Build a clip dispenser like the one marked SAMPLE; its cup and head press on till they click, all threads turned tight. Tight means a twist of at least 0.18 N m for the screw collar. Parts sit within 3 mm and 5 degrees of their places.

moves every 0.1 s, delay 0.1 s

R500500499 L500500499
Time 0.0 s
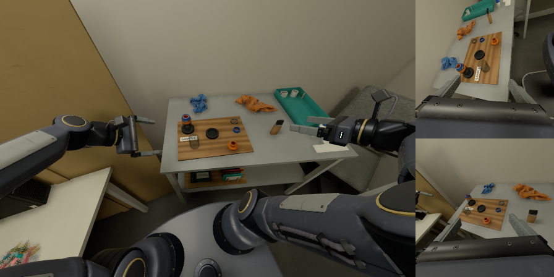C552 R578584333442547567581523554110e551533250 L452605334560566546521542412110e419535235

B500496497
B500485490
B500471481
L504499501 B499459472
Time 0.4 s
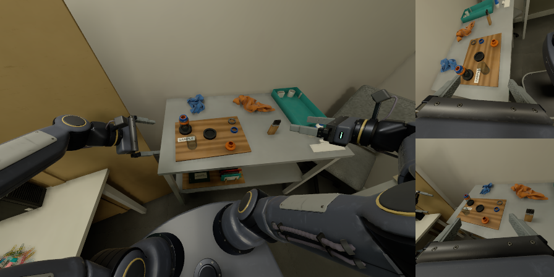C552 R579584333443547567581523554110e551533250 L453605334560565546521542412110e418535234

R503500501 B499448465
B499442461
B499441459
B498443460
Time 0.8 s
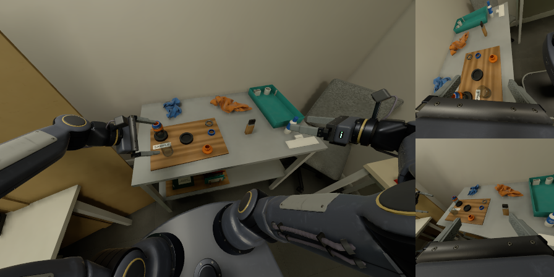C552 R578584333442547567581523554110e548533249 L452605334560566546521542412110e416535232

B498448465
B499456471
B500470479
R496498498 B500483488
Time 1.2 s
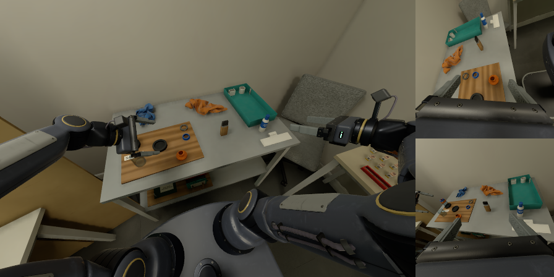C552 R578584333442547567581523554110e549533249 L452605334559566546521542412110e416535233

hold
hold
hold
hold
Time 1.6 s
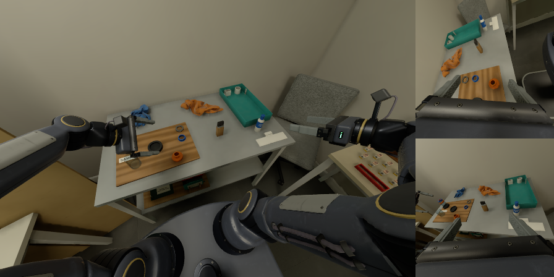C552 R578584333442547567581523554110e551534250 L452605334560566546522542412110e419535235

hold
hold
hold
L496503499499498500470
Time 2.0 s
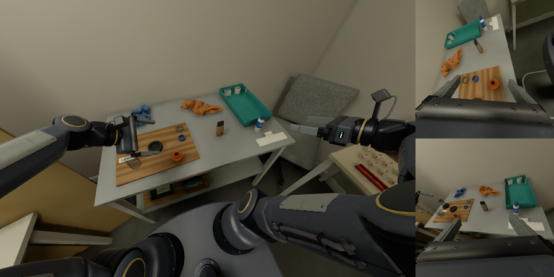C552 R578584333442547567581523554110e551533250 L452605334560566546521542412110e419535235

L491507499497495500500
L484512499494491500500
L478517499492488501500
L474521499491487501500
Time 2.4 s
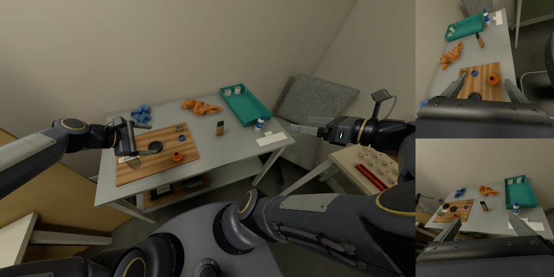C552 R578584333442547567581523554110e551533250 L447609334555569547530537412085e419535235

L472523499490485501500
L471524498489485501500
L472522498490485501500
L472522498490485501500
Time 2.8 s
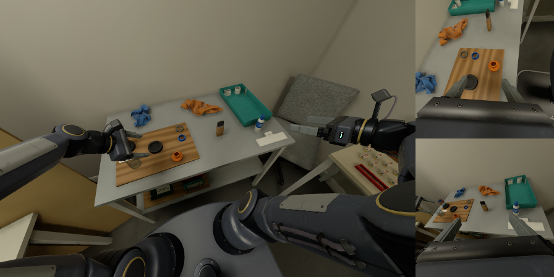C552 R578584333442547567581523554110e551533250 L435619333544577547548524416080e418535238

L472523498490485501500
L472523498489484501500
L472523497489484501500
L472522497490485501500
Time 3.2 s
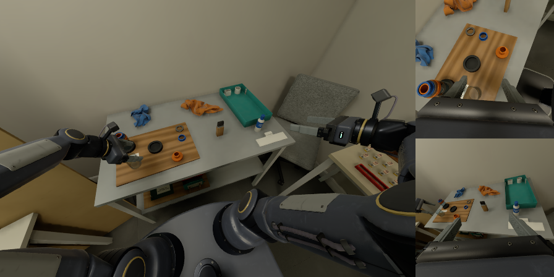C552 R578584333442547567581523554110e551533250 L423629333532584543567512427080e418536243

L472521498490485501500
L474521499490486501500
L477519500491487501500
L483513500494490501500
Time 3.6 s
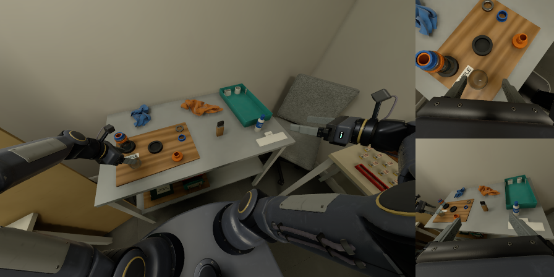C552 R578584333442547567581523554110e551533250 L411639332523591535581502442080e417537252

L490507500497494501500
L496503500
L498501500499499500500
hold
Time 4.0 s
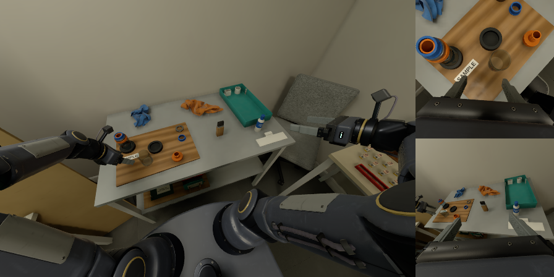C552 R578584333442547567581523554110e551533250 L407642332520592533586500448080e417538256

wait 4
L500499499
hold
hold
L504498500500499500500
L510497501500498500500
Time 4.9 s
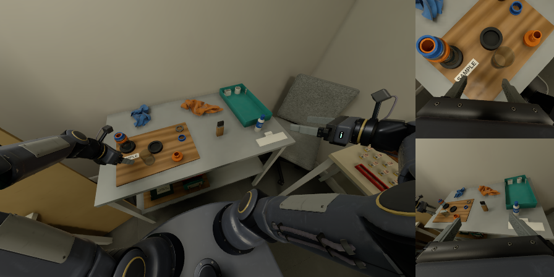C552 R578584333442547567581523554110e551533250 L407642332520593532586500449080e417538257

L520494503500497500500
L527493505500496500500
L530497508501495500500
L528503509501494500500
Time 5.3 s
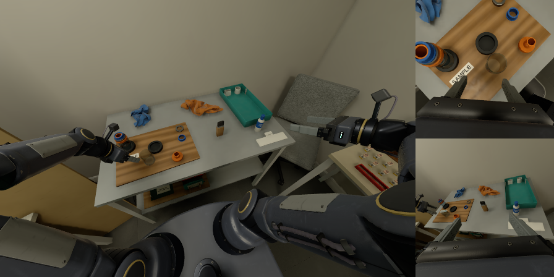C552 R578584333442547567581523554110e551533250 L415640334518593533588500453080e421537256

L520505507500496500500
L511504504500498500500
hold
L502500500
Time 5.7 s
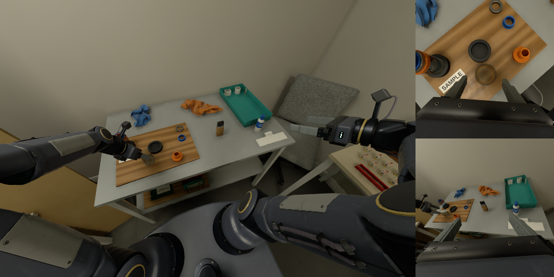C552 R578584333442547567581523554110e551533250 L423641337516593534591500458080e424536258

hold
hold
hold
L500505501
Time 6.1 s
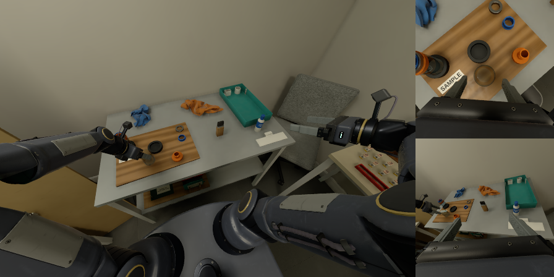C552 R578584333442547567581523554110e551533250 L424642337516592535591500458080e425536259

L502511504
L504519507
L505524509500499500500
L504524508
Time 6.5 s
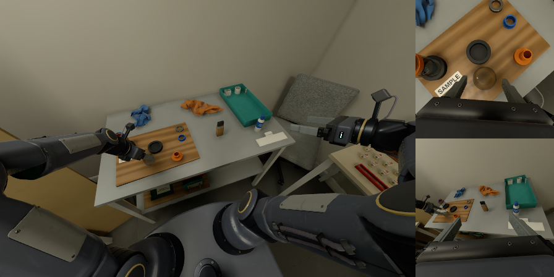C552 R578584333442547567581523554110e551533250 L425646339516592535591500458080e424538263

L503519507
L502514504
L501510501
L500505500
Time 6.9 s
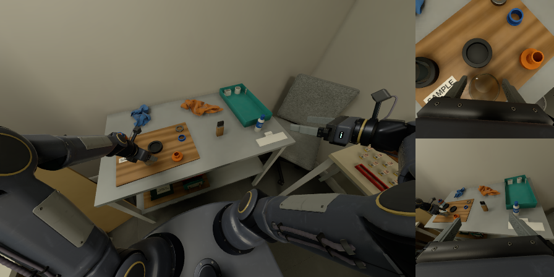C552 R578584333442547567581523554110e551533250 L427656343515593534591500459080e424542272

hold
hold
L500499499500500500462
hold
hold
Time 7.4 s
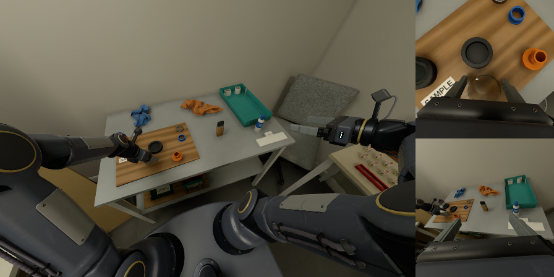C552 R578584333442547567581523554110e551533250 L427657343515593534591500459080e423542273

hold
hold
hold
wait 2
L500492499500499500500
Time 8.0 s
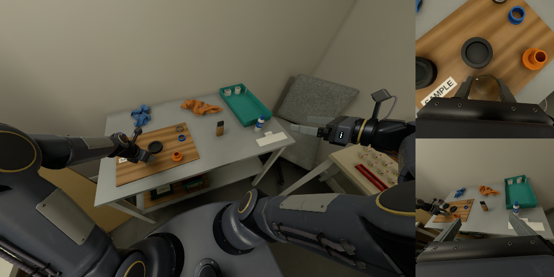C552 R578584333442547567581523554110e551533250 L427657343515593534591500459055e424542273

L500483501500497500500
L501471507500494500500
L501466517500491500500
L503480531500489500500
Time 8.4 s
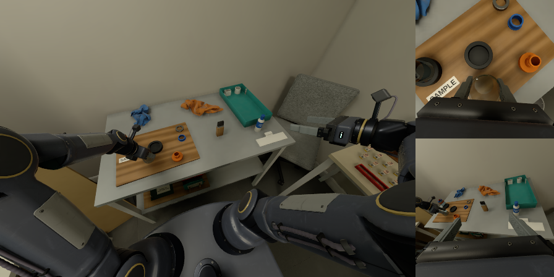C552 R578584333442547567581523554110e551533250 L427650344514593535593500463055e427540270

L504499543500490500500
L504510539500492500500
L502512527501494500500
L501510513
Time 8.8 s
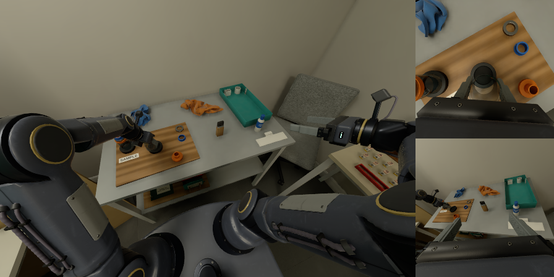C552 R578584333442547567581523554110e551533249 L428647359509593536597500477055e435543279

L500507504
hold
hold
hold
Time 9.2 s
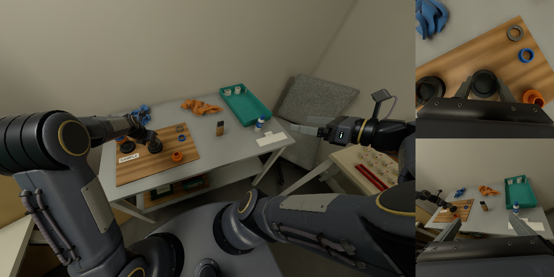C552 R578584333442547567581523554110e551533250 L429651364508593537598500480055e436546284

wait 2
L500501499
L500502499
L500504499
L500506499
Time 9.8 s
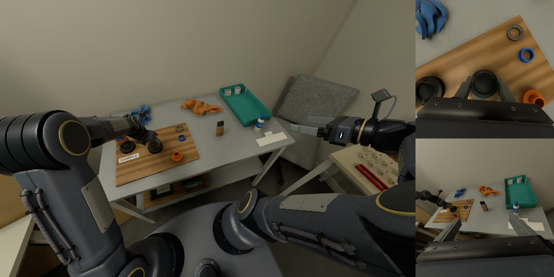C552 R578584333442547567581523554110e551533250 L429651364508593537598500479055e436546284

L500509499
L500510498
L500510498
L500512498
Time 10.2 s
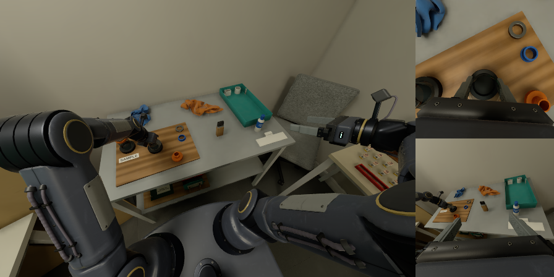C552 R578584333442547567581523554110e551533250 L429655364508593537598500479055e436547286

L500516499
L500520498
L500520498
L500519498
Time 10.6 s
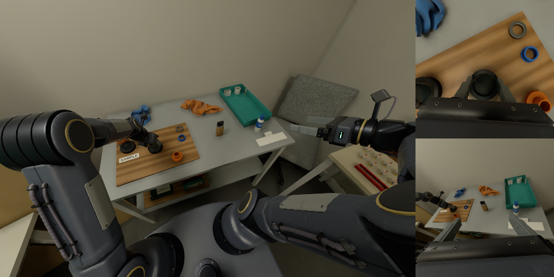C552 R578584333442547567581523554110e551533251 L428655365508592538598500480055e435548287

L500512498
L500503498
L500497498
L500492498
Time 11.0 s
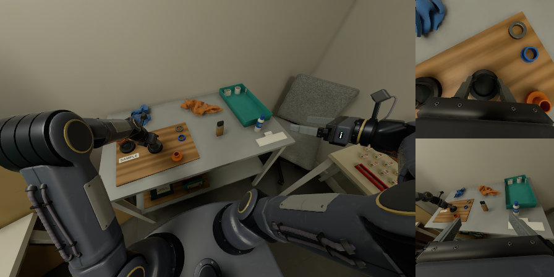C552 R578584333442547567581523554110e551534250 L429655364508592538598500480055e435547286

L500491498
hold
hold
hold
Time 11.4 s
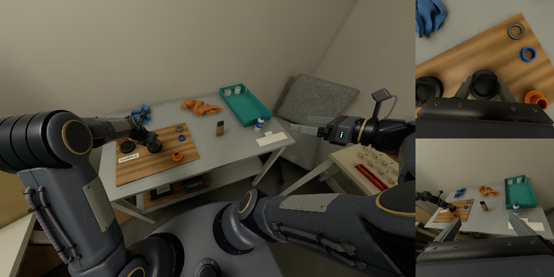C552 R578584333442547567581523554110e551534250 L429653363508593537598500479055e436546285

hold
L500503499
L500507499500500500525
L499505499
hold
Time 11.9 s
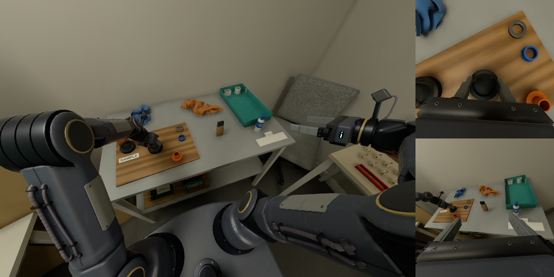C552 R578584333442547567581523554110e551533250 L429655363508593537598500479055e436547286

hold
hold
L500500499
hold
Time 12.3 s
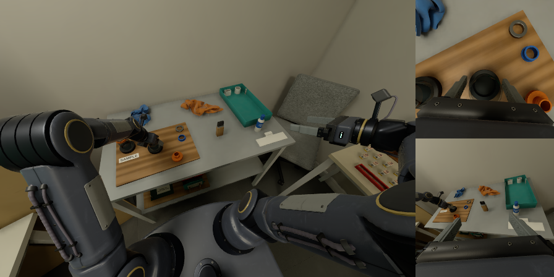C552 R578584333442547567581523554110e551533250 L429655364508593537598500479080e436547286

hold
L500499499
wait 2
L500493499500501500500
L500484498500503500500
L500471497501507500500
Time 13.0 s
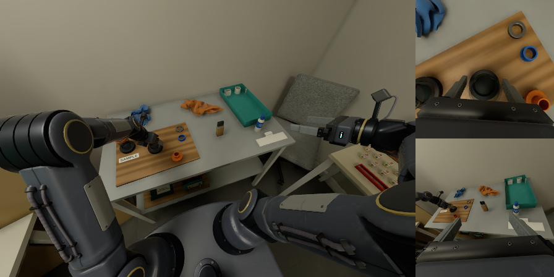C552 R578584333442547567581523554110e551533250 L429654363508593537598500479080e436547285

L501461496501510500500e492487478
L507455492500513500500e492486474
L514460487500515500475
L525479481500516500500
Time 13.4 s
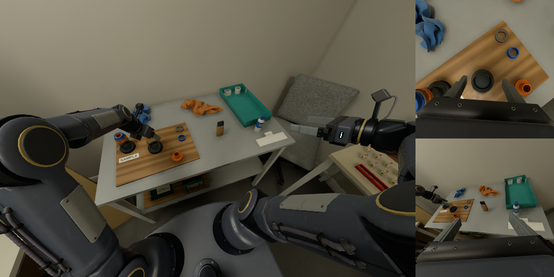C552 R578584333442547567581523554110e551533250 L431637361514592536593500462080e433542276

L535499476500516500500
L538514474500515500500
L539522474500513500500
L536524477500511500500
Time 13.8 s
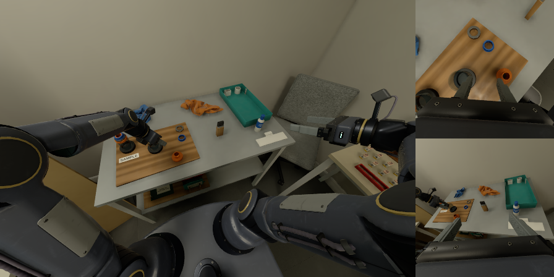C552 R578584333442547567581523554110e551533250 L446638351522592532582501442055e433538269

L534523480500510499500
L525516486500507499500
L514509492500504500500
L507505496
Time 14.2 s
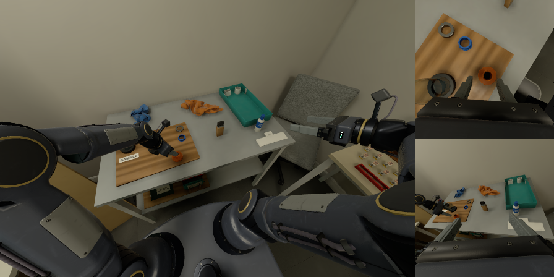C552 R578584333442547567581523554110e551533250 L458646344526592529574500432055e435538270

L503502498500501500500
hold
hold
hold
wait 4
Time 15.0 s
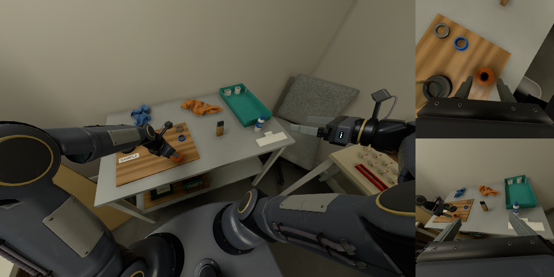C552 R578584333442547567581523554110e551533250 L460647344526592528572500431055e435539271

L501506501
L503512503
L504518505
L505520506500501499500
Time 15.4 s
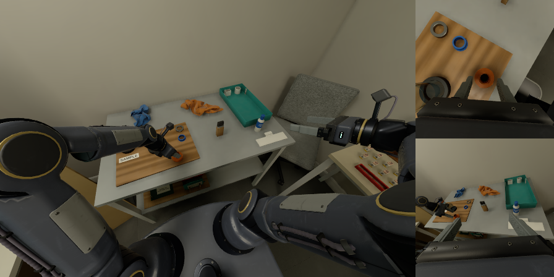C552 R578584333442547567581523554110e551533250 L461651345526592528572500431055e436540274

L504517504
L502512502500500500500
L501506500
hold
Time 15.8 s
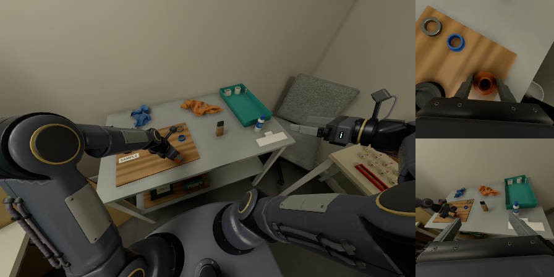C552 R578584333442547567581523554110e551533250 L462658346527592527572500431055e436544281

hold
L499499499500500500462
hold
L500499499
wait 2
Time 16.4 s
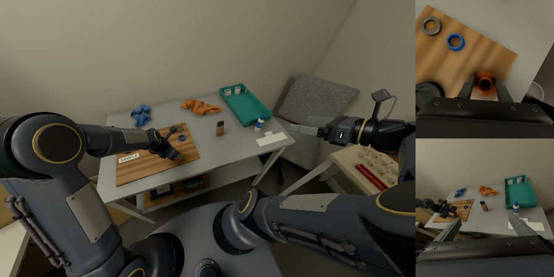C552 R578584333442547567581523554110e551533250 L462658347527592527572500431047e436544281

hold
hold
hold
L495495501500498500500
L490489504500495500500
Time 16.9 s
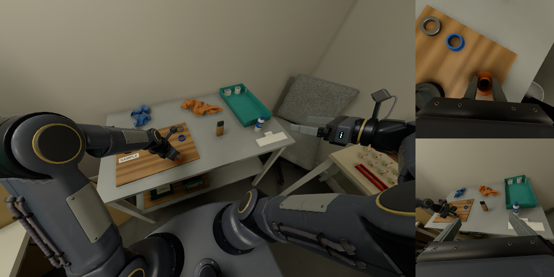C552 R578584333442547567581523554110e551533250 L462658346527592527572500431030e436544281

L482479508500491500500
L475470511500488500500
L470463513501485500500
L468461514500484500500
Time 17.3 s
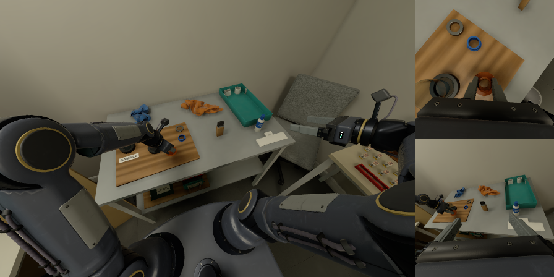C552 R578584333442547567581523554110e551533250 L454648351522592531582500442030e437541276

L468462514500484500500
L468464514500484500500
L467478514500484501500
L466493515500485501500
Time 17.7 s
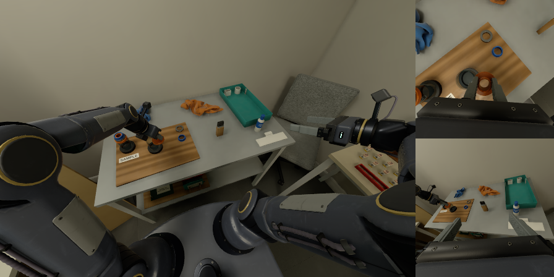C552 R578584333442547567581523554110e551533250 L439632357514592536593499464030e438538270

L472505512501488500500
L480511508501492500500e495506511
L489510503500496500500
L497507500500499500500
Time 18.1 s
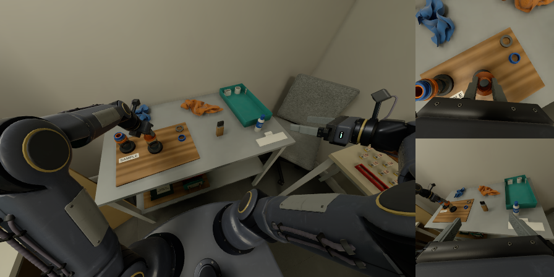C552 R578584333442547567581523554110e551533250 L429635362508592537598500479030e438540274

L500503499
L500501499
hold
hold
hold
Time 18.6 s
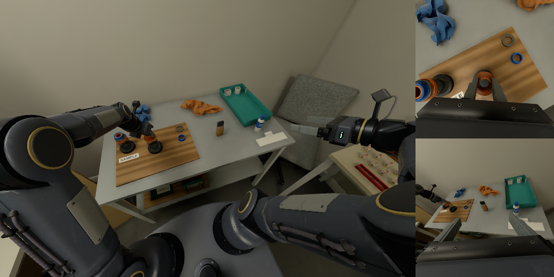C552 R578584333442547567581523554110e551533250 L429636362508592538598500480030e437540275

L500500499
L501502499
L501504499
L500506498
L499506498
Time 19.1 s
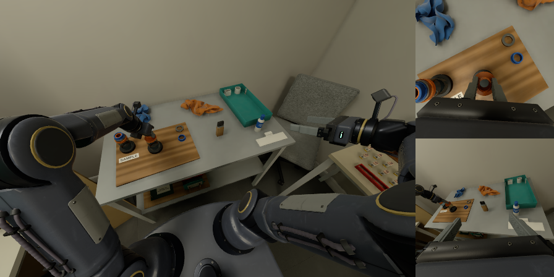C552 R578584333442547567581523554110e551533250 L429638362508592538598500480030e437541276

L499506499
L500507499
L500511499
L500516499
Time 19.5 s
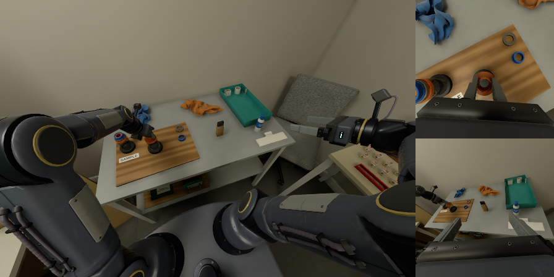C552 R578584333442547567581523554110e551534250 L428639363508592538598500480030e437541277

L500519499
hold
hold
L500511498
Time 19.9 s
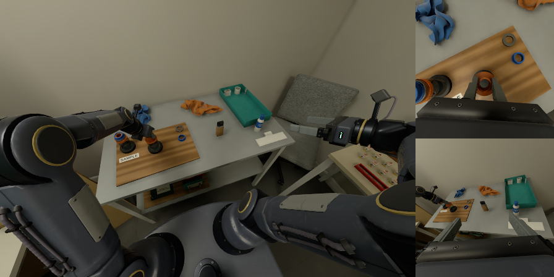C552 R578584333442547567581523554110e551533251 L428640363508591540598500480030e436541278

L500503498
L500496498
L500491498
L500491499
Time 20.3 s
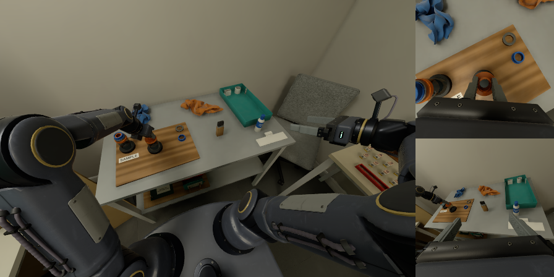C552 R578584333442547567581523554110e551533250 L429639362508592538598500480030e437541276

hold
hold
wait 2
L500502499
L500506499500500500525
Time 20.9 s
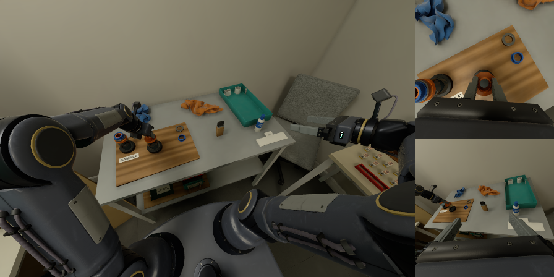C552 R578584333442547567581523554110e551533250 L429638362508592538598500480030e438541276

L500505499
hold
hold
hold
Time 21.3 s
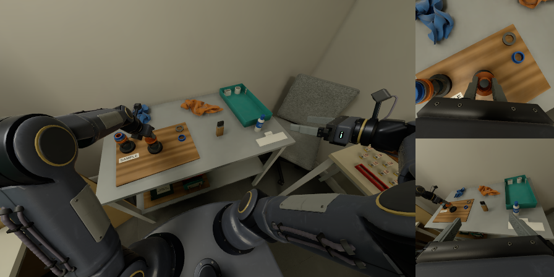C552 R578584333442547567581523554110e551533250 L429639362508592538598500480034e437541277

hold
hold
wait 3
L503495502501500500500
L507491506501501500500
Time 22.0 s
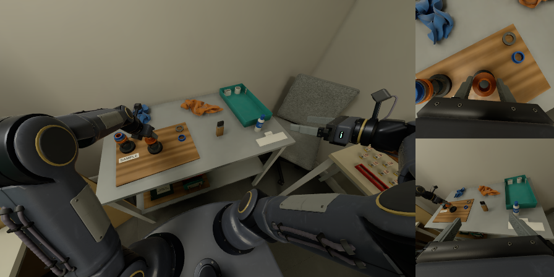C552 R578584333442547567581523554110e551533250 L429639362508592537598500480055e437541277

L516489516501504500500
L524492525502506499517
L529503530502507499500
L529516532502507500500
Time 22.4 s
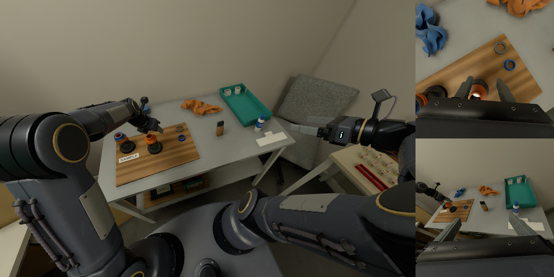C552 R578584333442547567581523554110e551533250 L437636371511591539596499474055e440543280

L528522533503506499500
L528524533503506499500
L526522531503505499500
L524520528502505499500
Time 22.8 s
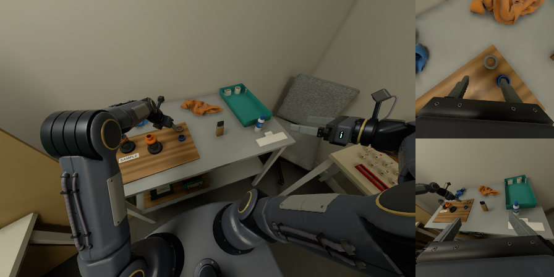C552 R578584333442547567581523554110e551533250 L450646385515590540593500464072e444552292

L516513519502504500500
L509507511
L504502505
L502501502
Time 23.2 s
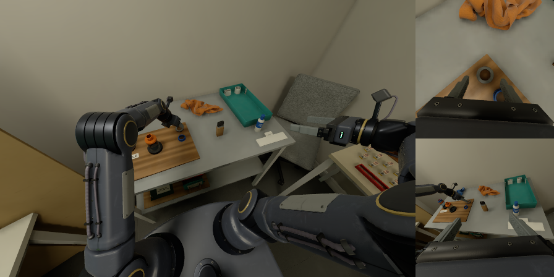C552 R578584333442547567581523554110e551533249 L456651393517590541592500460072e447560300

hold
hold
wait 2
L500505501500501499500
L502511504
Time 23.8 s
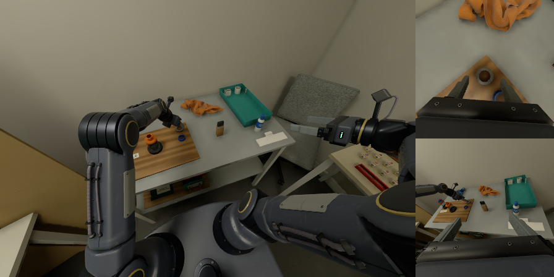C552 R578584333442547567581523554110e551533250 L456652394517589541592500460072e448561301

L503517507
L503519508500501500500
L502517506
L501512503
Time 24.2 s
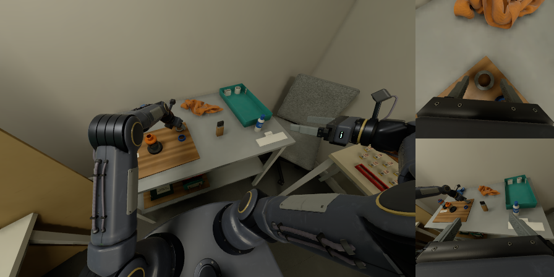C552 R578584333442547567581523554110e551533250 L457657396519589541591499459072e448566305

hold
L500500499
hold
L500500499500500500466
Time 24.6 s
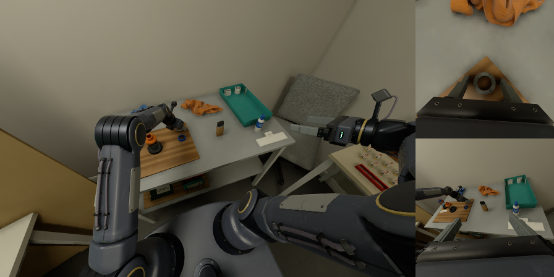C552 R578584333442547567581523554110e551533250 L458662398519589541591500459072e448569307

hold
L499499499
hold
hold
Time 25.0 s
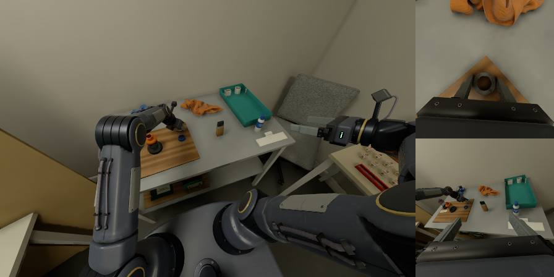C552 R578584333442547567581523554110e551533249 L458662398519589541591500459052e448569307

hold
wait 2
L497494495501499500500
L493488491
L487478484500497500500
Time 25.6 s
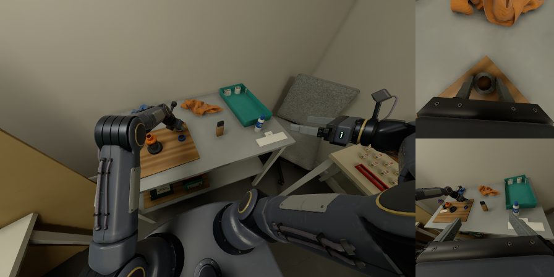C552 R578584333442547567581523554110e551533249 L458661397519589541591500459051e448568306

L481470477500496500500
L478464472500495500500
L477463471500495500500
L477463471499495500500e489471468
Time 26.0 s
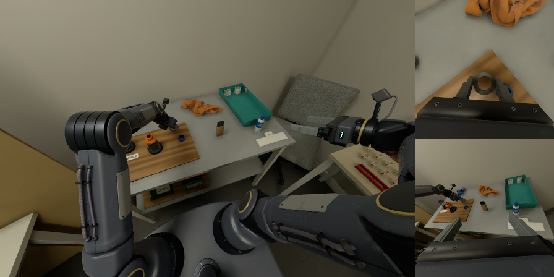C552 R578584333442547567581523554110e551533250 L450650388516589543593500464051e445556297

L477463471499495500500
L477463470500495500500
L477465470500495500500
L475477469500495500500
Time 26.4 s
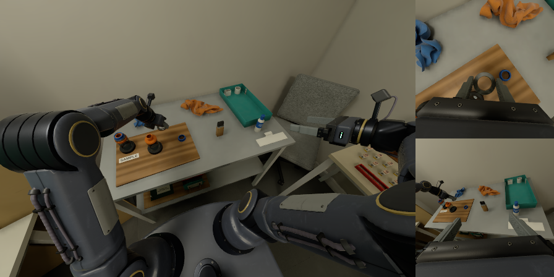C552 R578584333442547567581523554110e551533250 L441634376513589544596500472051e440544282

L474490468500495501500
L479503473500496500500
L487510482499497500500
L493510491
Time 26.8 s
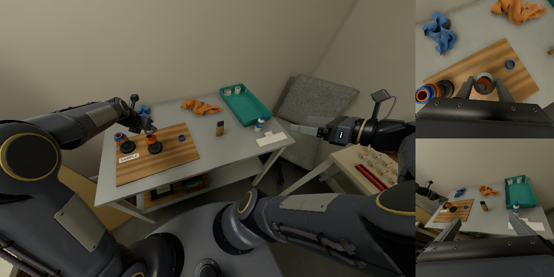C552 R578584333442547567581523554110e551533250 L431629364510589545598500478051e436538270

L497507497
L499504499
hold
hold
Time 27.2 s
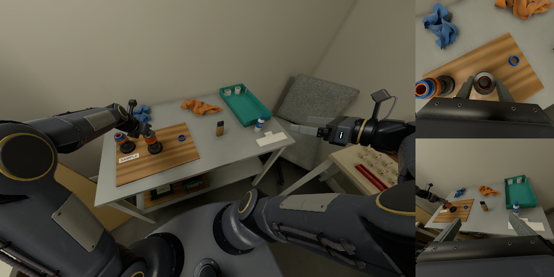C552 R578584333442547567581523554110e551533250 L429632361509589544598500480051e436538270

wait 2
L500500499
L500502499
L500504499
L500506499
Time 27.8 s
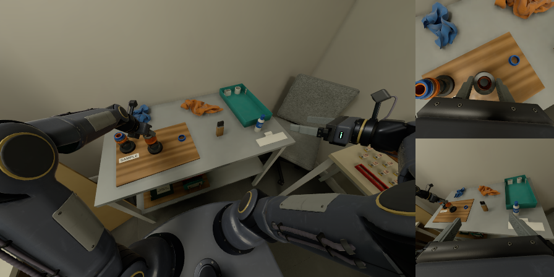C552 R578584333442547567581523554110e551533250 L429633361509589544598500480051e436538271

L500508499
L500510499
L500511499
L500510499
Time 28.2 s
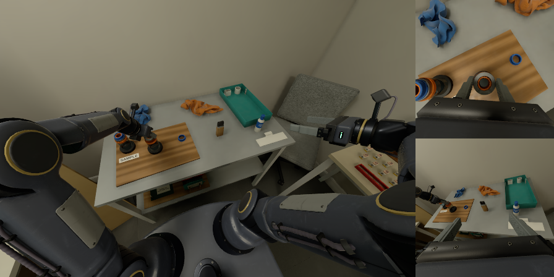C552 R578584333442547567581523554110e551533250 L429637361509589544598500480051e435539272

L500506499
hold
hold
L499500499500500500521
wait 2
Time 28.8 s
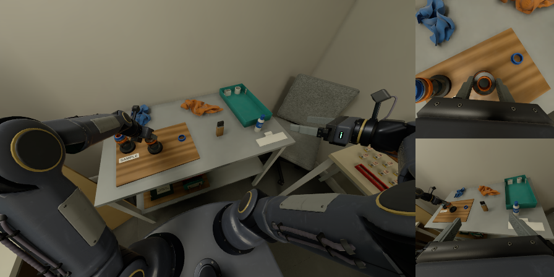C552 R578584333442547567581523554110e551533250 L429639361509589544598500480051e435540274

hold
hold
L500499499
hold
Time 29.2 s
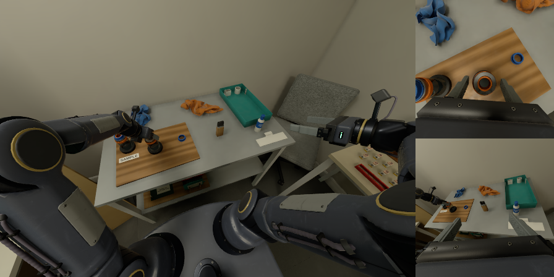C552 R578584333442547567581523554110e551533250 L429640361509589544598500480072e435540274

hold
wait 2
R494501501501499500474 L502492499499500501500
R486503505502497501500 L506484500497501501500
R475507510503495501500 L516477504492502502500
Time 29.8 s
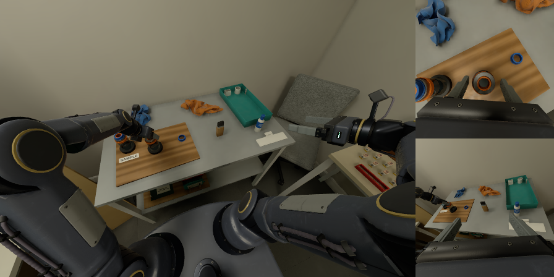C552 R576585333441546567580523555110e551534249 L430637361508590543598500480072e436540273

R465510514503494501500 L525476508487504503490
R458512517504492501500 L534492514485504504500
R454513518505491502500 L539513518485504505500
R454513519505492502500 L539528520487504504500
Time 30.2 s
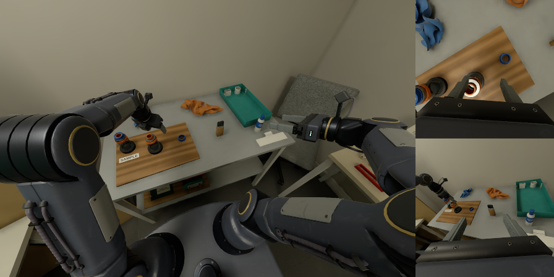C552 R560589341434541562574521564084e553534248 L441632366506597525597501474072e446542279

R454512518505492502500 L537532519488503503500
R453512518505491502500 L535533518489503503500
R454512518505491502500 L532531516491503502500
R453513518505491502500 L524522511493502501500
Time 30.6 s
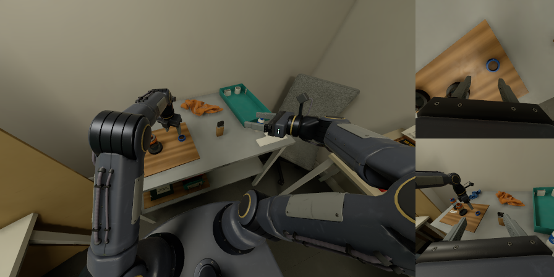C552 R540595349425535556564518575084e559534252 L457646375501600506595501469062e458556296

R453513517506491501500 L514512506496501501500
R453512517506491501500 L506505502
R455512518505492502500 L502502501500500500500
R454512519505492502500
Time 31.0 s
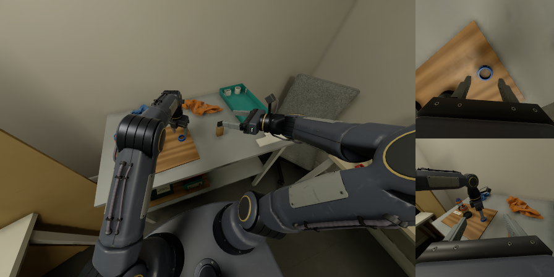C552 R520601357417529548553513584084e566534266 L463651377500600501595500468062e462566303

R454512519505491502500
R454512518505491502500
R455513518505492502500
R454513518506492502500
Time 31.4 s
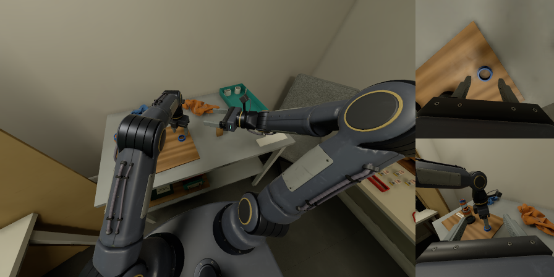C552 R500607365411524538541509591084e569537287 L463651378500600501595500468062e462566303

R454512519506491502500
R458511518505492502500
R462511515504493501500
R471508511504495501500 L500499498
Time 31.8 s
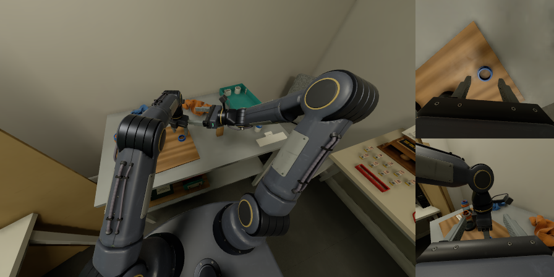C552 R481613373406519528529503596084e565544308 L463651377500600501595500468062e462566303

R481504507503497501500
R492501503
hold
hold
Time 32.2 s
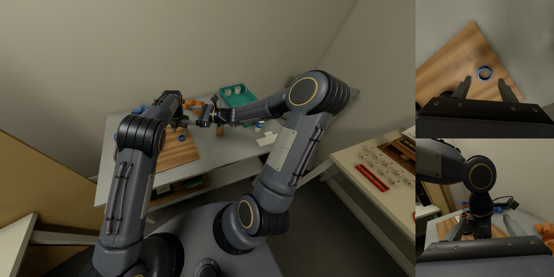C552 R475615376405517525525500597084e562548317 L463651377500600501595500468062e463566303

hold
hold
hold
R499498498
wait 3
L499506499
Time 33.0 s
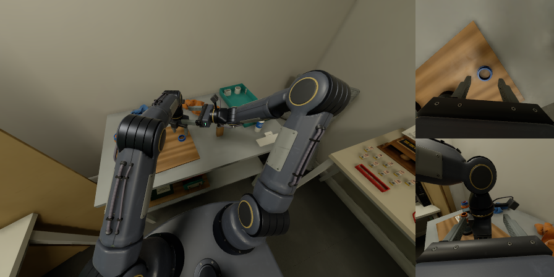C552 R474615376405517525525500597084e562548317 L463651377500600501595500468062e463566303

L499513499
L499519498499500500500
L500521498
L500519499
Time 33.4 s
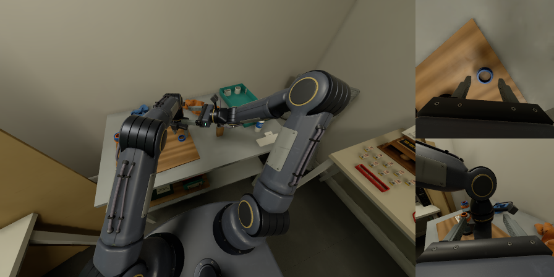C552 R474615376405517525525500597084e562548317 L463656377500600500595500468062e463568304

L500513499
L499505499
hold
L500499499
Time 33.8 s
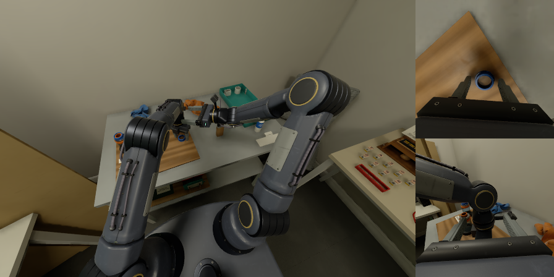C552 R474615376405517525525500597084e562548317 L463662377500600500595500468062e463571306

L500499499500500500466
hold
hold
hold
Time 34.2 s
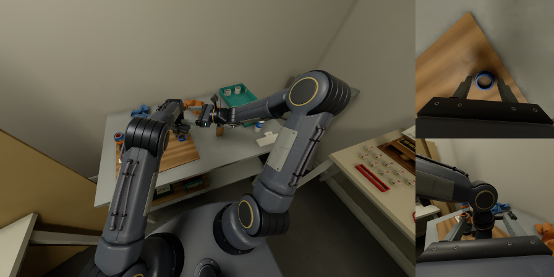C552 R475615376405517525525500597084e562548317 L463662377500600499595500468052e463571306

hold
hold
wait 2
L495494496
L489486493501498500500
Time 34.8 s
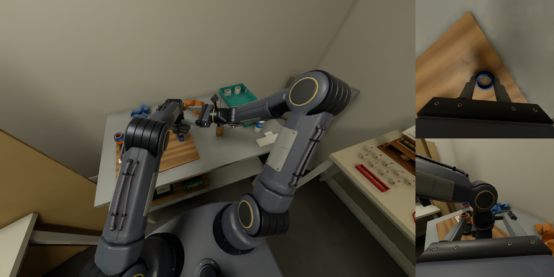C552 R475615376405517525525500597084e562548317 L463662377500600499595500468041e463571306

L480474489501496499500
R499500498 L474465486500496500500
R495503495 L470458484500495500500
R489507492 L470456483500495500500
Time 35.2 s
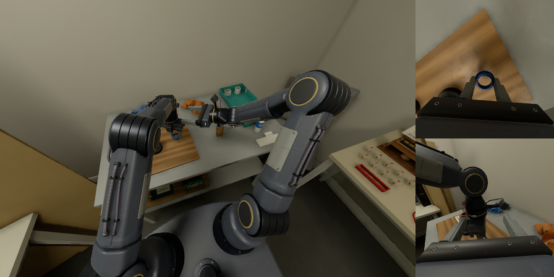C552 R474615376405517525525500597084e562548317 L456652373500600501596500472041e459562301

R479514487 L469456483500494500500
R471521481 L469457483499494500500
R466525478 L466466482499494500500
R463527476 L463476481500494500500
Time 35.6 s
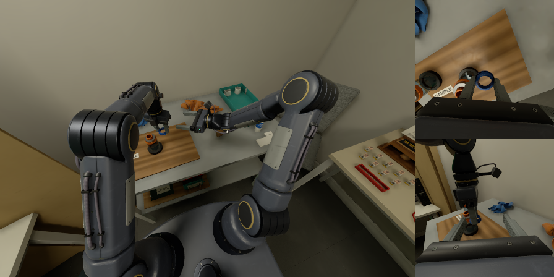C552 R466621371405517525525500597084e559550321 L443634367500600501598500480041e453552292

R462527475 L468494483500495500500
R462527476 L477508487500497500500
R462526480 L488513493
R462524486 L496509497
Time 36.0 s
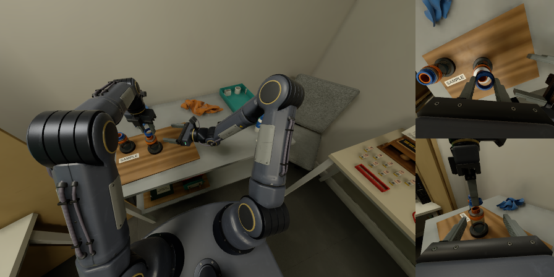C552 R450633361405517525525500597084e548558332 L430630360501600501599499488041e447547287

R462520494 L500504499
R464515502 L500501499
R470510505
R477507504
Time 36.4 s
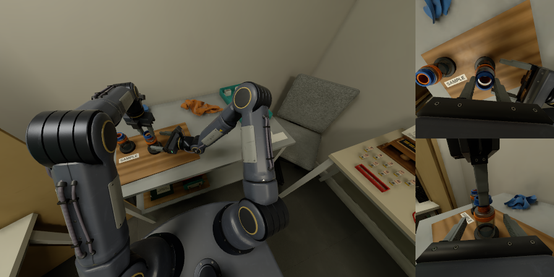C552 R436641358405517525525500597084e533567339 L428633359500600501599500488041e447548287

R484504503
R489502502
R495500501
R499499500
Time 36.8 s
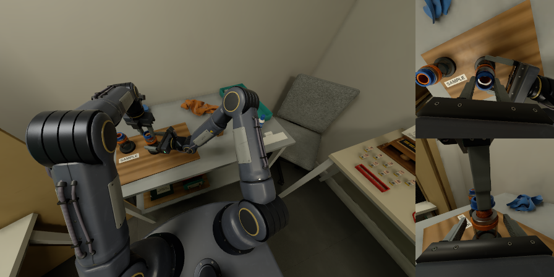C552 R426645360405518525525500597084e527571340 L428633359501600501599500488041e447548287

hold
R500499499500499500460
hold
R500499499500500500500
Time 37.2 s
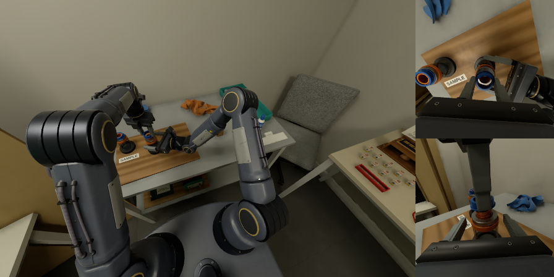C552 R425645360405518524525500597084e527571340 L428633359501600501599500488041e447548287

R501500499
hold
hold
hold
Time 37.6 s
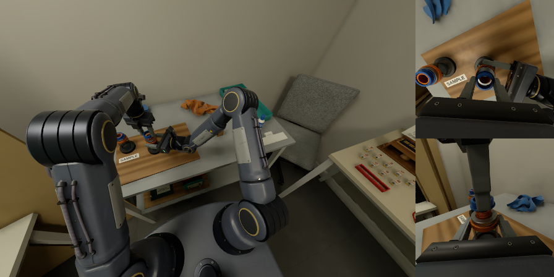C552 R425645360405517524525500597057e527571340 L428633359501600501599500488041e447548287

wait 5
L501499499
hold
hold
hold
L501500499
L502502499
L502504499
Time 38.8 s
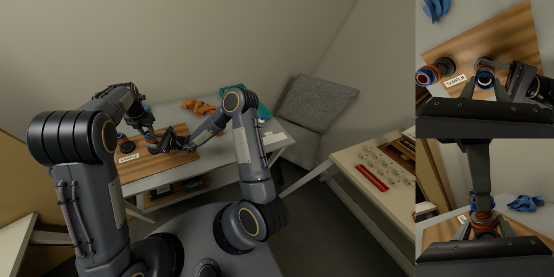C552 R425645360405517524525500597057e527571340 L429633359501600501599500488041e447548287

L501505499
L500505499
L500504499
L500505499
hold
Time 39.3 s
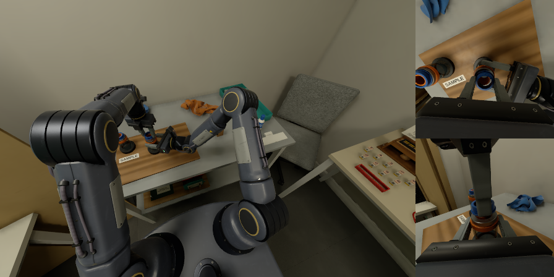C552 R425645361405518524525500597057e527571340 L429635360500600501599500488041e447548288

hold
L500501499
L500498499
L500495499
L500493498
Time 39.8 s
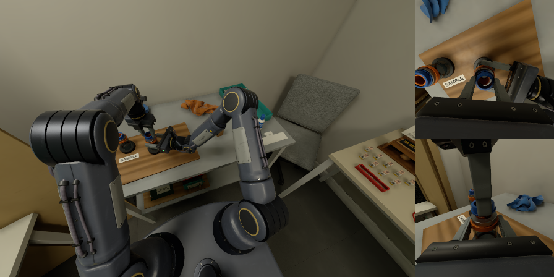C552 R425644360405517524525500597057e527571340 L429634359501600500599500488041e447548288

L500495498
L500497499
hold
hold
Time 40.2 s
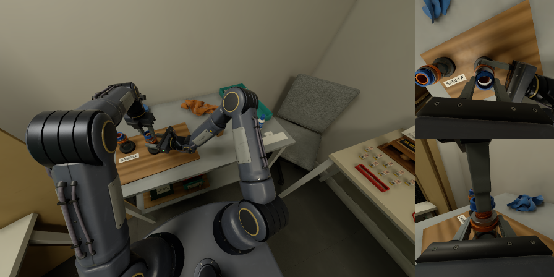C552 R425645360405517524525500597057e527571340 L429632359501600501599500488041e447548287

hold
L500501499
L499502499
L499504499
L500505499
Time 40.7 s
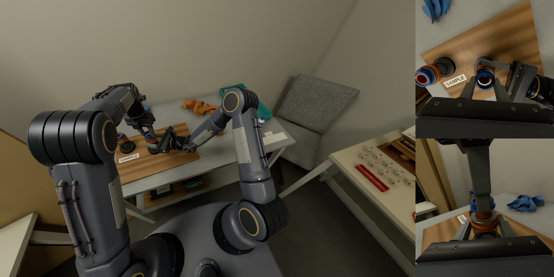C552 R425645360405517524525500597057e527571340 L429633359501600501599500488041e447548287

L501506500
L500505500
L500503499
hold
hold
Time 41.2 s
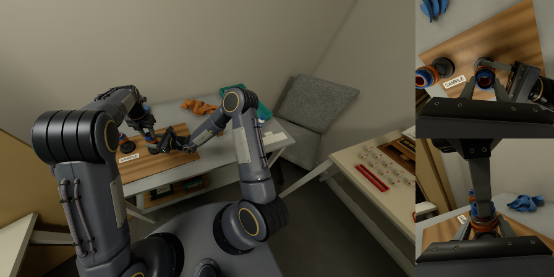C552 R425645361405517524525500597057e527571340 L429635360500600501599500488041e447548288

L500502499500522500500
L500501499500544500500
L500501499500552500500
L500501499500554500500
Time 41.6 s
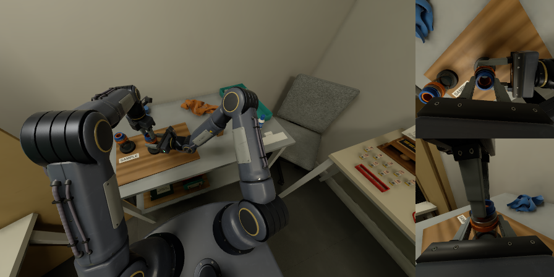C552 R425645361405517524525500597057e527571340 L429635360500600500586500449041e444548288

L500501499500555500500
L500501499500555500500
L500501499500553500500
L500501499500554500500
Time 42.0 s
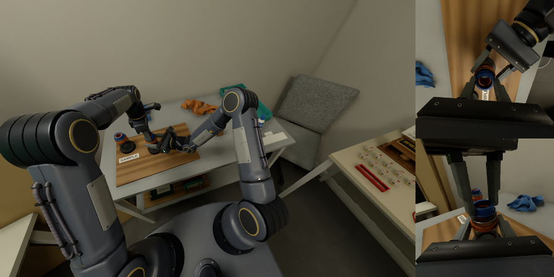C552 R425645361405517524525500597057e527571340 L429635360501600500524500403041e438548287

L500501499500554500500
L500501499500553500500
L500501499500555500500
L500501499500554500500
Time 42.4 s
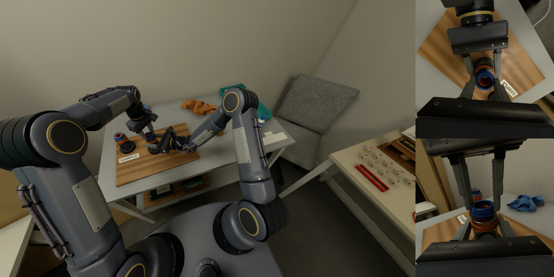C552 R425645361405517524525500597057e527571340 L429635360501600500446500416041e431549286

L500501499500553500500
L500501499500555500500
L500501499500553501500
L500501499500554501500
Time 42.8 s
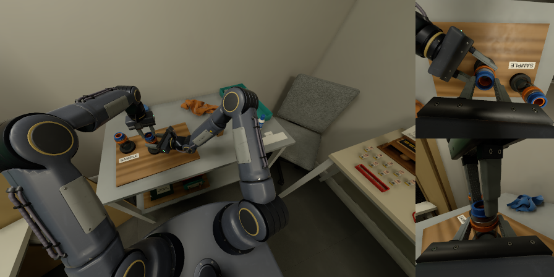C552 R425645361405517524525500597057e527571340 L429636360500600499402500480041e426550286

L500501499500554500500
L500501499500555500500
L500501499500555501500
L500501499500554501500
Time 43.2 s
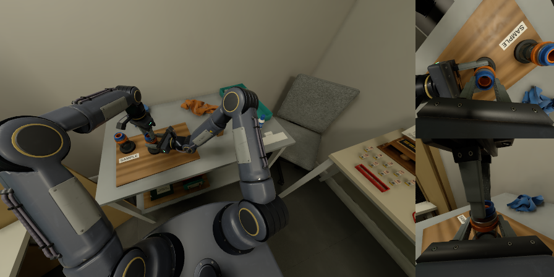C552 R425645361405517524525500597057e527571340 L429636360500600500412500548041e420552286

L500501499500554500500
L500501499500553500500e485509501
L500501499500553500500
L500501499500553500500
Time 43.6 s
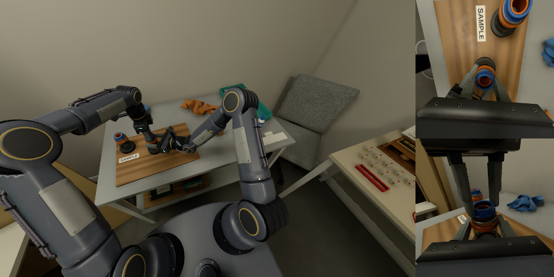C552 R425644361405517524525500597057e527571340 L429636359499600500482500598041e415554286

L500501499500554500500
L500501499500554500500
L500501499500554500500
L500501499500555500500
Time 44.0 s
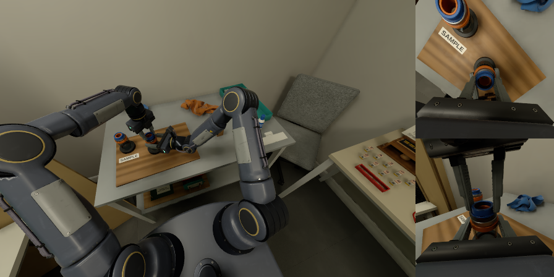C552 R425644361405518524525500597057e527571340 L429636359500600500550500587041e410557286

L500501499500554500500
L500501499500553500500
L500501499500546500500
L500501499500539500500
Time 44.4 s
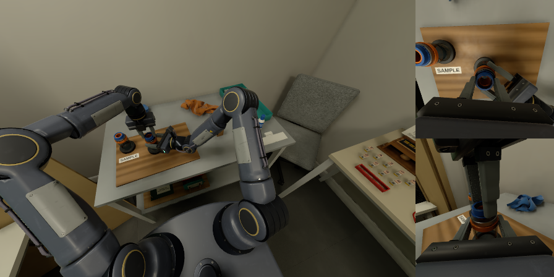C552 R425644361405517524525500597057e527571340 L429636359500600500597500525041e406560286

L500502499500534500500e487514503
L500501499500523500500e486516504
hold
L500501499500502500500
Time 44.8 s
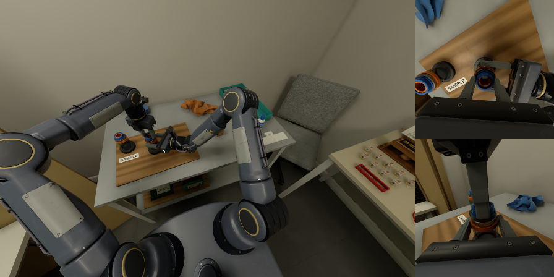C552 R426644361405518524525500597057e527571340 L429636359500600500597500477041e401565287

hold
L500501499500500500512
hold
hold
hold
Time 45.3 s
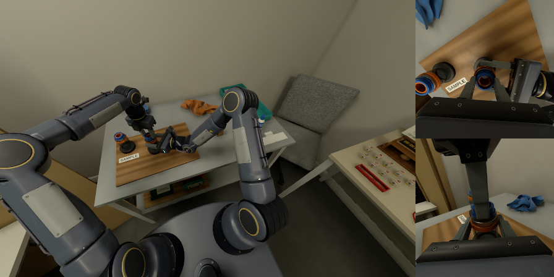C552 R425644361405517524525500597057e527571340 L429636359500600500597500477041e401565287

hold
hold
L500499499500499500500
L500499499500483500500
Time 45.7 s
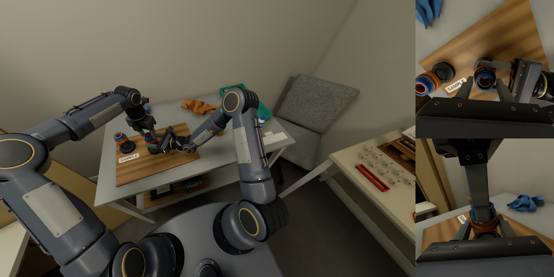C552 R425644360405517524525500597057e527571340 L429636359500600500597500477053e401565287

L501498499500462500500
L501498499500450500500
L501499500501449500500
L500499500501447500500
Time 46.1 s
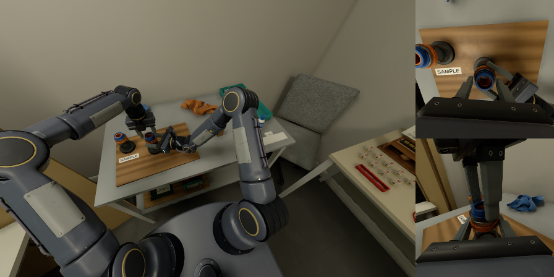C552 R425644360405517524525500597057e527571340 L429636359500600500595500532053e403563286

L500499499500447500500
L500499499500449500500
L500499499500447500500e508495501
L501499499500447500500
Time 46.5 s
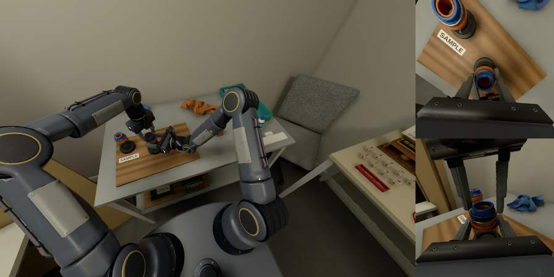C552 R425644360405517524525500597057e527571340 L429636359500600501544500590053e408559286

L500500499500448500500
L501499499500448500500
L500499499500447500500
L500499499500448500500
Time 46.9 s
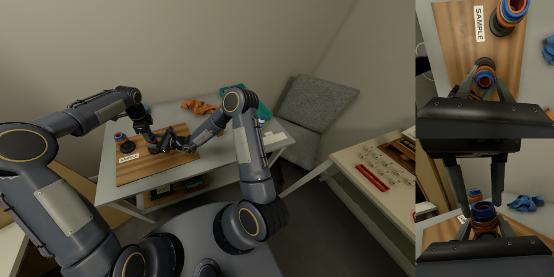C552 R425644360405517524525500597057e527571340 L429636359499600500468500595053e412556286

L501499499500448500500
L501499499500448500500
L500499499500448500500
L500499499500448500500
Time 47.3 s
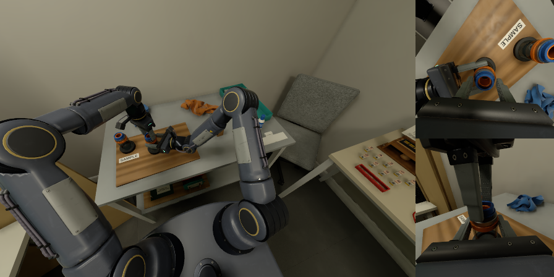C552 R425644360405517524525500597057e527571340 L429636359500600499415500553053e417554286

L501499499500448500500
L501500499500448500500
L500500499500448500500
L500499499500448500500
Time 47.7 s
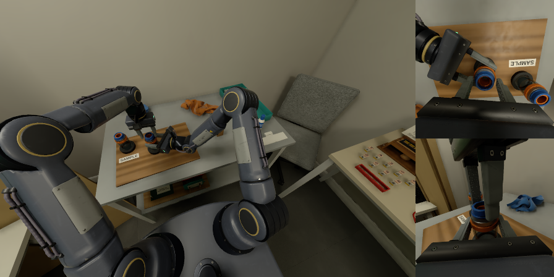C552 R425644360405517524525500597057e527571340 L429636359500600499405500468053e422551286

L500499499501448500500e509498501
L501499499501449500500
L500499499500448500500
L501499499500447500500
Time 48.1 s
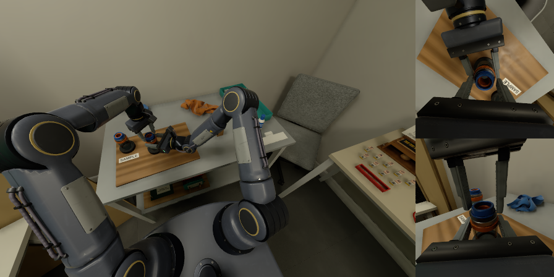C552 R425644360405517524525500597057e527571340 L429636359501600500456500410053e426550286

L501500499500448500500
L500500499500448500500
L500499500500447500500
L500499499500449500500
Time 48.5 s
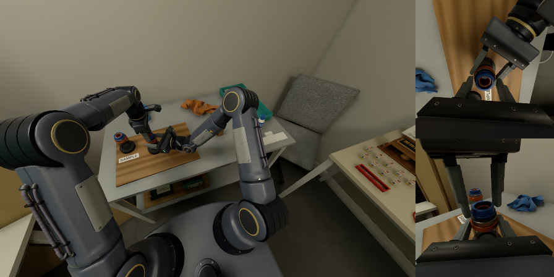C552 R425644360405517524525500597057e527571340 L429636359501600500532500405053e432549286

L500499499500448500500
L500500499500448500500
L501500499500449500500
L500499499500466501500
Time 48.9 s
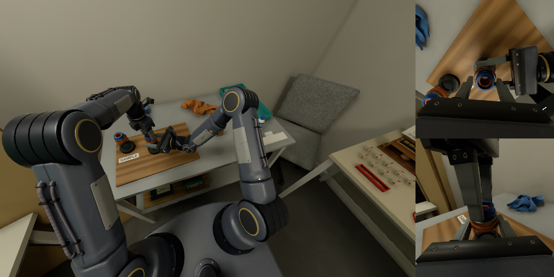C552 R425644360405517524525500597057e527571340 L429636359501600500590499456053e439548287

L500499499500487501500
L500499499501498500500
hold
L500500499500500500500
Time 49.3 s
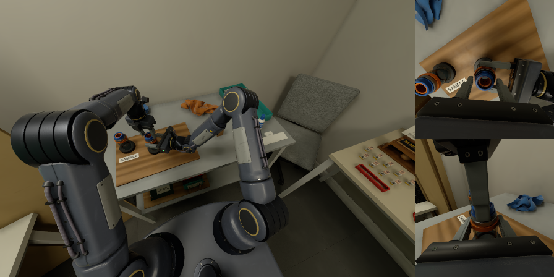C552 R425644360405517524525500597057e527571340 L429636360500600501597500476053e442548287

hold
L500499499500500500475
hold
hold
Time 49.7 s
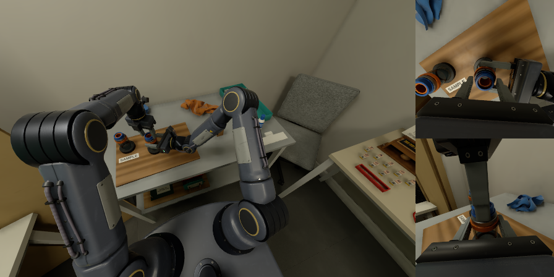C552 R425644360405517524525500597057e527571340 L429636360500600501597500476053e442548287

hold
L500500499500502500500
L500500499500518500500
L500501499500538500500
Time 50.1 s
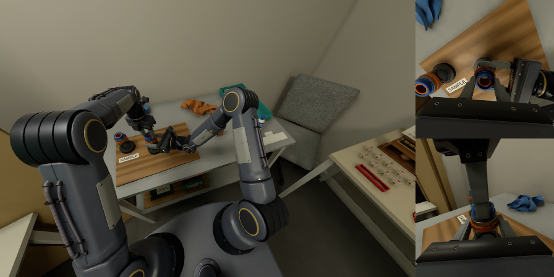C552 R425644360405517524525500597057e527571340 L429636360500600501596500472041e442548287

L500501499500550500500
L500501499500552500500e481502500
L500501499500553500500
L500501499500552500500
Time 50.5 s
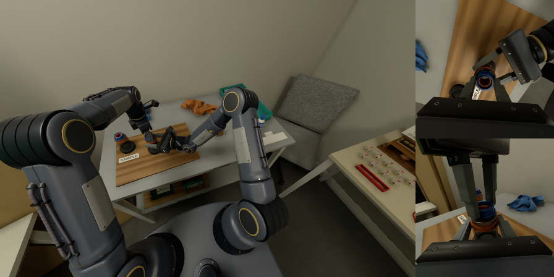C552 R425644360405517524525500597057e527571340 L429636360501600500561500420041e435548287

L500501499500553500500
L500501499500553500500
L500501499500553500500
L500501499500552500500
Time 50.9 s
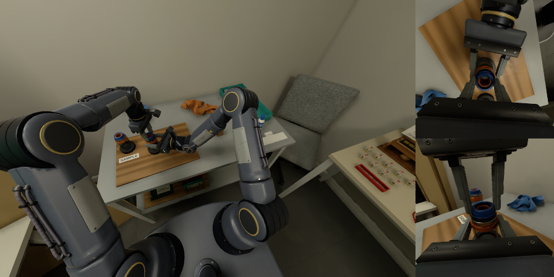C552 R425644361405517524525500597057e527571340 L429636359501600500477500403041e429549286

L500501499500553500500
L500501499500553501500
L500501499500553501500
L500502499500554500500
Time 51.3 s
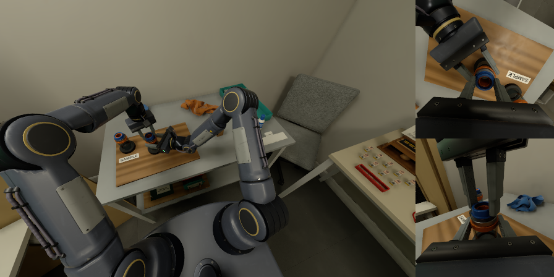C552 R425644361405517524525500597057e527571340 L429636359500600499415500447041e424551286

L500502499500553500500
L500502499500553500500
L500502500500553501500
L500502500500553501500
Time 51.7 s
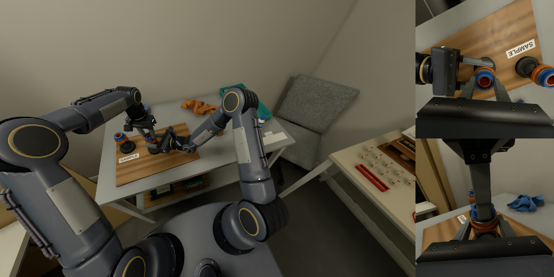C552 R425645361405517524525500597057e527571340 L429636359500600499403500525041e419553286

L500502500500552500500
L500502499500553500500
L500502499500553500500
L500502499500552500500e486510502
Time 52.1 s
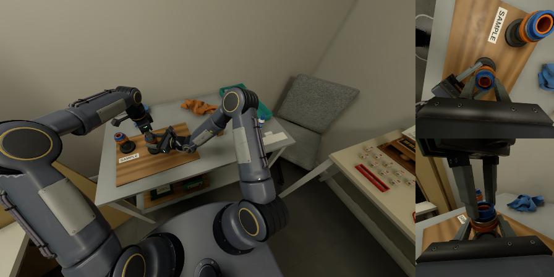C552 R425644361405517524525500597057e527571340 L429636359500600500449500586041e414555286

L500502500500553500500
L500502499500552500500
L501502499500553500500
L501502499500553500500
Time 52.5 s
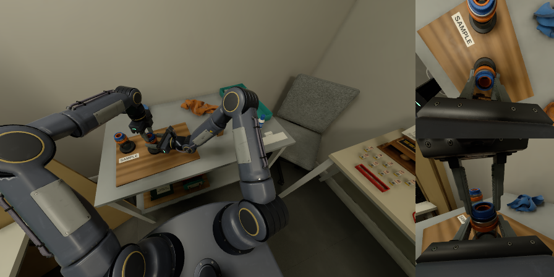C552 R425644361405517524525500597057e527571340 L429636359500600500524500597041e409558286

L501502499500553500500
L501502499500553500500
L500502499500554500500
L500502499500552500500
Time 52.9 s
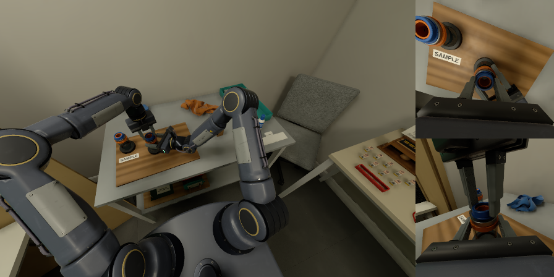C552 R425644360405517524525500597057e527571340 L429636360500600500586500551041e405561286

L500502499500544500500
L500502499500535500500
L500502499500529500500
L501502499500526500500e486518505
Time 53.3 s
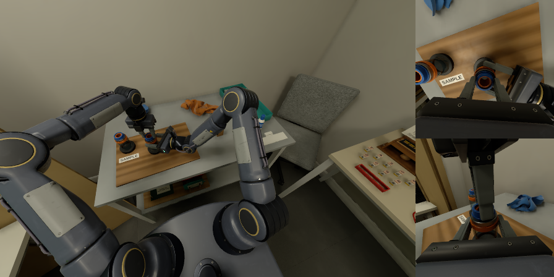C552 R425644360405518524525500597057e527571340 L429637360500600501600500492041e402564287

L500502499500516500500e485520505
L500502499500507500500
hold
hold
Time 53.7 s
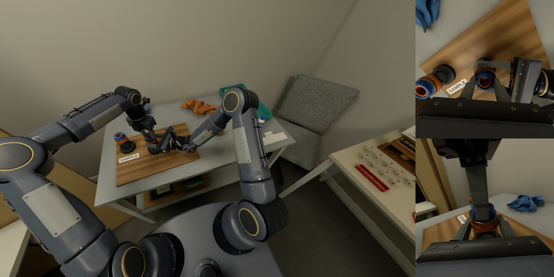C552 R425644361405517524525500597057e527571340 L429637360500600501596500472041e398569288

L500501499500499500512
hold
hold
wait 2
L501500499
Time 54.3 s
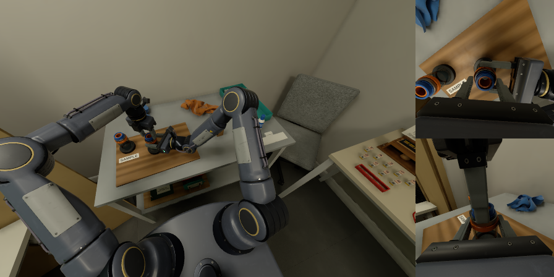C552 R425644360405517524525500597057e527571340 L429637359500600500596500472053e398569288

L501499499500490500500
L501499499500468500500
L501498499500451500500
L500498499500446500500e507493499
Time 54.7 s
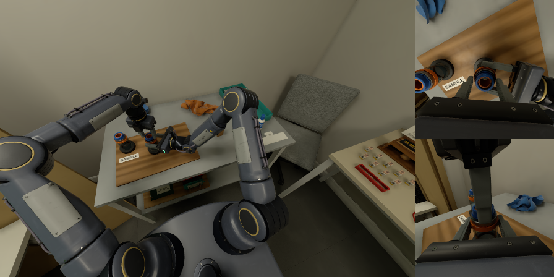C552 R426644360405517524525500597057e527571340 L429637359500600500600500494053e399568287

L500498500501446500500
L501499499500446500500
L501499499500446500500
L500500499500446500500
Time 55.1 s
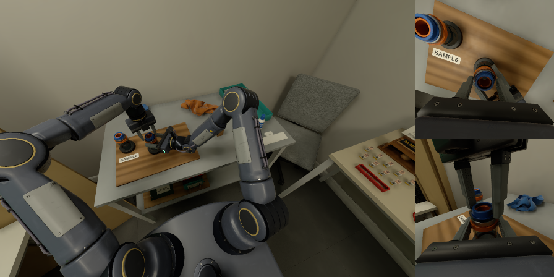C552 R425644360405517524525500597057e528571340 L429636359500600500573500569053e402564287

L500500499500445500500
L500499499500445500500
L500499499500445500500e508494501
L501499499500446500500
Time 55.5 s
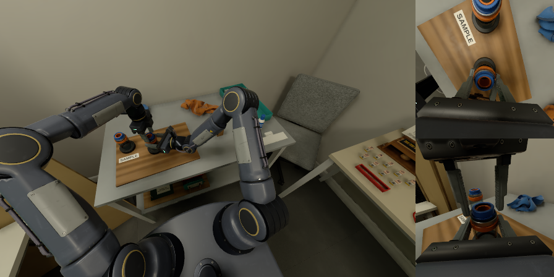C552 R425644360405517524525500597057e527571340 L429637359500600500499500600053e407560286

L501499499500446500500
L500499499500445500500
L500499499500446500500
L501499499500446500500
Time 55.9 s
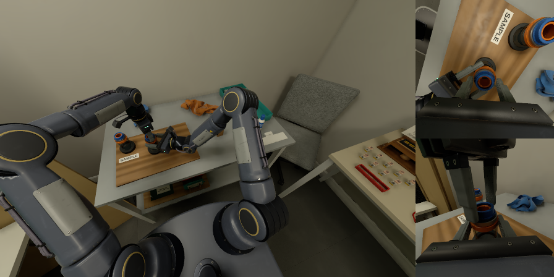C552 R425645360405517524525500597057e527571340 L429637359500600500426500567053e411557286

L501499499500446500500
L500499499500445500500e509497501
L500499499500445500500
L500500499500445500500
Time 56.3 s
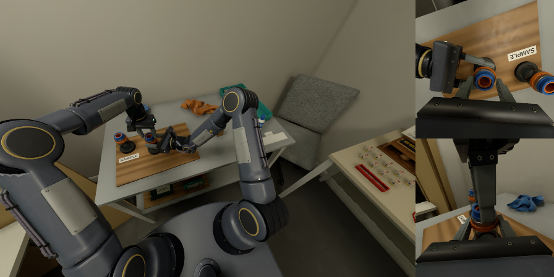C552 R425644360405517524525500597057e527571340 L429637359500600499400500492053e416554286

L501499500500445500500
L501499499500446500500
L500499499500446500500
L500499499500445500500
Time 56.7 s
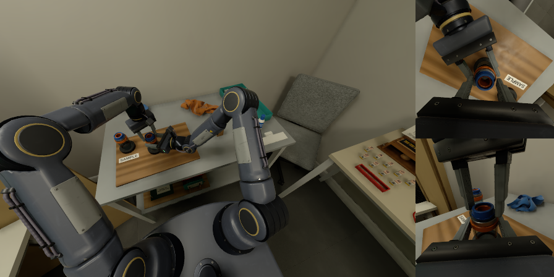C552 R425644360405517524525500597057e527571340 L429637359501600499439500421053e421552286

L500499499500444500500
L501500499500446501500
L501500499500445501500e511497502
L500500499501446500500
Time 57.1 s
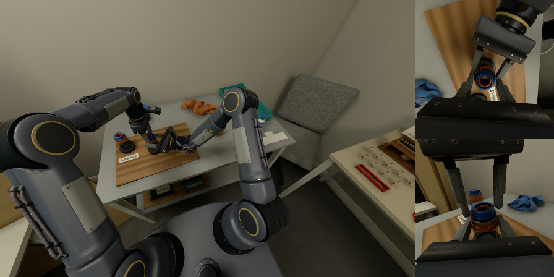C552 R425644360405517524525500597057e527571340 L429636359501600499507499400053e427550286

L499499499501446500500
L501499499500445500500
L501499500500446500500
L500500499500444500500e521500504
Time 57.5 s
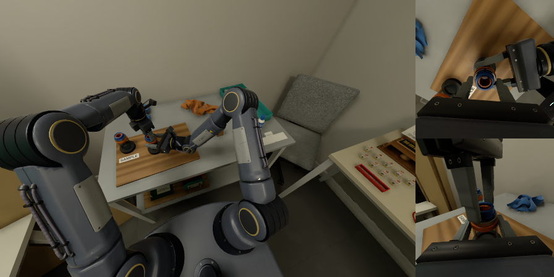C552 R425645360405517524525500597057e527571340 L429637359501600500583500444053e433549286

L500500499500456500500e523500504
L500499499500478500500
hold
hold
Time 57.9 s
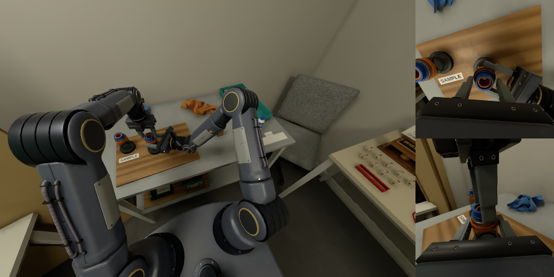C552 R425645360405517524525500597057e527571340 L429637359500600500600499503053e440548287

hold
L501499499500500500475
hold
hold
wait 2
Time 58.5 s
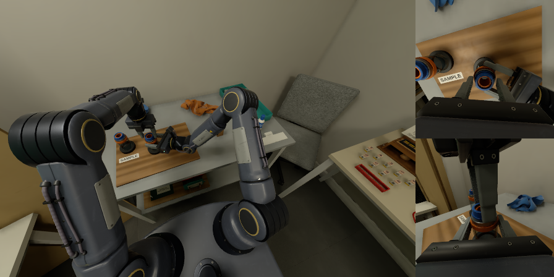C552 R425645360405517524525500597057e527571340 L429637359501600500600499503053e440548287

hold
hold
hold
L500500499501510500500e504501501
L501501499501530500500
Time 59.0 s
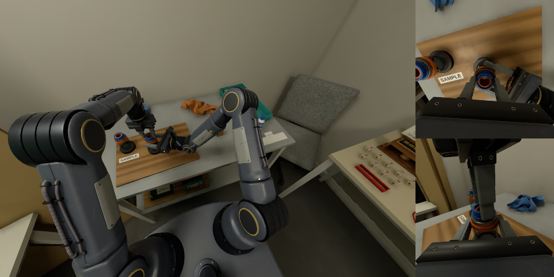C552 R425645360405517524525500597057e527571340 L429637359501600500600499503041e440548287

L501501499500546501500
L501502499500553500500
L500502499500552500500
L500502499500552500500
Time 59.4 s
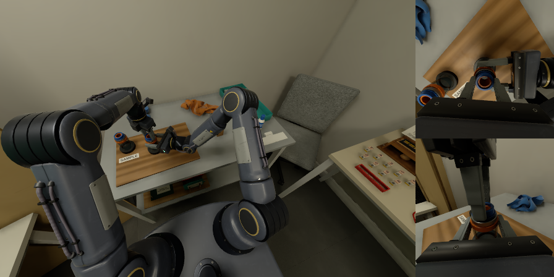C552 R425644361405517524525500597057e527571340 L429637360500600500585500447041e438548287

L500502499500552500500
L500502499500552500500
L500502499500553500500
L500502500500553500500
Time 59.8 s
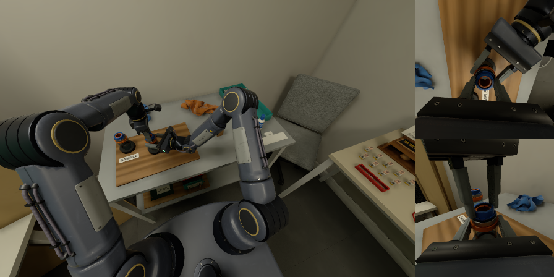C552 R425644361405517524525500597057e527571340 L429637360501600500523500403041e431549287

L500502500500553500500
L500502500500553500500
L500502499500553500500
L500502500500554500500
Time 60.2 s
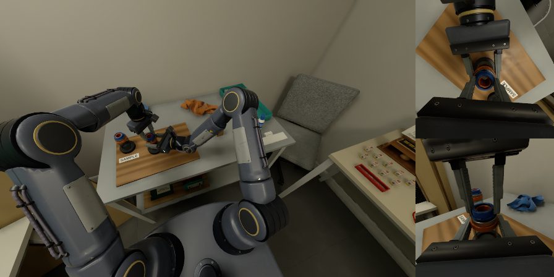C552 R425644361405517524525500597057e527571340 L429637360500600499448500415041e426550287

L500502500500554500500
L500502500500552500500
L500502500500553500500
L501502500500552500500
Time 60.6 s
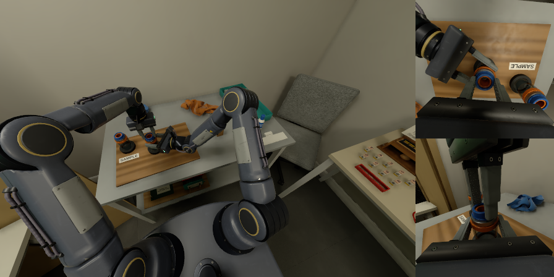C552 R425644361405517524525500597057e527571340 L429637360500600499405500469041e421552286

L501502500500552500500
L501502500500552500500
L500502500500553500500
L501502500500553500500
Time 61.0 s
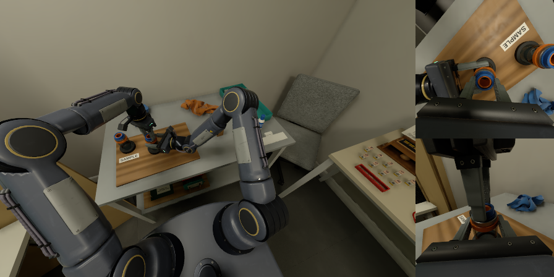C552 R425644361405517524525501597057e527571341 L429637360499600499415500553041e416554286

L501502500500553500500
L501502500500552500500
L501502500500553500500
L501502500500552500500e486511502
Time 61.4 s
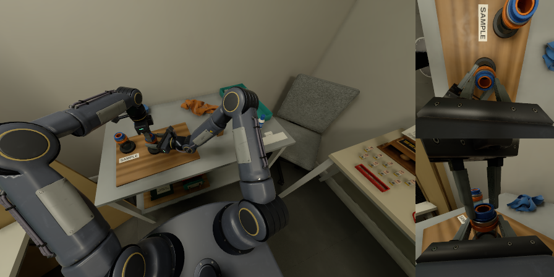C552 R426644361405517524525501597057e527571340 L429637360499600500479500598041e412557286

L501502499500553500500
L501502499500553500500
L501502500500554500500
L501502500500553500500
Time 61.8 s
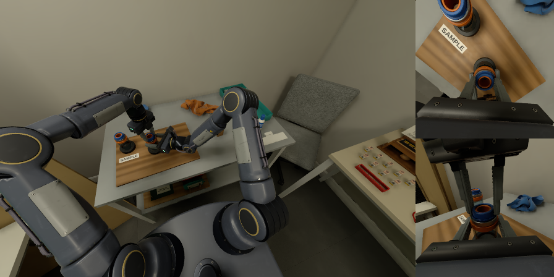C552 R426644361405517524525500597057e527571340 L429637360499600500554500584041e407560286

L501502499500552500500e487514503
L501502499500553500500
L501502499500544500500
L501502499500522500500
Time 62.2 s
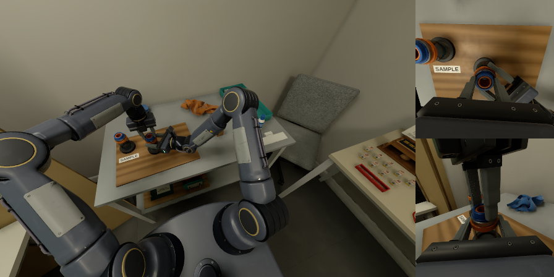C552 R426644361405517524525500597057e528571340 L429637360500600501595500530041e402565287

hold
hold
L501501500500506500500
L501501500500510500500
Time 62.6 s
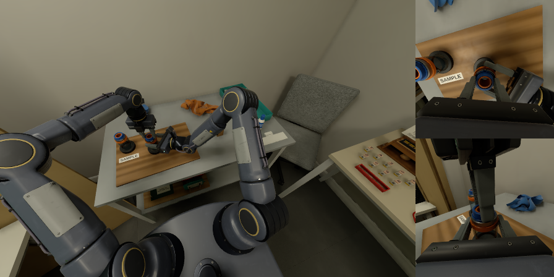C552 R426644361405517525526500597057e527571340 L429637359500600501600500503041e401566287

L501501500500508500500
L501501499500505500500
hold
hold
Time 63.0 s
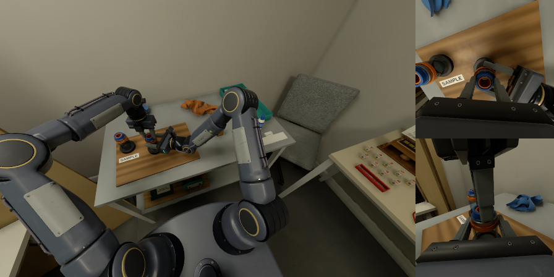C552 R426644361405517526526500597057e527571340 L429637360500600500600500495041e401566287

L501501499500507500500
L501501499500511500500
L501501499500509500500
hold
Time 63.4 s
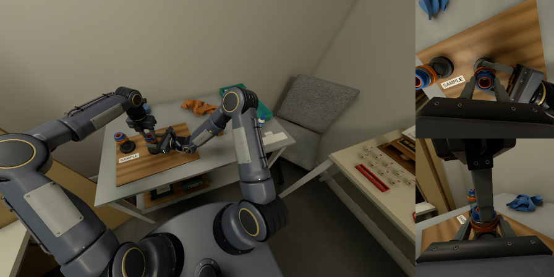C552 R426644361405517526526500596057e527571340 L429637360500600501599500489041e400566287

hold
L501501499500503500524
hold
hold
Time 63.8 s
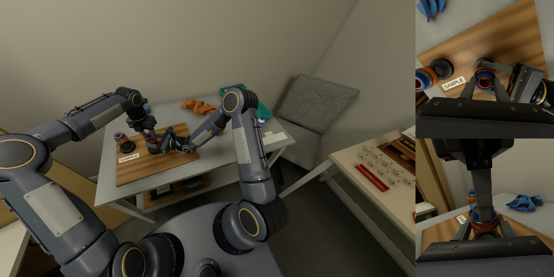C552 R426644361405518526527500596057e527570340 L429637360500600501599500487042e400566287

hold
L500499499
hold
R500499499500500500531 L500498499
L500495499501500500500
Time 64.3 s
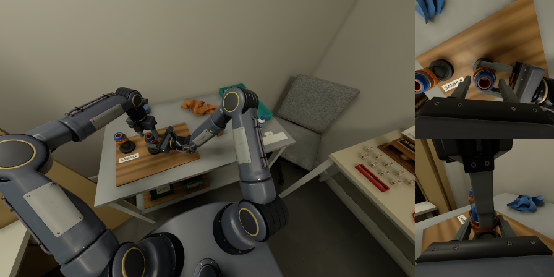C552 R425644360405518525525500597057e527571340 L429638360500600500599500484065e400567287

L500489499503500500500
L501479498507500501500
L501470495510500502500
L503467484512500502500e495477467
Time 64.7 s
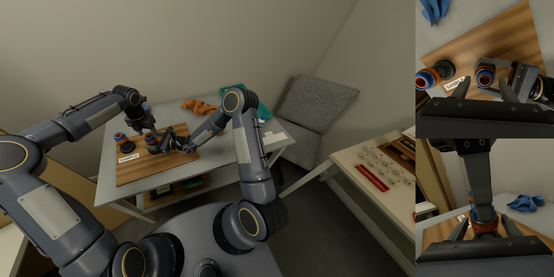C552 R425644360405518524525500597075e527571340 L429635359500600504599501484065e400563284

L504467474514500502500
L504474470512500502500
R502500500 L504480472510500501500
R506499499 L504487481507500500500
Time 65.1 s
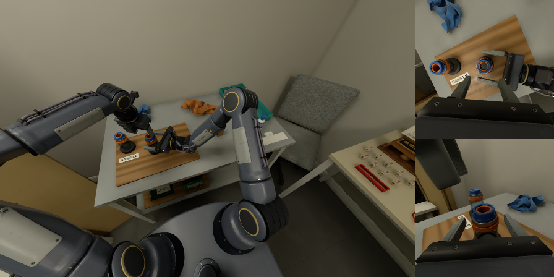C552 R425644360405518524525500597088e527571340 L430620350496597524599507485065e399552266

R512497497 L503493489504500501500
R522495494 L501497494
R532493491 L501498498500500500500
R539488489 L501499499
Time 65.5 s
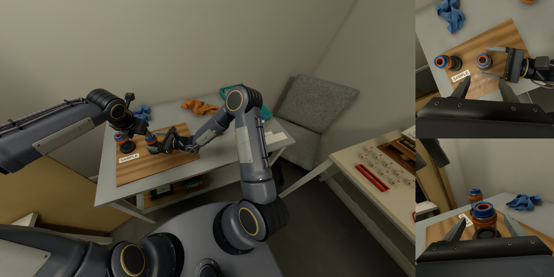C552 R431644359405518525525500597088e531569340 L431617345495595531599510486065e401547256

R541483489
R537481490
R532482491
R522486493
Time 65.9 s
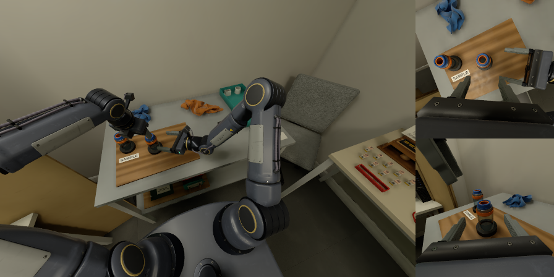C552 R447637355405518525525500597088e544560334 L431616345496595531599509486065e400547257

R513491496
R506496498
hold
R500499499
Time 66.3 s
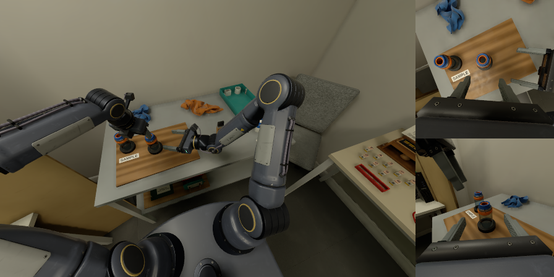C552 R454633353405518525525500597088e550556330 L431616345496595531599509486065e400547257

hold
hold
hold
hold
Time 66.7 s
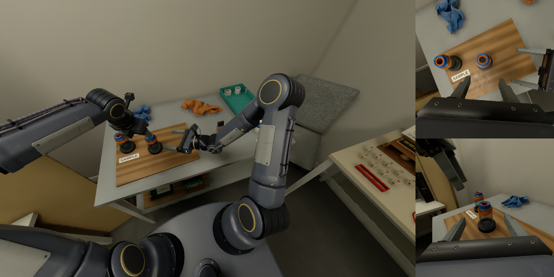C552 R454633353405518524525500597088e550556330 L431616345496595531599509486065e400547257

hold
hold
hold
hold
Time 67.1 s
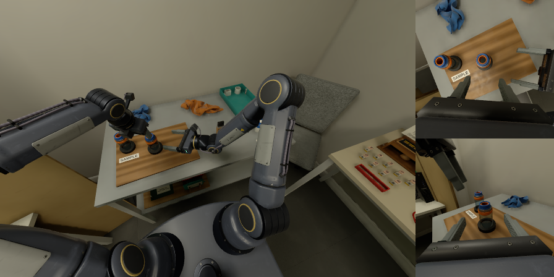C552 R454633353405518524525500597088e550556330 L431616345496595531599509486065e400547257

done
